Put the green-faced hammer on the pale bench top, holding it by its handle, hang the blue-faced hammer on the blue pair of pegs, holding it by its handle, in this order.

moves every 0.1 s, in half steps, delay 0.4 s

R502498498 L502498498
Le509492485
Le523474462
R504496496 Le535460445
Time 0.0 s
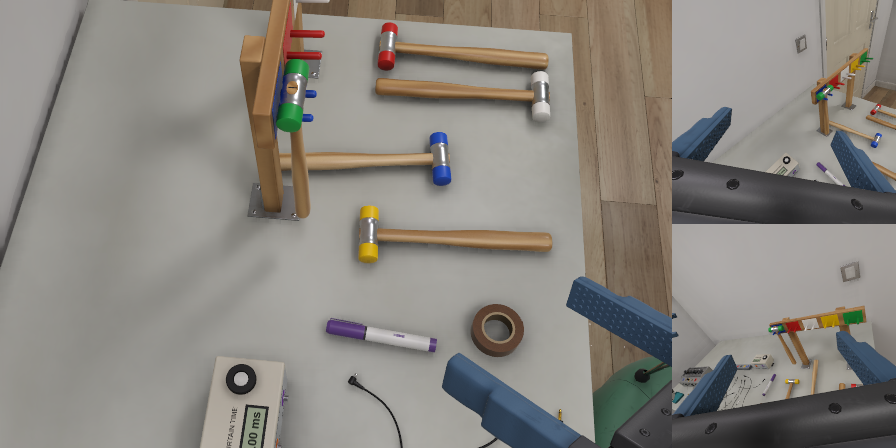C562 R585607432408517465468518593110e642710504 L523605289431532566572542555110e559689179

Le539454443
L504496496e538452447
Le538454451
Le538454455
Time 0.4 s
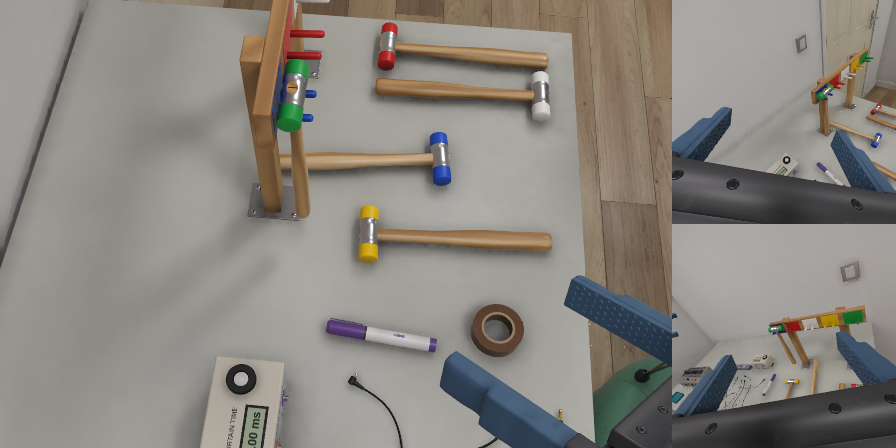C562 R585607432408517465468518593110e642710503 L523605289431532566572542555110e561686175

R502496498 Le537454459
Le537456461
Le537452465
Le537454465
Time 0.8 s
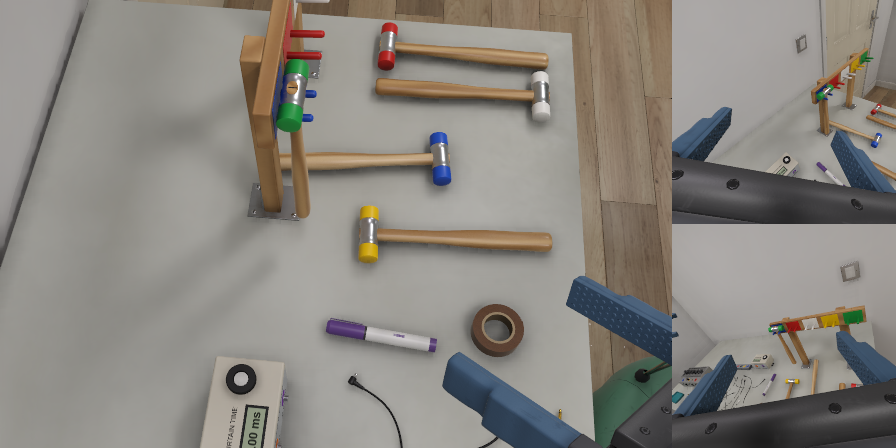C562 R585607432408517465468518593110e642710503 L523605289431532565572542555110e570675164

Le537454469
Le534456473
Le534454477
Le532458479
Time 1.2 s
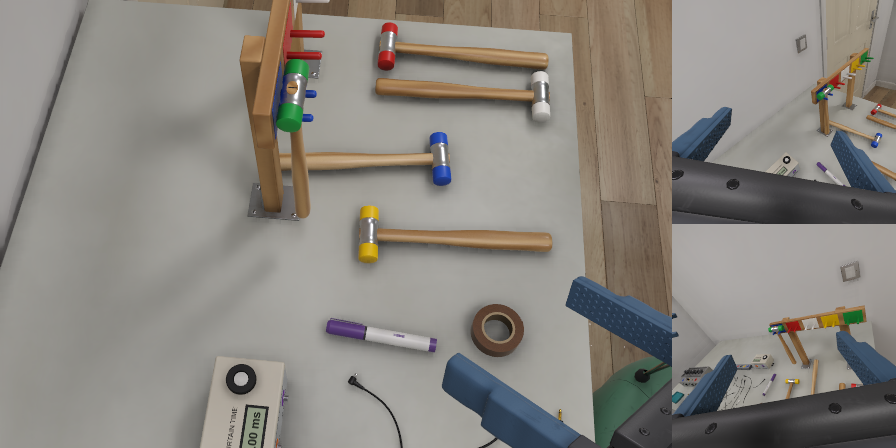C562 R585607432408517465468518593110e642710504 L523605289431532565572542555110e578664155

Le532458481
Le527462486
Le527458488
Le529458486
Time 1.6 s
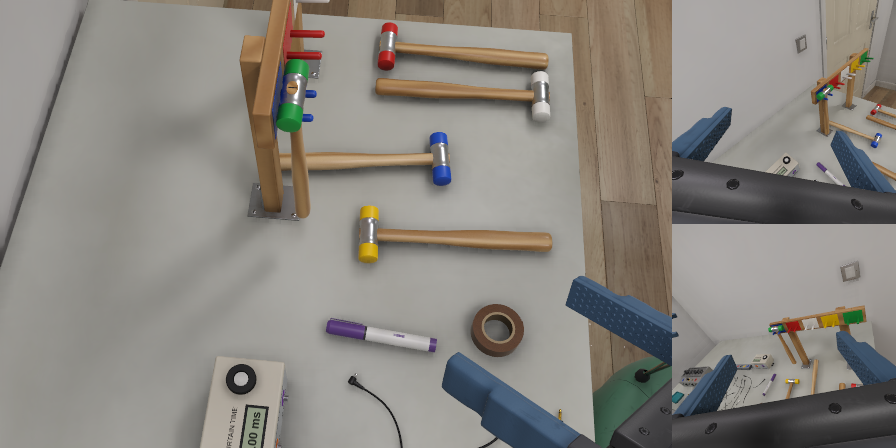C562 R585607432408517465468518593110e642710503 L523605289431532565572542555110e586654149

Le529460488
Le527462490
Le525464492
Le525462494
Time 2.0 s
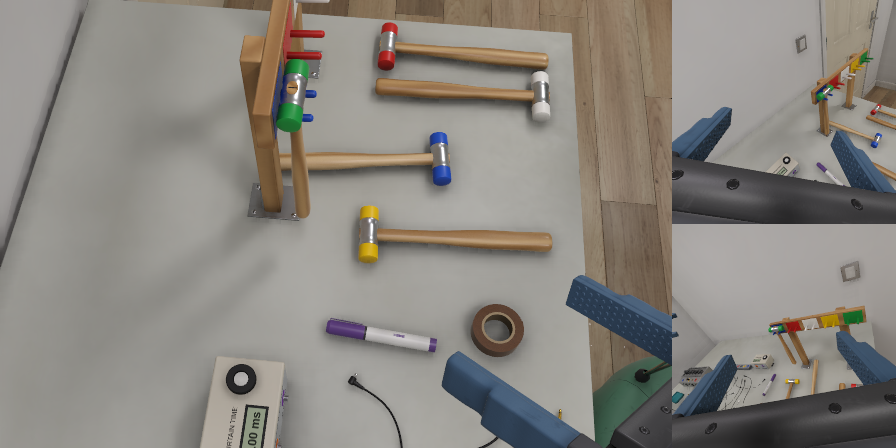C562 R585607432408517465468518593110e642710503 L523605289431532566572542555110e594642145

Le522464496
Le524462496
Le522464498
Le522464498
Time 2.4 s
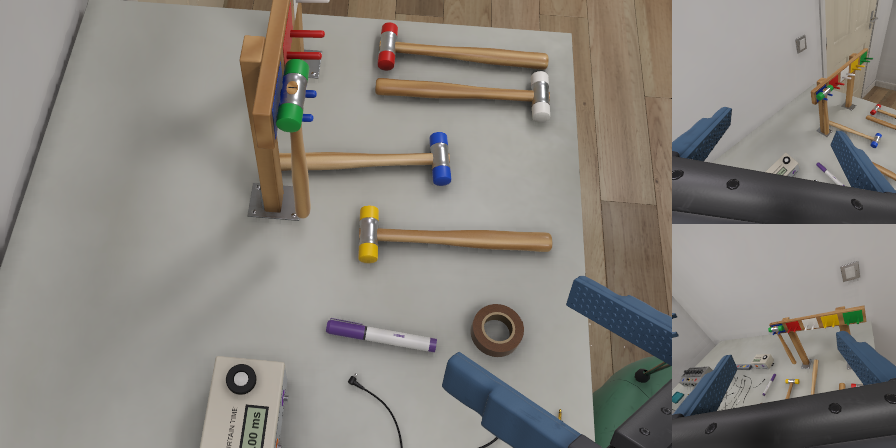C562 R585607432408517465468518593110e642710503 L523605289431532566572542555110e599636143

Le522464500
Le522466500
Le522464502
Le522462504
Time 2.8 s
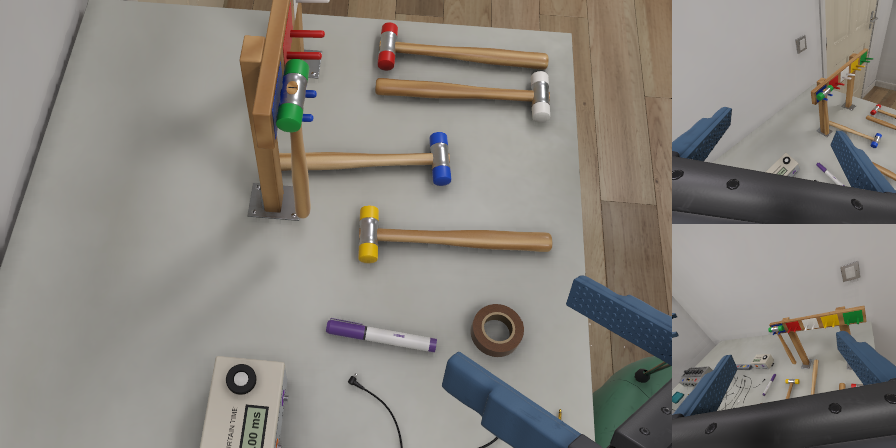C562 R585607432408517465468518593110e642710503 L523605289432532566572542555110e606626142

Le522462504
Le522464504
Le522462506
Le522462506
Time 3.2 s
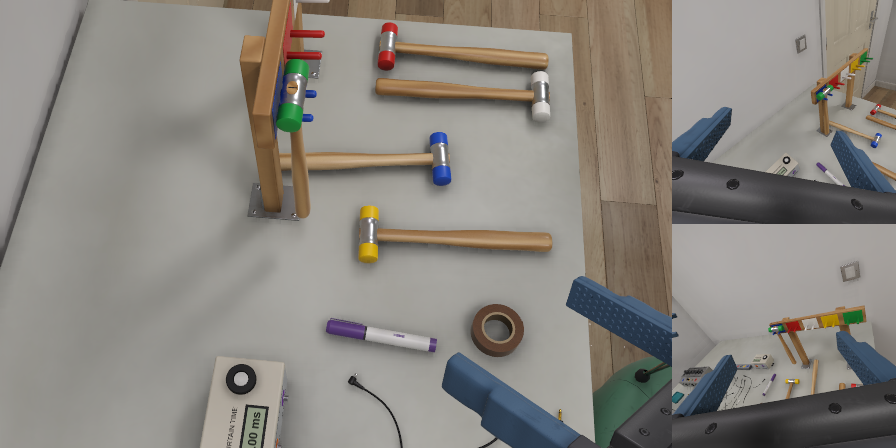C562 R585607432408517465468518593110e642710503 L523605289432532566572542555110e610620142

Le521460508
Le521462510
Le523460512
Le515470509
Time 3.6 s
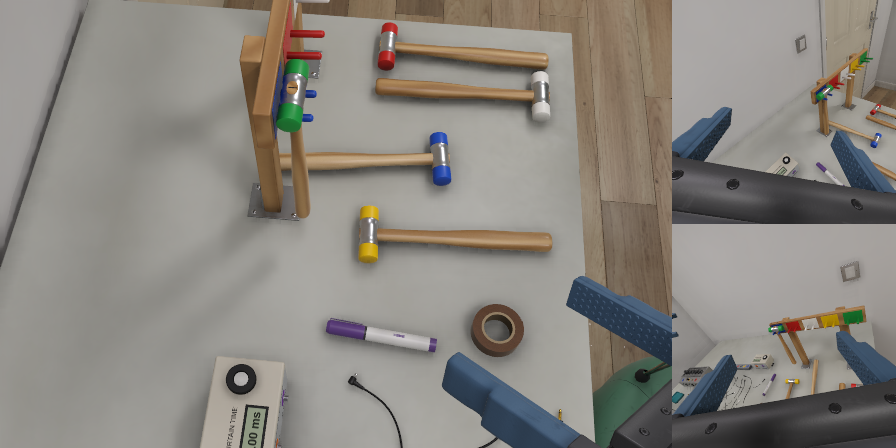C562 R585607432408517465468518593110e642710503 L523605289432532566572542555110e616612142

hold
hold
hold
L502498496
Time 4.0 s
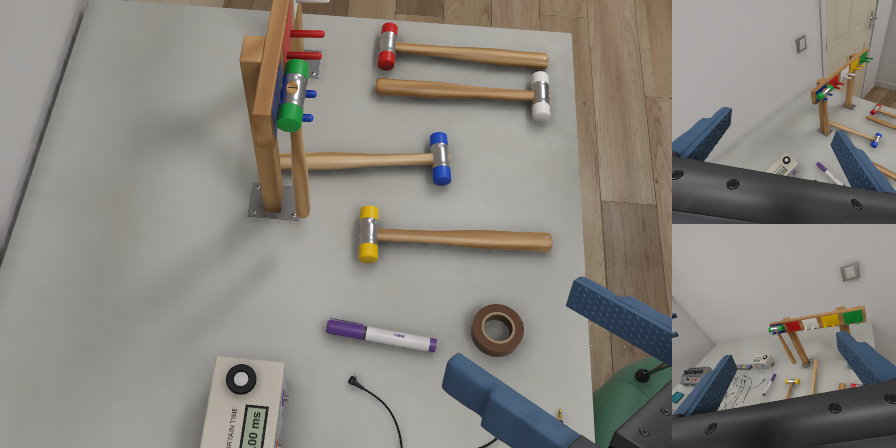C562 R585607432408517465468518593110e642710503 L523605289432531566572542555110e622604143

hold
L502500498500500500460
L500506502498502494460
L498516506499506488460
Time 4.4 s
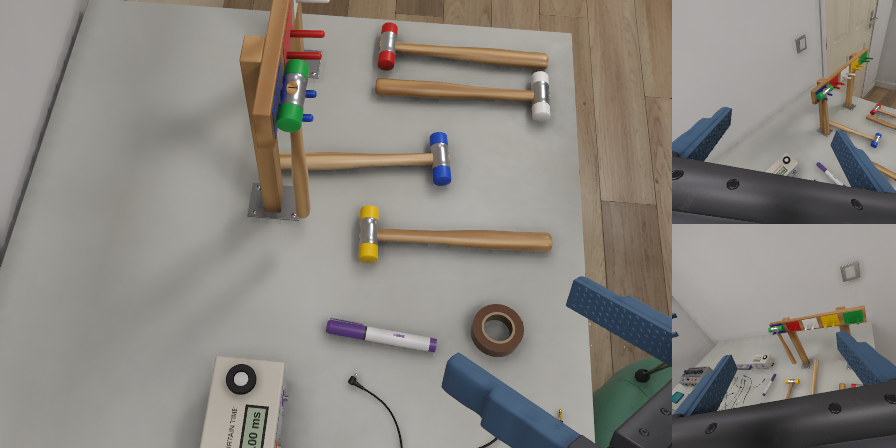C562 R585607432408517465468518593110e642710503 L523605289432532566572542555110e623602144

L491530509496512478500
L485548515495516467461
L480564524494522455500
L479574532496526452500e413518533
L480576547504526454500
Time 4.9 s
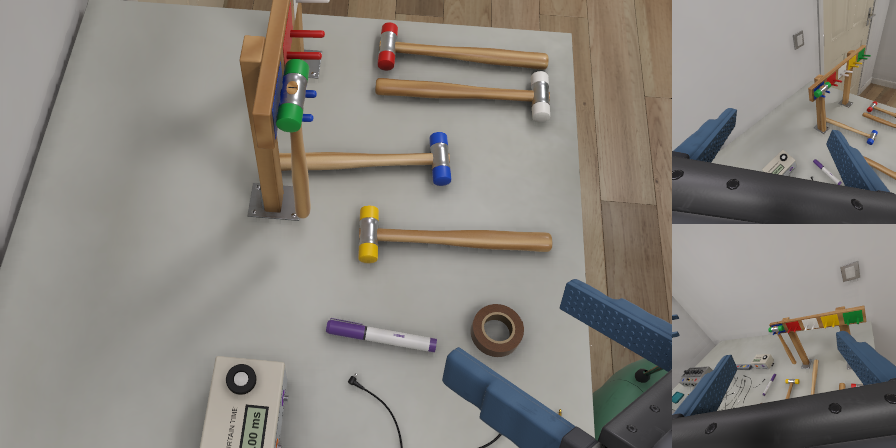C562 R585607432408517465468518593110e642710503 L523607290434535567575540553089e621602144

L483570563513520465500
L481568581526512476500
L480564597539506487500
L481562607549502494500e409572537
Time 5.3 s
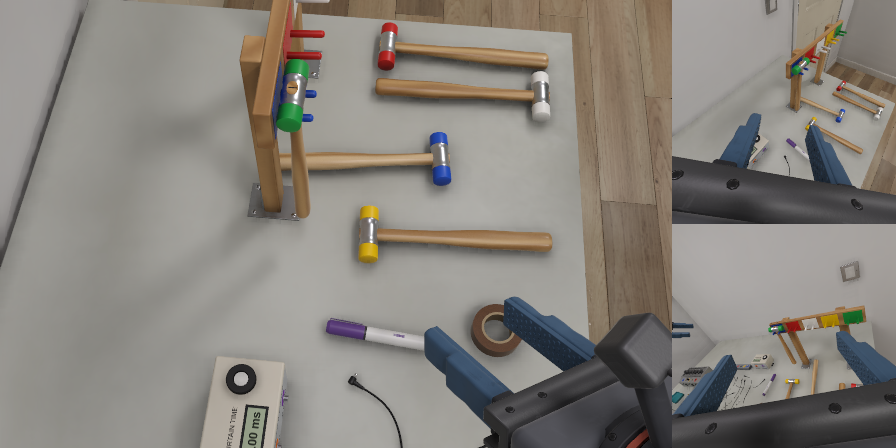C562 R585607432408517465468518593110e642710503 L518620295458554573590517540050e609604149

L481560611552498498500e404582544
L481552607552494502500
L483552605550490506500
L484550597547484510500
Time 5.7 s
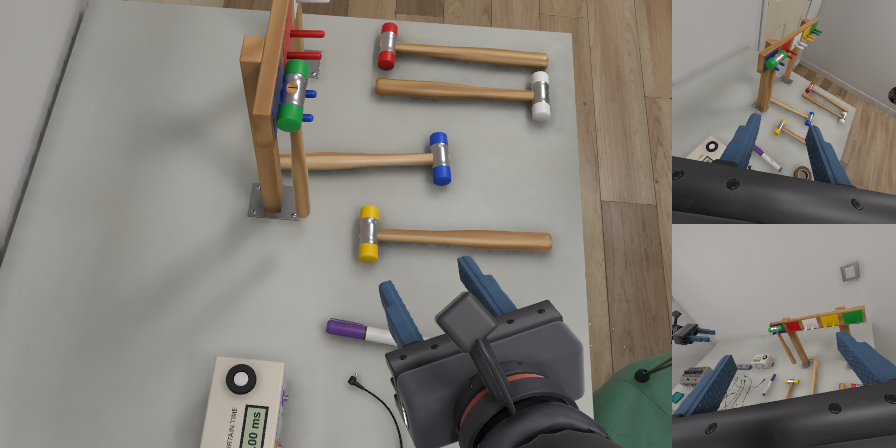C562 R585607432408517465468518593110e642710503 L514634311476547585595494530050e591614156

L487544589541480513500
L489542579535474515500
L490538571529466516500
L491532559522458520500
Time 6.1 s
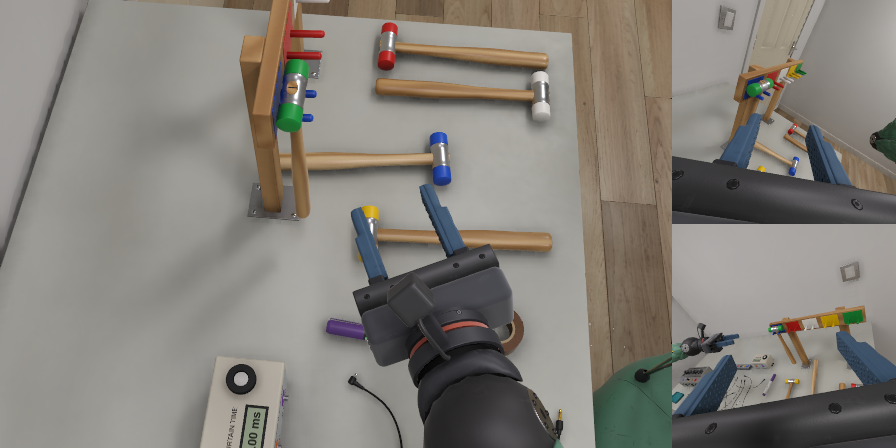C562 R585607432408517465468518593110e642710504 L509647335473515595594483529050e572629166

L492530550516452521500
L495528542512444523500
L495524534508438525500e433522637
L500524530504432524500e436532649
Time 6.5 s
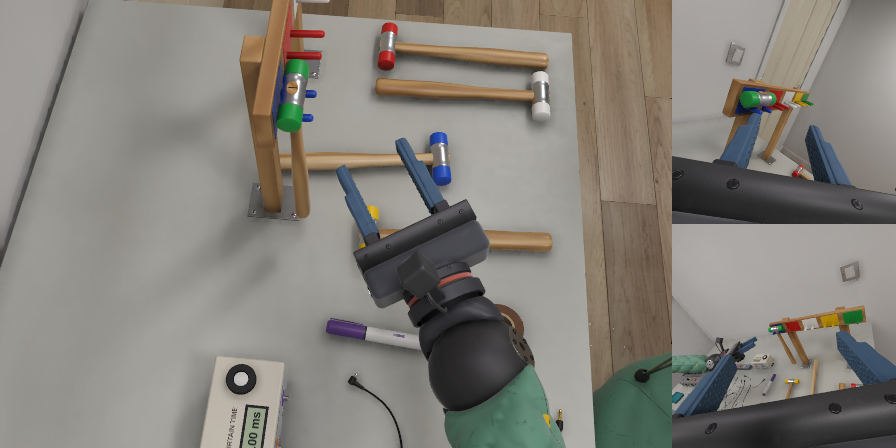C562 R585607432408517465468518593110e642710504 L505658354453486587588484544050e553629190

L502520526502432526500e443542654
L506520525502434524500e451556653
L506516521504438524500e462554645
L507512517502448520500e474554622
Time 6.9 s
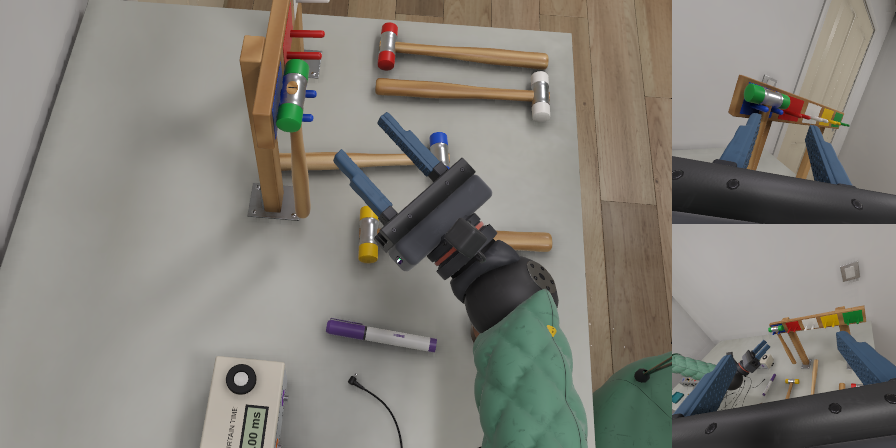C562 R585607432408517465468518593110e642709504 L503664362430472566570491571050e543631209

L507508513503460516500e483564589
L505502506503474512500e488562547
L506502502502484506500e493552532
L504496498502492504500
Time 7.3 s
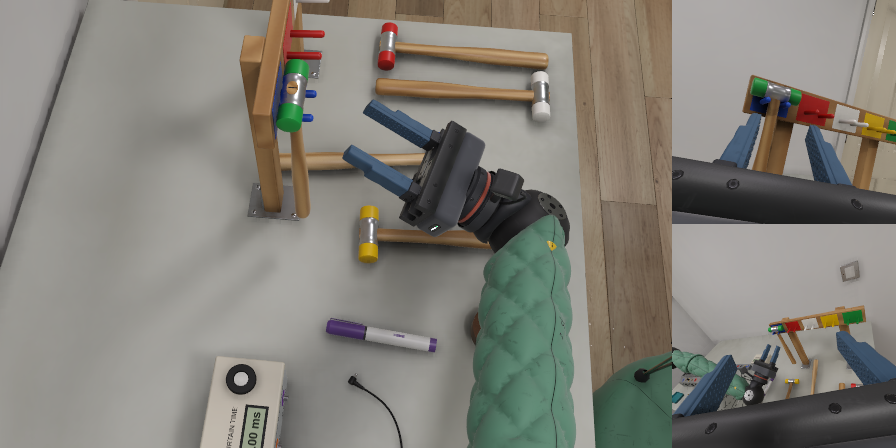C562 R585607432408517465468519593110e642709504 L503670368413457525528500596050e533642244

hold
hold
L502496498500500500500
L498498498
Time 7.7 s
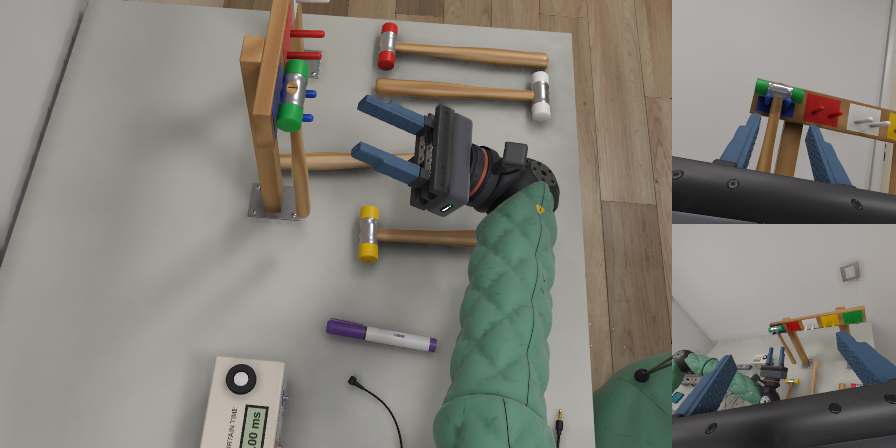C562 R585607432408517465468518593110e642709504 L504671370413451510512500599050e531650249

L488498495500500504500e498522496
L474500494500500506500e499544492
L454502492501500510500e498568480
Re498514496 L442504493501500514500e499574482
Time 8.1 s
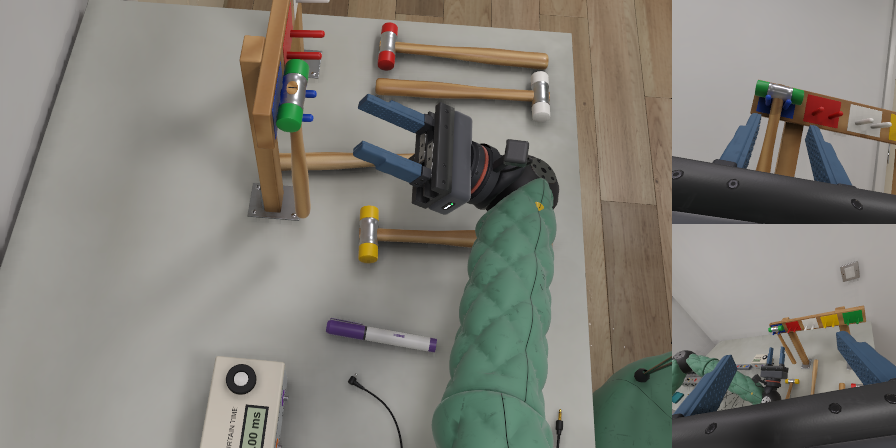C562 R585607432408517465468518593110e642709504 L504671370414450509510500599050e531651250

L444502495501500512500e501546492
L452500498
L468494499
L480496498500500502500
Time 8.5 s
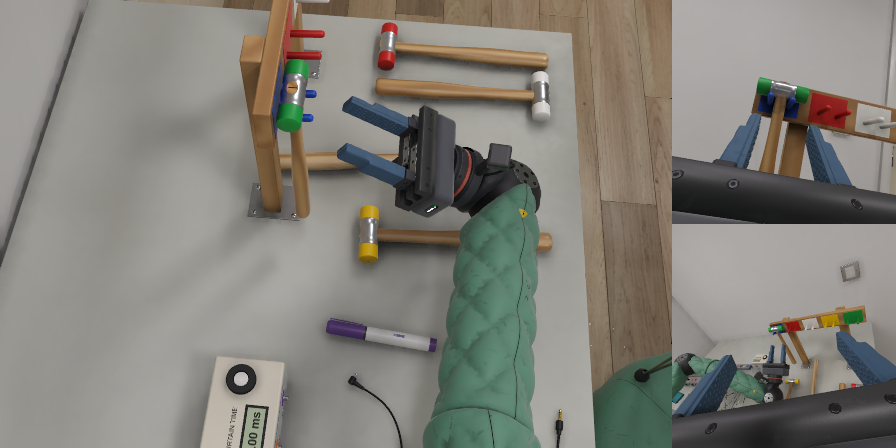C562 R585607432408517465468518593110e642709504 L496672369416446508510500600050e531661246

hold
L498498498
L502498498500500500460
L502498498500500500460
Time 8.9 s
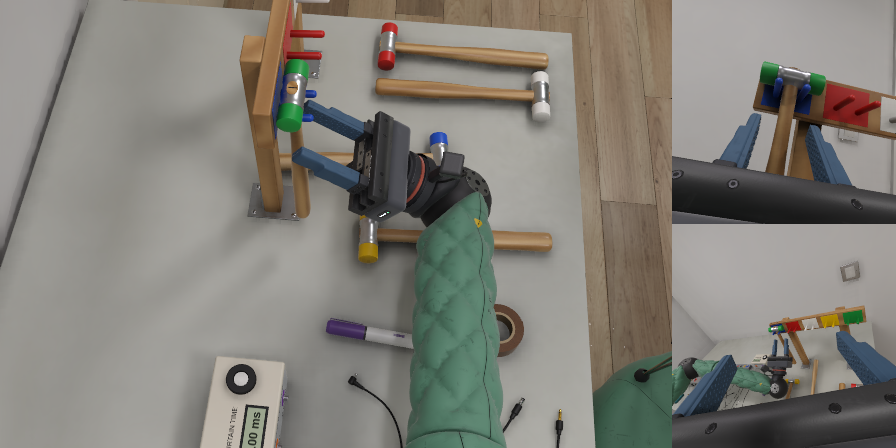C562 R585607432408517465468518593110e642709504 L488672370419443508510500600050e531664245

L502496498500500500460
L502496498500500500471
hold
hold
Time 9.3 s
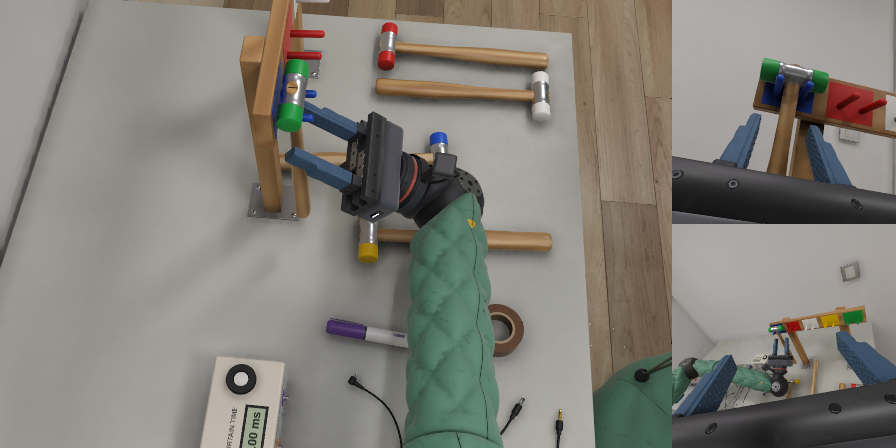C562 R585607432408517465468518593110e642709504 L486673370419442508510500600050e531664245

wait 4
L504494496
L504492496
L504492496
hold
hold
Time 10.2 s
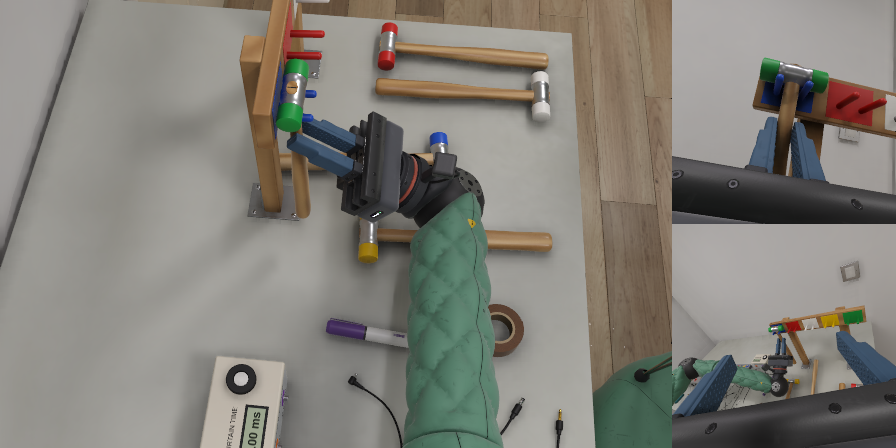C562 R585607432408517465468518593110e642709504 L486673370419442508510500600017e531664245

hold
L508492499500500498500
L518486497
L543486493500500498500
L563492491500500496500e500502502
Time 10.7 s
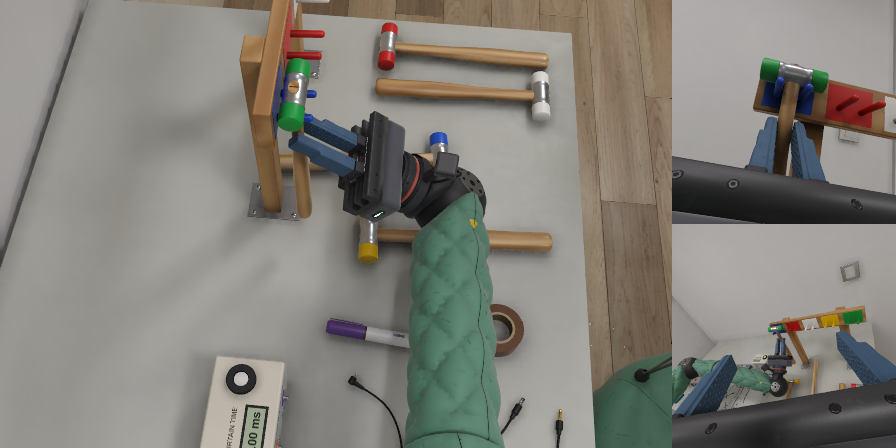C562 R585607432408517465468518593110e642709504 L487672369419442508510500600017e531663245

L567500485501504488500e501502490
L556504480500508478500
L540512471497514466500
L529516466496518455500
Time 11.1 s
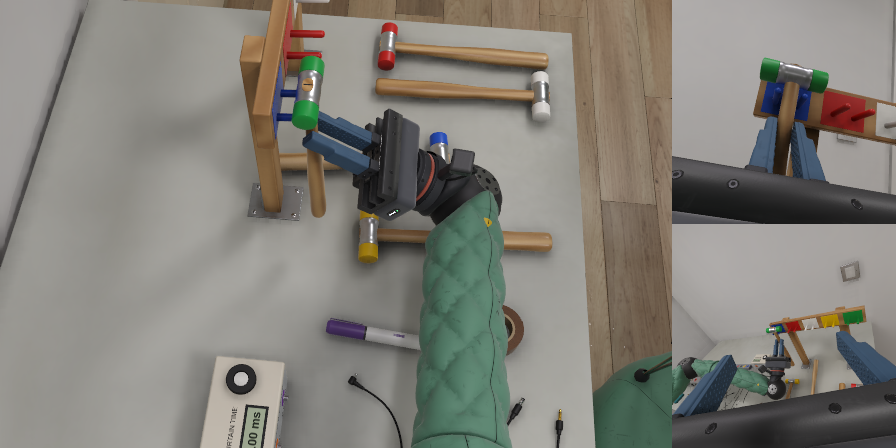C562 R585607432408517465468518593110e642709504 L492671369418444508510500600017e531663244

L523522468496516452500
L520526472496514450500e513508443
L516532477492510449500e512504455
Re500510496 L512536481490506449500e509502465
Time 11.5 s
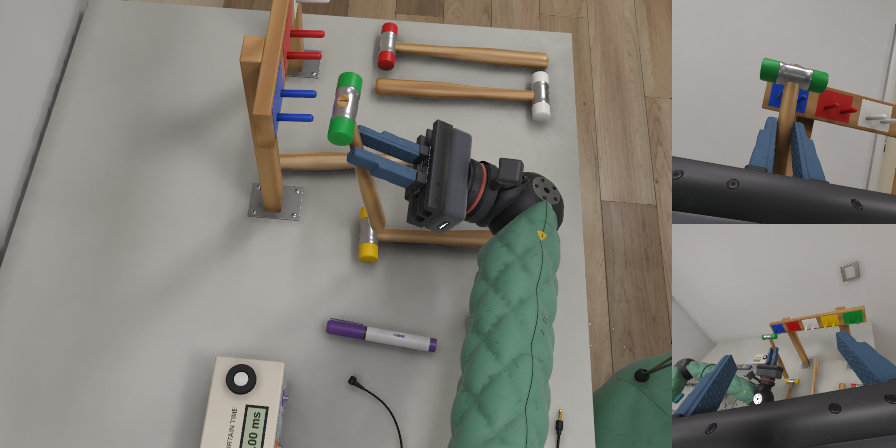C562 R585607432408517465468518593110e642709504 L503673364409462515517499599017e532663237

L505542484488502449500e506502480
L503548486488498449500
L493552483486496449500
L485564483486494449500
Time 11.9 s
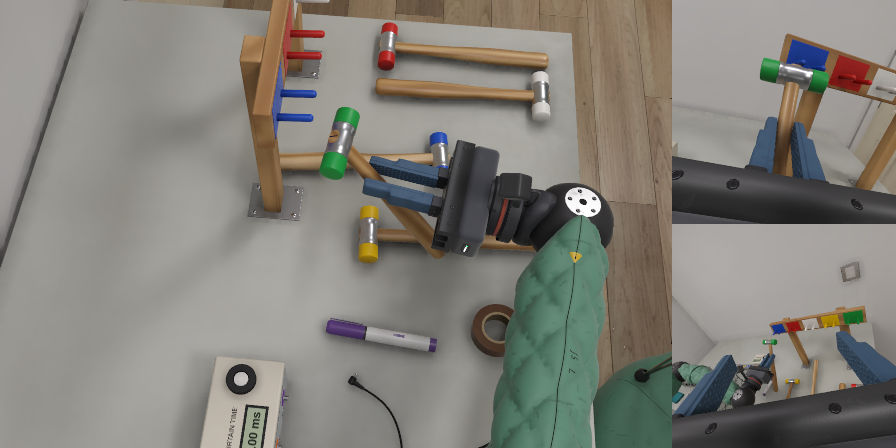C562 R585607432408517465468518593110e642709504 L506680359403498525525496597017e535665224

L473574482488492447500
L464578479488490449500
L456588476488490449500
L456588478490490451500
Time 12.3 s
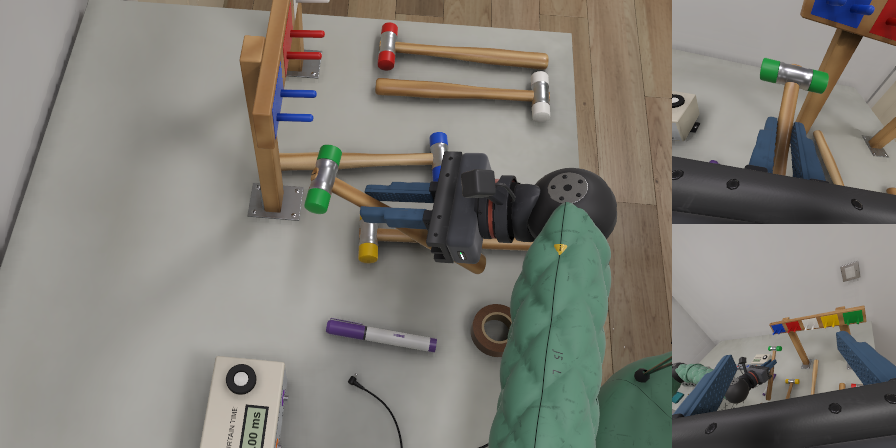C562 R585607432408517465468518593110e642709504 L505692356410537522522497597017e536665220

L463582481493492461500
L475570484494494473500
L487558489497496486500
L494544496498498494500
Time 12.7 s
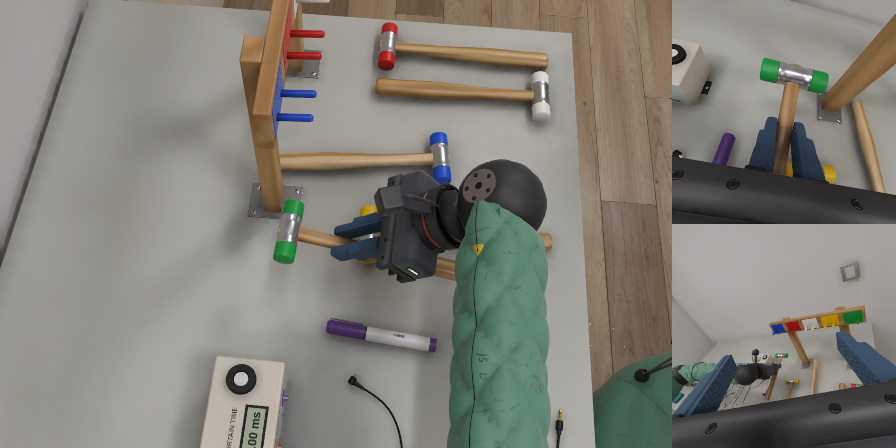C562 R585607432408517465468518593110e642709504 L496712352432573510513499599017e536672220

L500530498
L502516498
hold
hold
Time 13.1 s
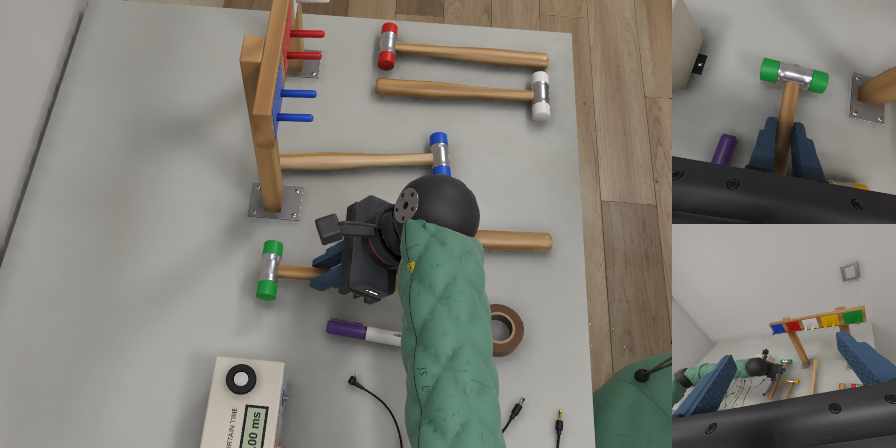C562 R585607432408517465468518593110e642709504 L492725350443582506510500600017e537677221

L502496498
hold
L502496498500500500517
hold
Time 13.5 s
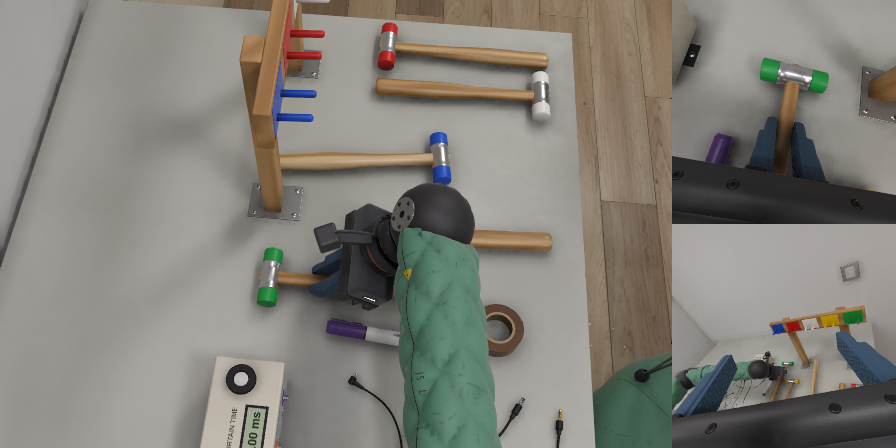C562 R585607432408517465468518593110e642709504 L492728350443582506510500600017e537680221

hold
L502498498
L502496498
L506486498
L512470499
L522452502
L531440511500500500528
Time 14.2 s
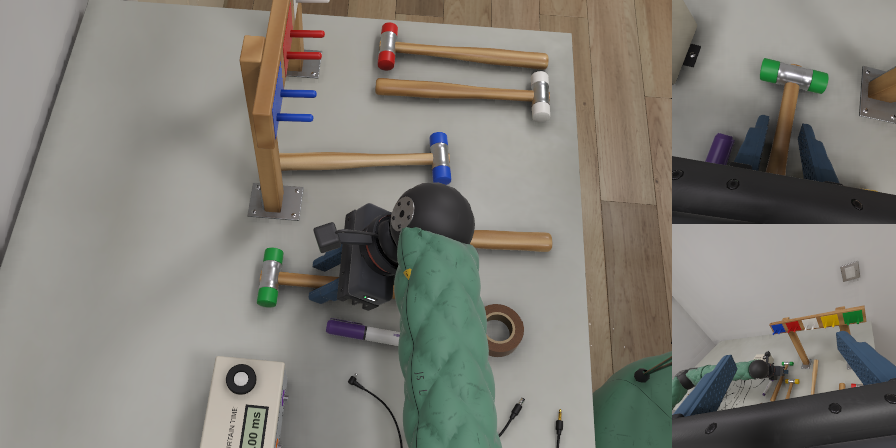C562 R585607432408517465468518593110e642709504 L492728350443582506510500600034e537680221

L540448531500498500500
L548464552500496500500
L556482571500496498500
L559492583500494498500
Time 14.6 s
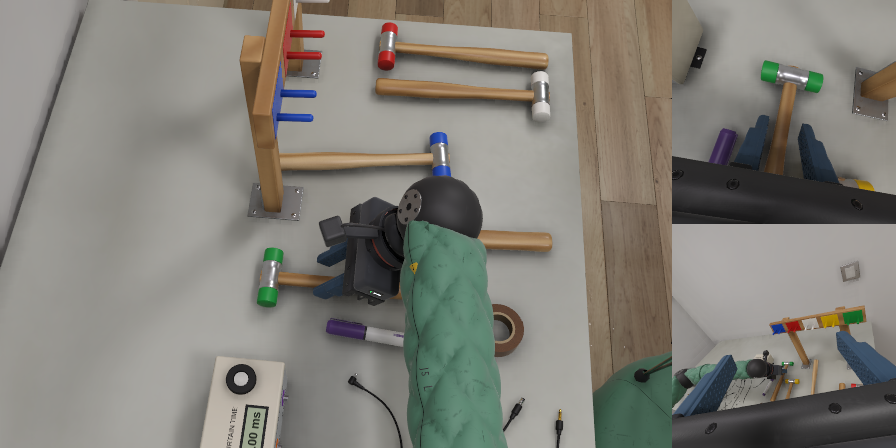C562 R585607432408517465468518593110e642709504 L494723350443582506510500600034e537677221

L561498587500494500500
L561498587500494500500
L563498587
L563498587500496500500
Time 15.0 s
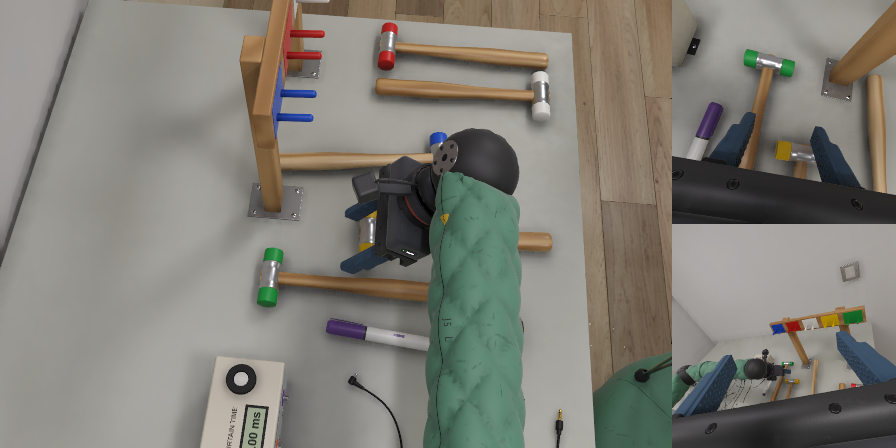C562 R585607432408517465468518593110e642709504 L503716360443582505508500600062e534674232

L558500581500494500500
L548500570
L536498551
L524496530502498500500
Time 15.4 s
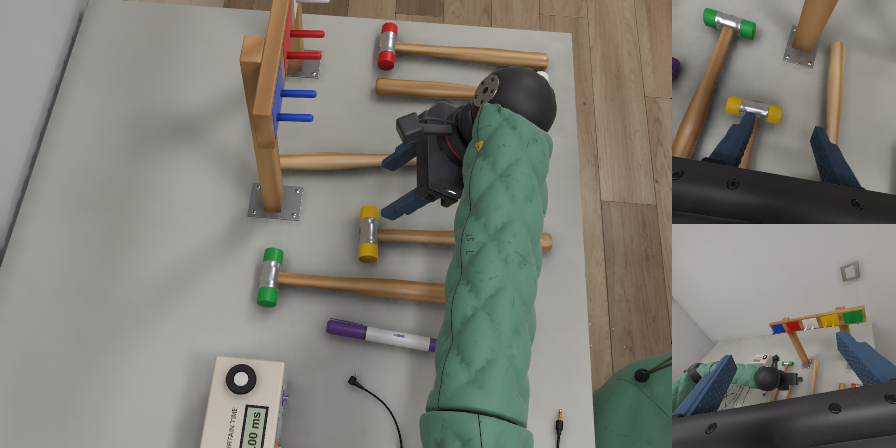C562 R585607432408517465468518593110e642709504 L516716379443582502504500600062e531675252

L513496511
hold
hold
hold
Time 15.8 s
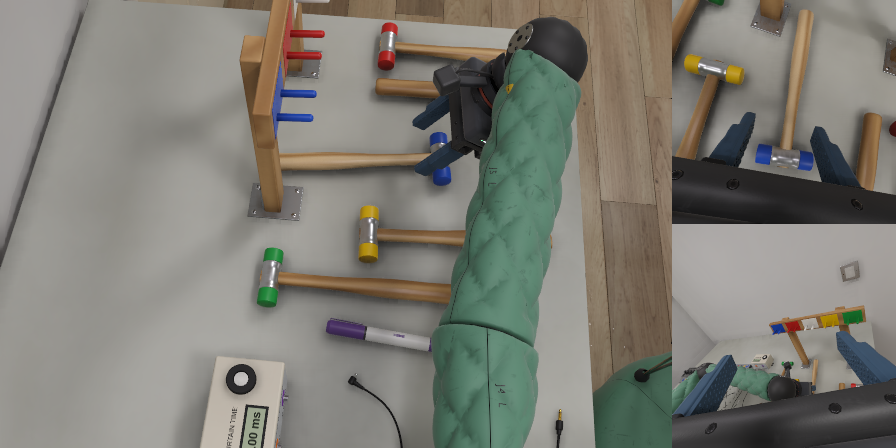C562 R585607432408517465468519593110e642709504 L526716394443582500501500600062e532676270

hold
L502498500
L496500500500500500486
L488508499
L474518498500498500500
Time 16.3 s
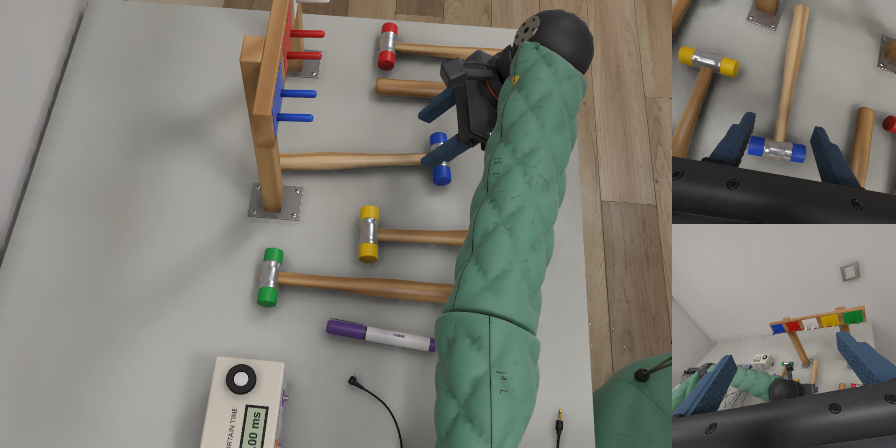C562 R585607432408517465468518593110e642709504 L527716395443582500500500600062e532676272

L462528499
L460534499
L470536498500500500500
L482530499
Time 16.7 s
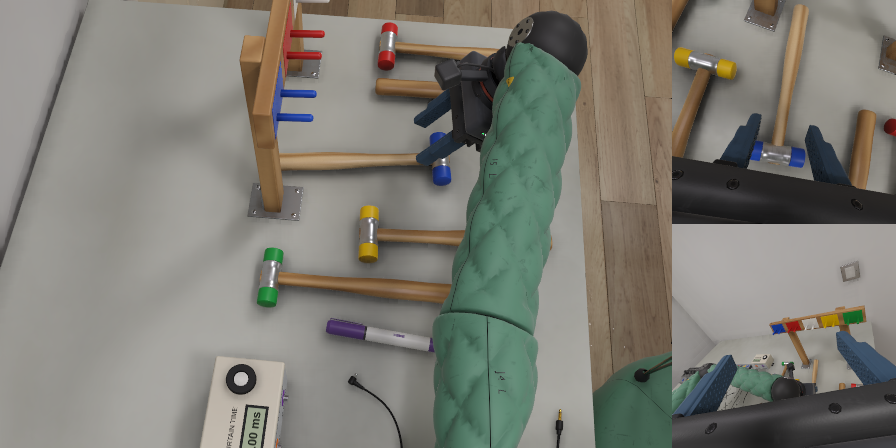C562 R585607432408517465468518593110e642709504 L525718396443583500500500600048e532677272

L490522497
L494512498
hold
hold
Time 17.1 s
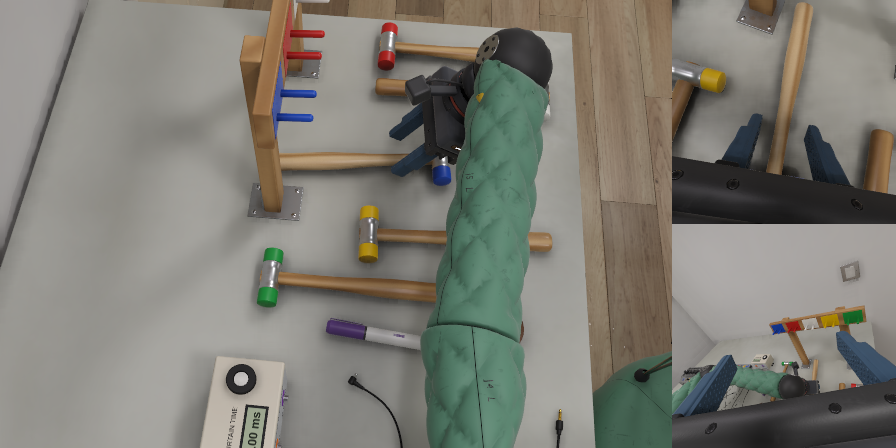C562 R585607432408517465468518593110e642709504 L517726396444583499499500600048e532680271

hold
L502496498500500500460
L502496498500500500460
L502498498500500500460
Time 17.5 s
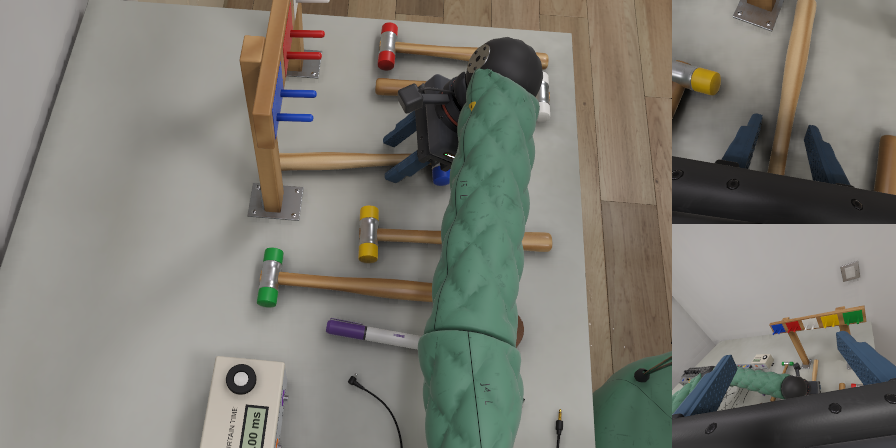C562 R585607432408517465468518593110e642709504 L516728396444583500499500600048e533682270

L502498498500500500464
hold
hold
hold
hold
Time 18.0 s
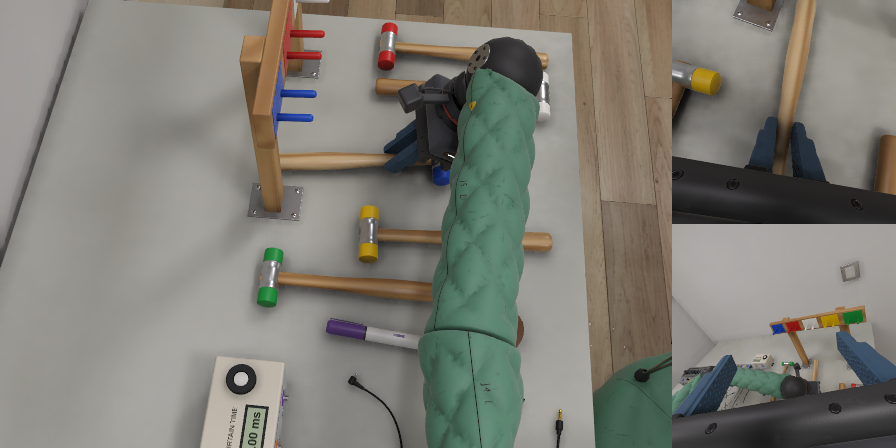C562 R585607432408517465468518593110e642709504 L516728396444583499499500600017e533682270

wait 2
L506492498
L514484499
L524470500
L532458499502496500500
L536450497508488499500
L534448497516480497500
L530450496524468498500e500492506
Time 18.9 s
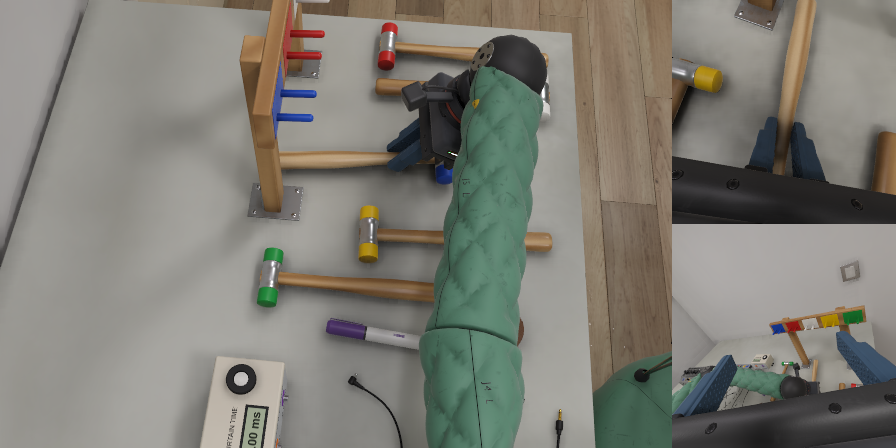C562 R585607432408517465468518593110e642709504 L518727396444583499499500600017e533681271

L525454494532458497500e494450500
L523452494536450497500e494448500
L523452492538450497500e496466496
L519454492538450497500e498476498
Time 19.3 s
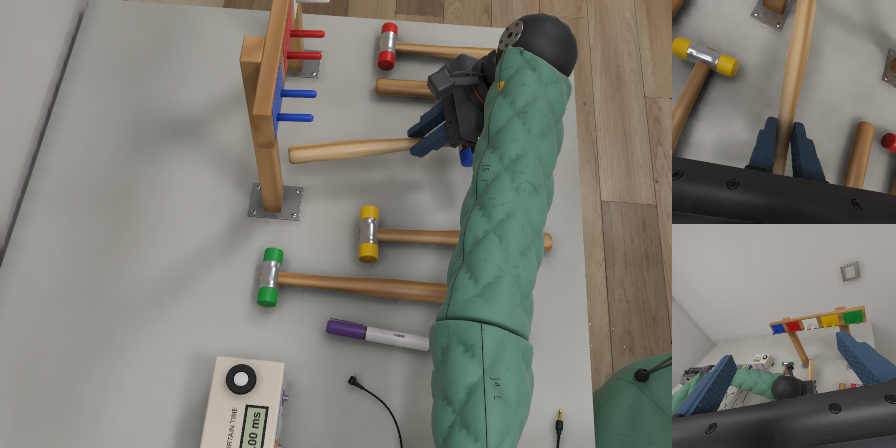C562 R585607432408517465468518593110e642709504 L524718396445583500489492599017e533680271

L511454489538450497500e497466490
L503456486540450499500e497472486
L495456486540450501500e499498486
L490456481540450503500e499508484
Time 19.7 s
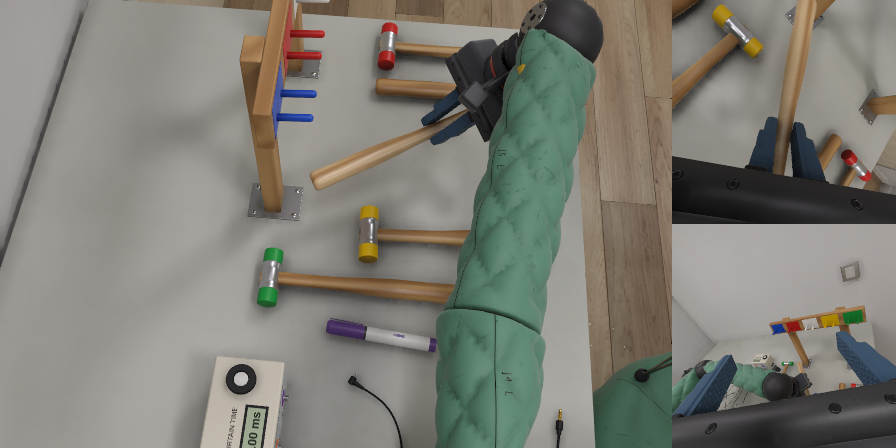C562 R585607432408517465468518593110e642709504 L529709394446584503456468584017e531672270

L482454478540450503500e499482482
Re498516494 L474458476538452505500e498482478
L468456473540452507500e500504478
L464460471540450507500e500526478
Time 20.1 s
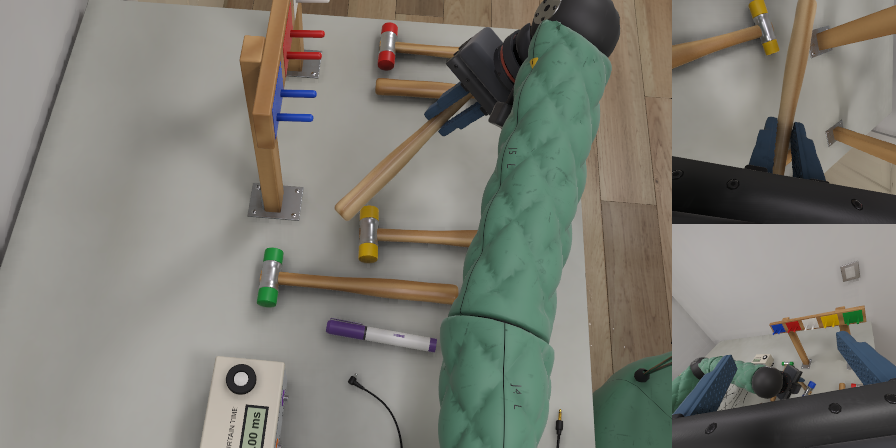C562 R585607432408517465468518593110e642708504 L529700392444583507430449550017e531667266

L462454471539450509500e500498480
L464462469540452507500e500482478
L464460469542452507500e502494480
Re500514494 L466464471542452505500e501522484
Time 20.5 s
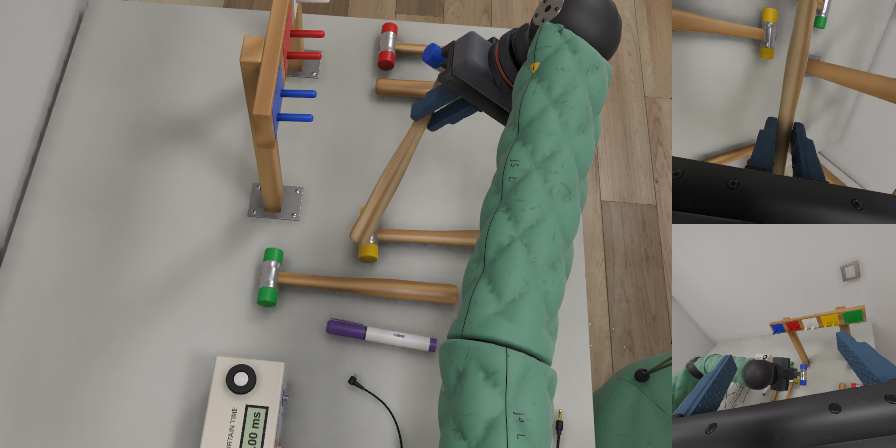C562 R585607432408517465468518593110e642709504 L521691386437577509422437501017e531666259

L468466471544454506500
L470472471544454506500
L470466471546456506500
L474474474548458506500
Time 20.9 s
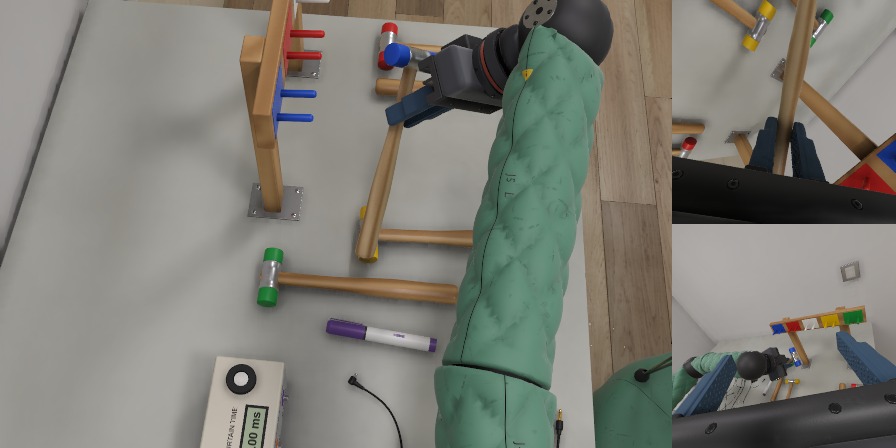C562 R585606432408517465468518593110e642709504 L514684381432573508431439462017e531664255

L476476474548460506500
L476476474548458506500
L476476474546460506500e506546497
L480482476540466505500e506540498
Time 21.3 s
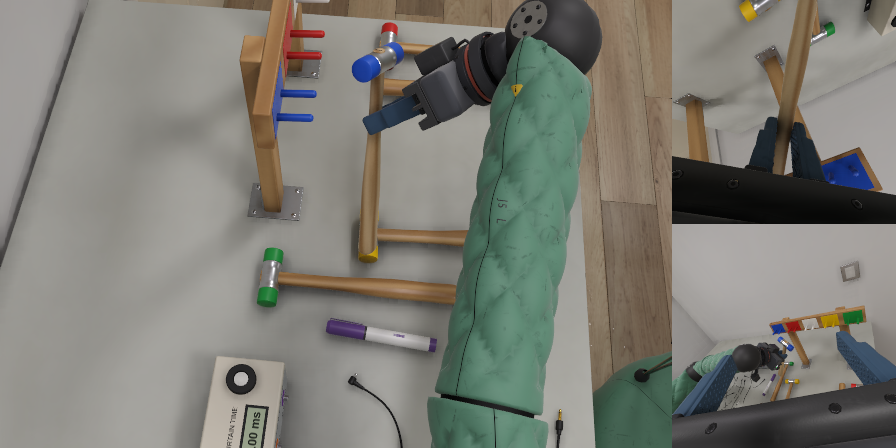C562 R585607432408517465468518593110e642709504 L507679376427568507451456424017e531672252

L484482481534472505500e506534500
L491486487524482502500e504522502
L497490492514488501500e503518506
L500494494e502510506
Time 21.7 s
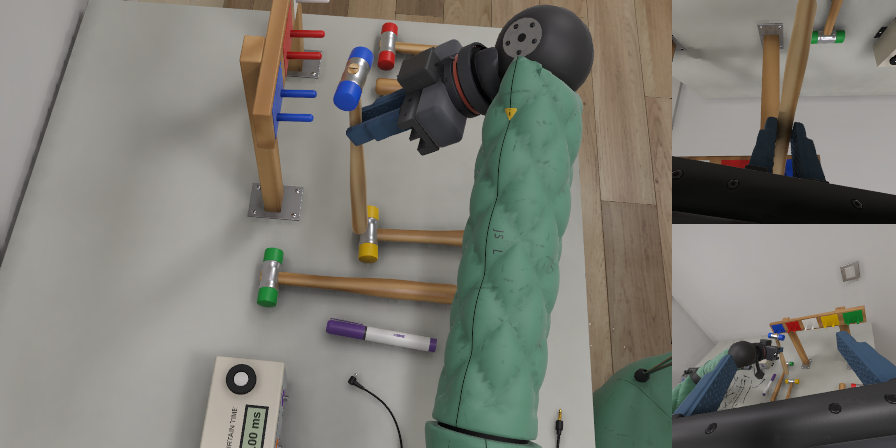C562 R585607432408517465468518593110e642709504 L502674371423563508478485404017e532682249

L502494498502498502500e500504502
hold
L502496498
hold
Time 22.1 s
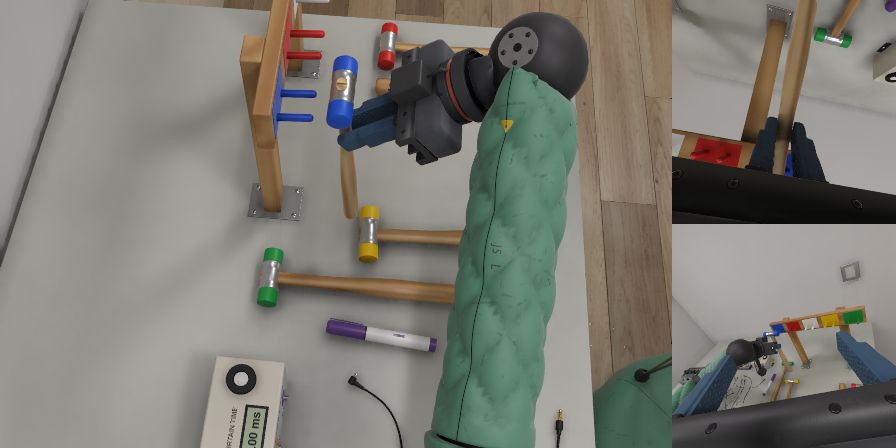C562 R585607432408517465468518593110e642709504 L500673369421561507490499400017e533688249

L496496498
L488496499
L476496500
L466498501
L462498501
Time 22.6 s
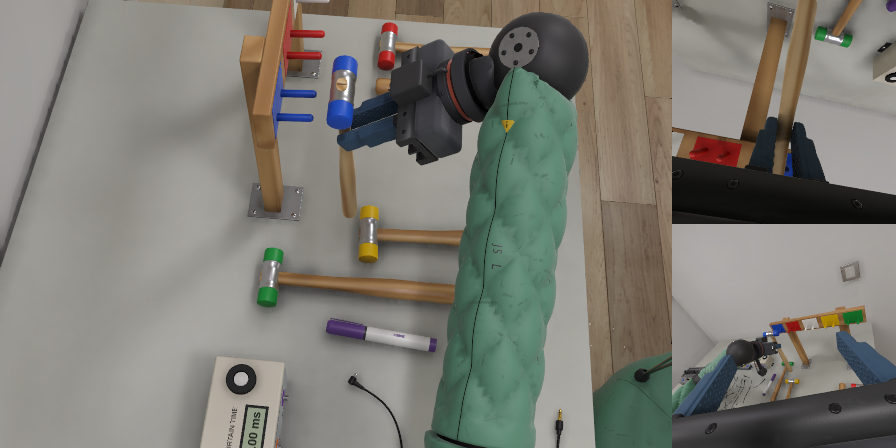C562 R585607432408517465468518593110e642709504 L500673369421561507490500400017e533687249

L462498501
L474502500
L482506499
L492508497
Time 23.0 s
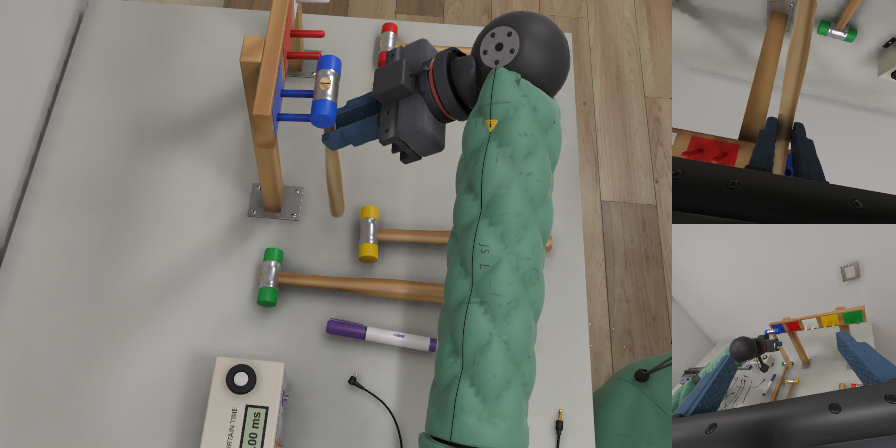C562 R585607432408517465468518593110e642709504 L495673369421561507491500400017e533687249

L498504498e500502500
L502500498
L504500498
hold
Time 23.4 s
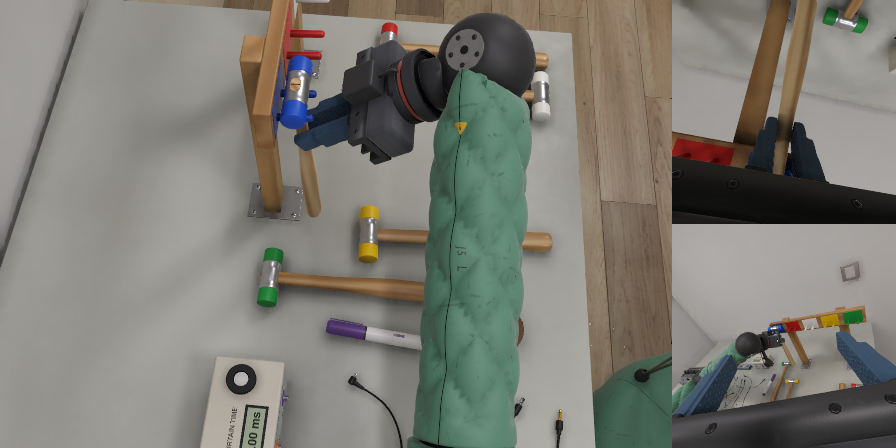C562 R585607432408517465468518593110e642709504 L488674370421561507490500400017e533688249

hold
L502496498
hold
hold
hold
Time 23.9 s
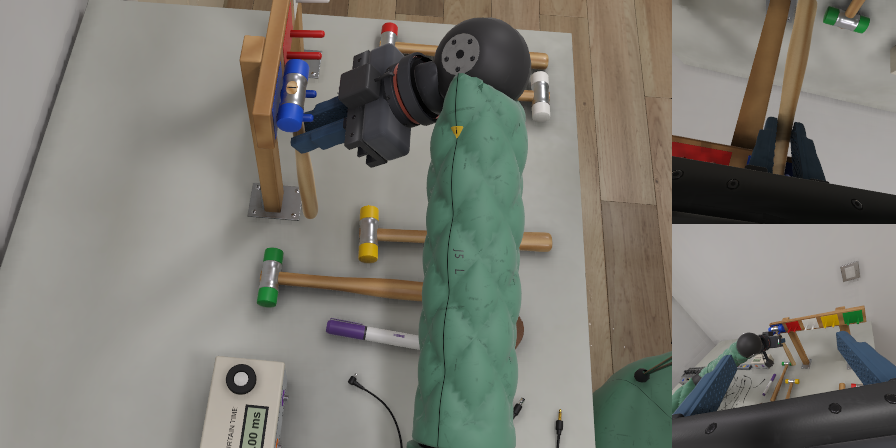C562 R585607432408517465468518593110e642709504 L487675369421561507491500400017e533688248

L502496498500500500533
hold
hold
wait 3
L506498497
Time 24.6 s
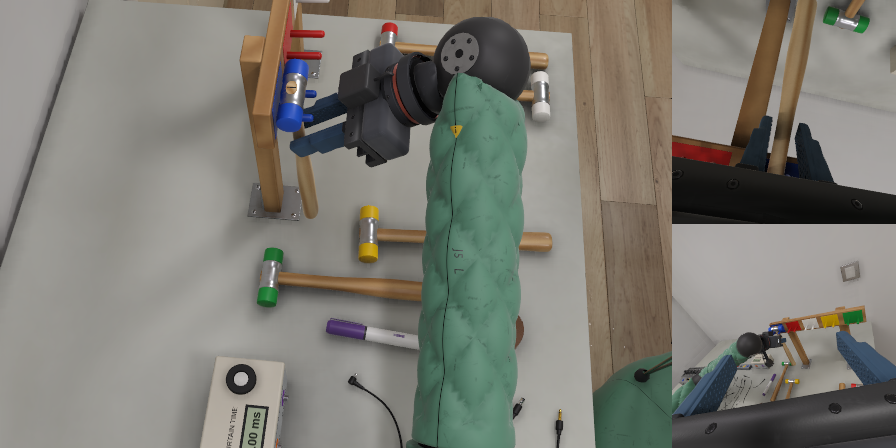C562 R585607432408517465468518593110e642709504 L487675370421561507490500400038e533688248

L514500497
L530498496500502500540
L551492494502504502500
L569484492502506506500
L581478493501510512500e501500488
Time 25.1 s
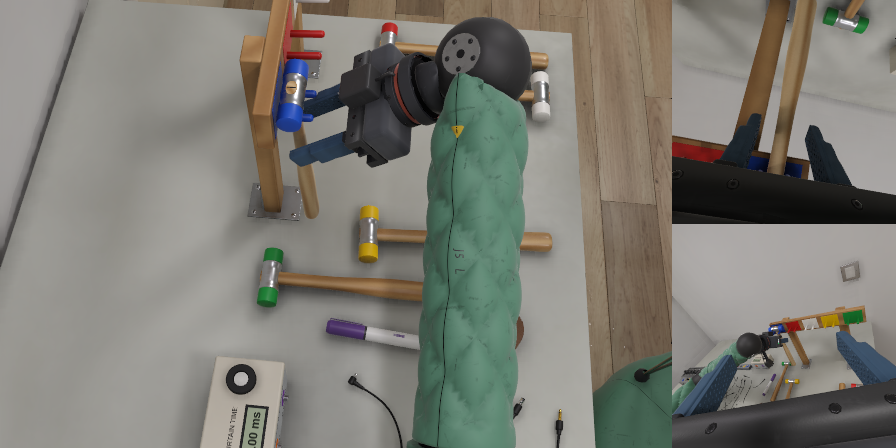C562 R585607432408517465468518593110e642709504 L488675369421561507490500400050e533688248

L585476495503514514500e501498484
L575476494503516514500e501498482
L563480495503514512500e501498486
L544484498501510510500
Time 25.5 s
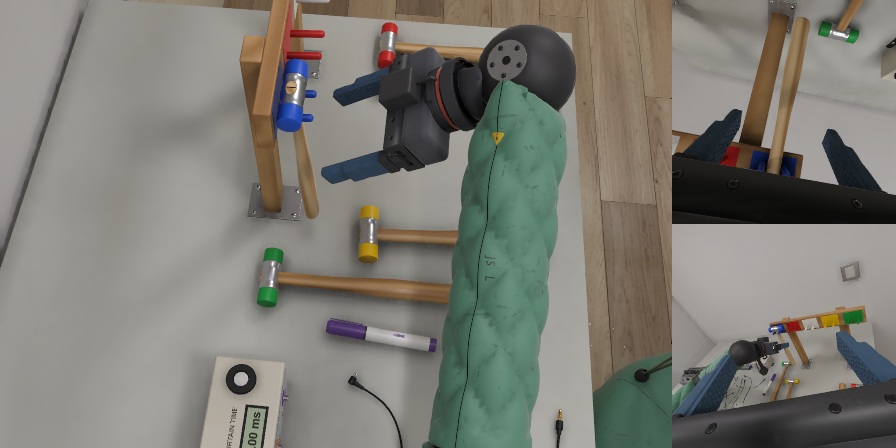C562 R585607432408517465468518593110e642709504 L499674369419558511487500401090e534689247

L526490498
L512494499500502502500
hold
hold
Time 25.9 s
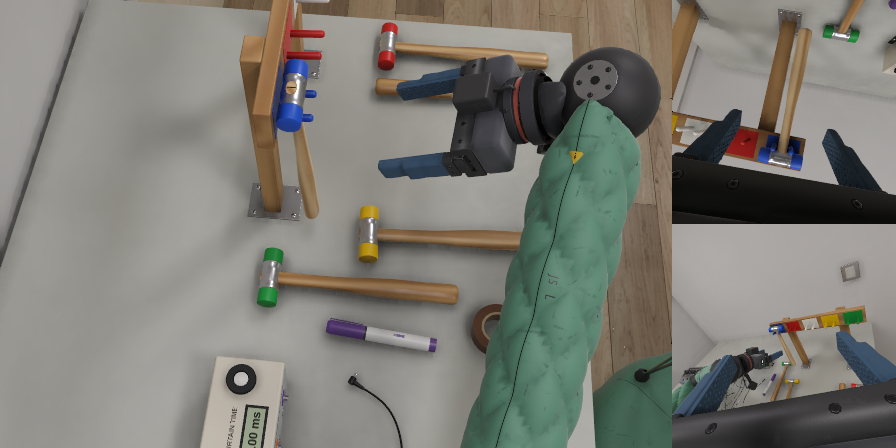C562 R585607432408517465468518593110e642709504 L513670368416550520477500403090e534688243

hold
hold
hold
hold
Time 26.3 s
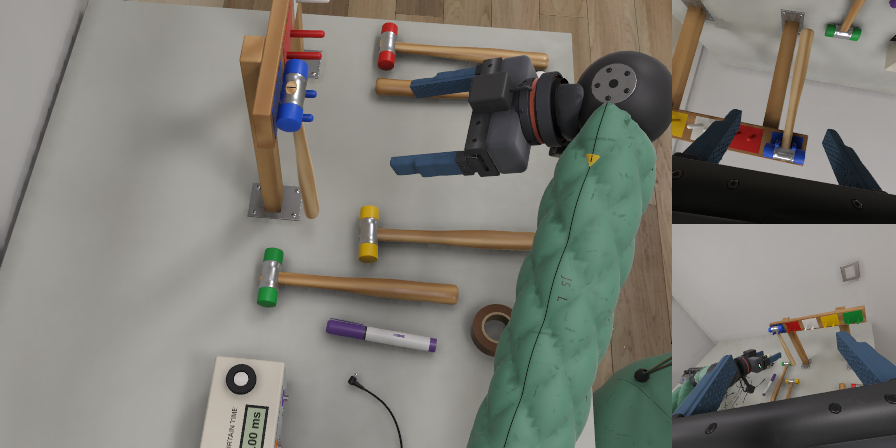C562 R585607432408517465468518593110e642709504 L515669368415548522475500403090e534688242

hold
hold
hold
hold
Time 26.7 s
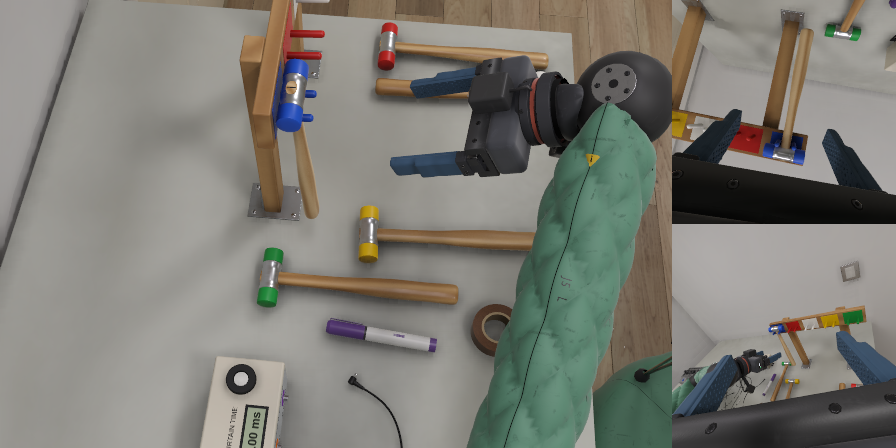C562 R585607432408517465468518593110e642709504 L515669368415548522475500403090e534688242

hold
hold
hold
hold
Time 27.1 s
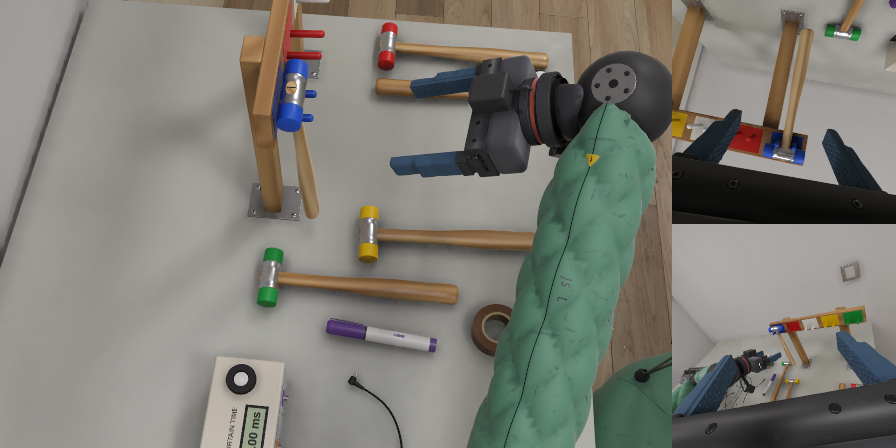C562 R585607432408517465468518593110e642709504 L515669368415548522475500403090e534688242

done
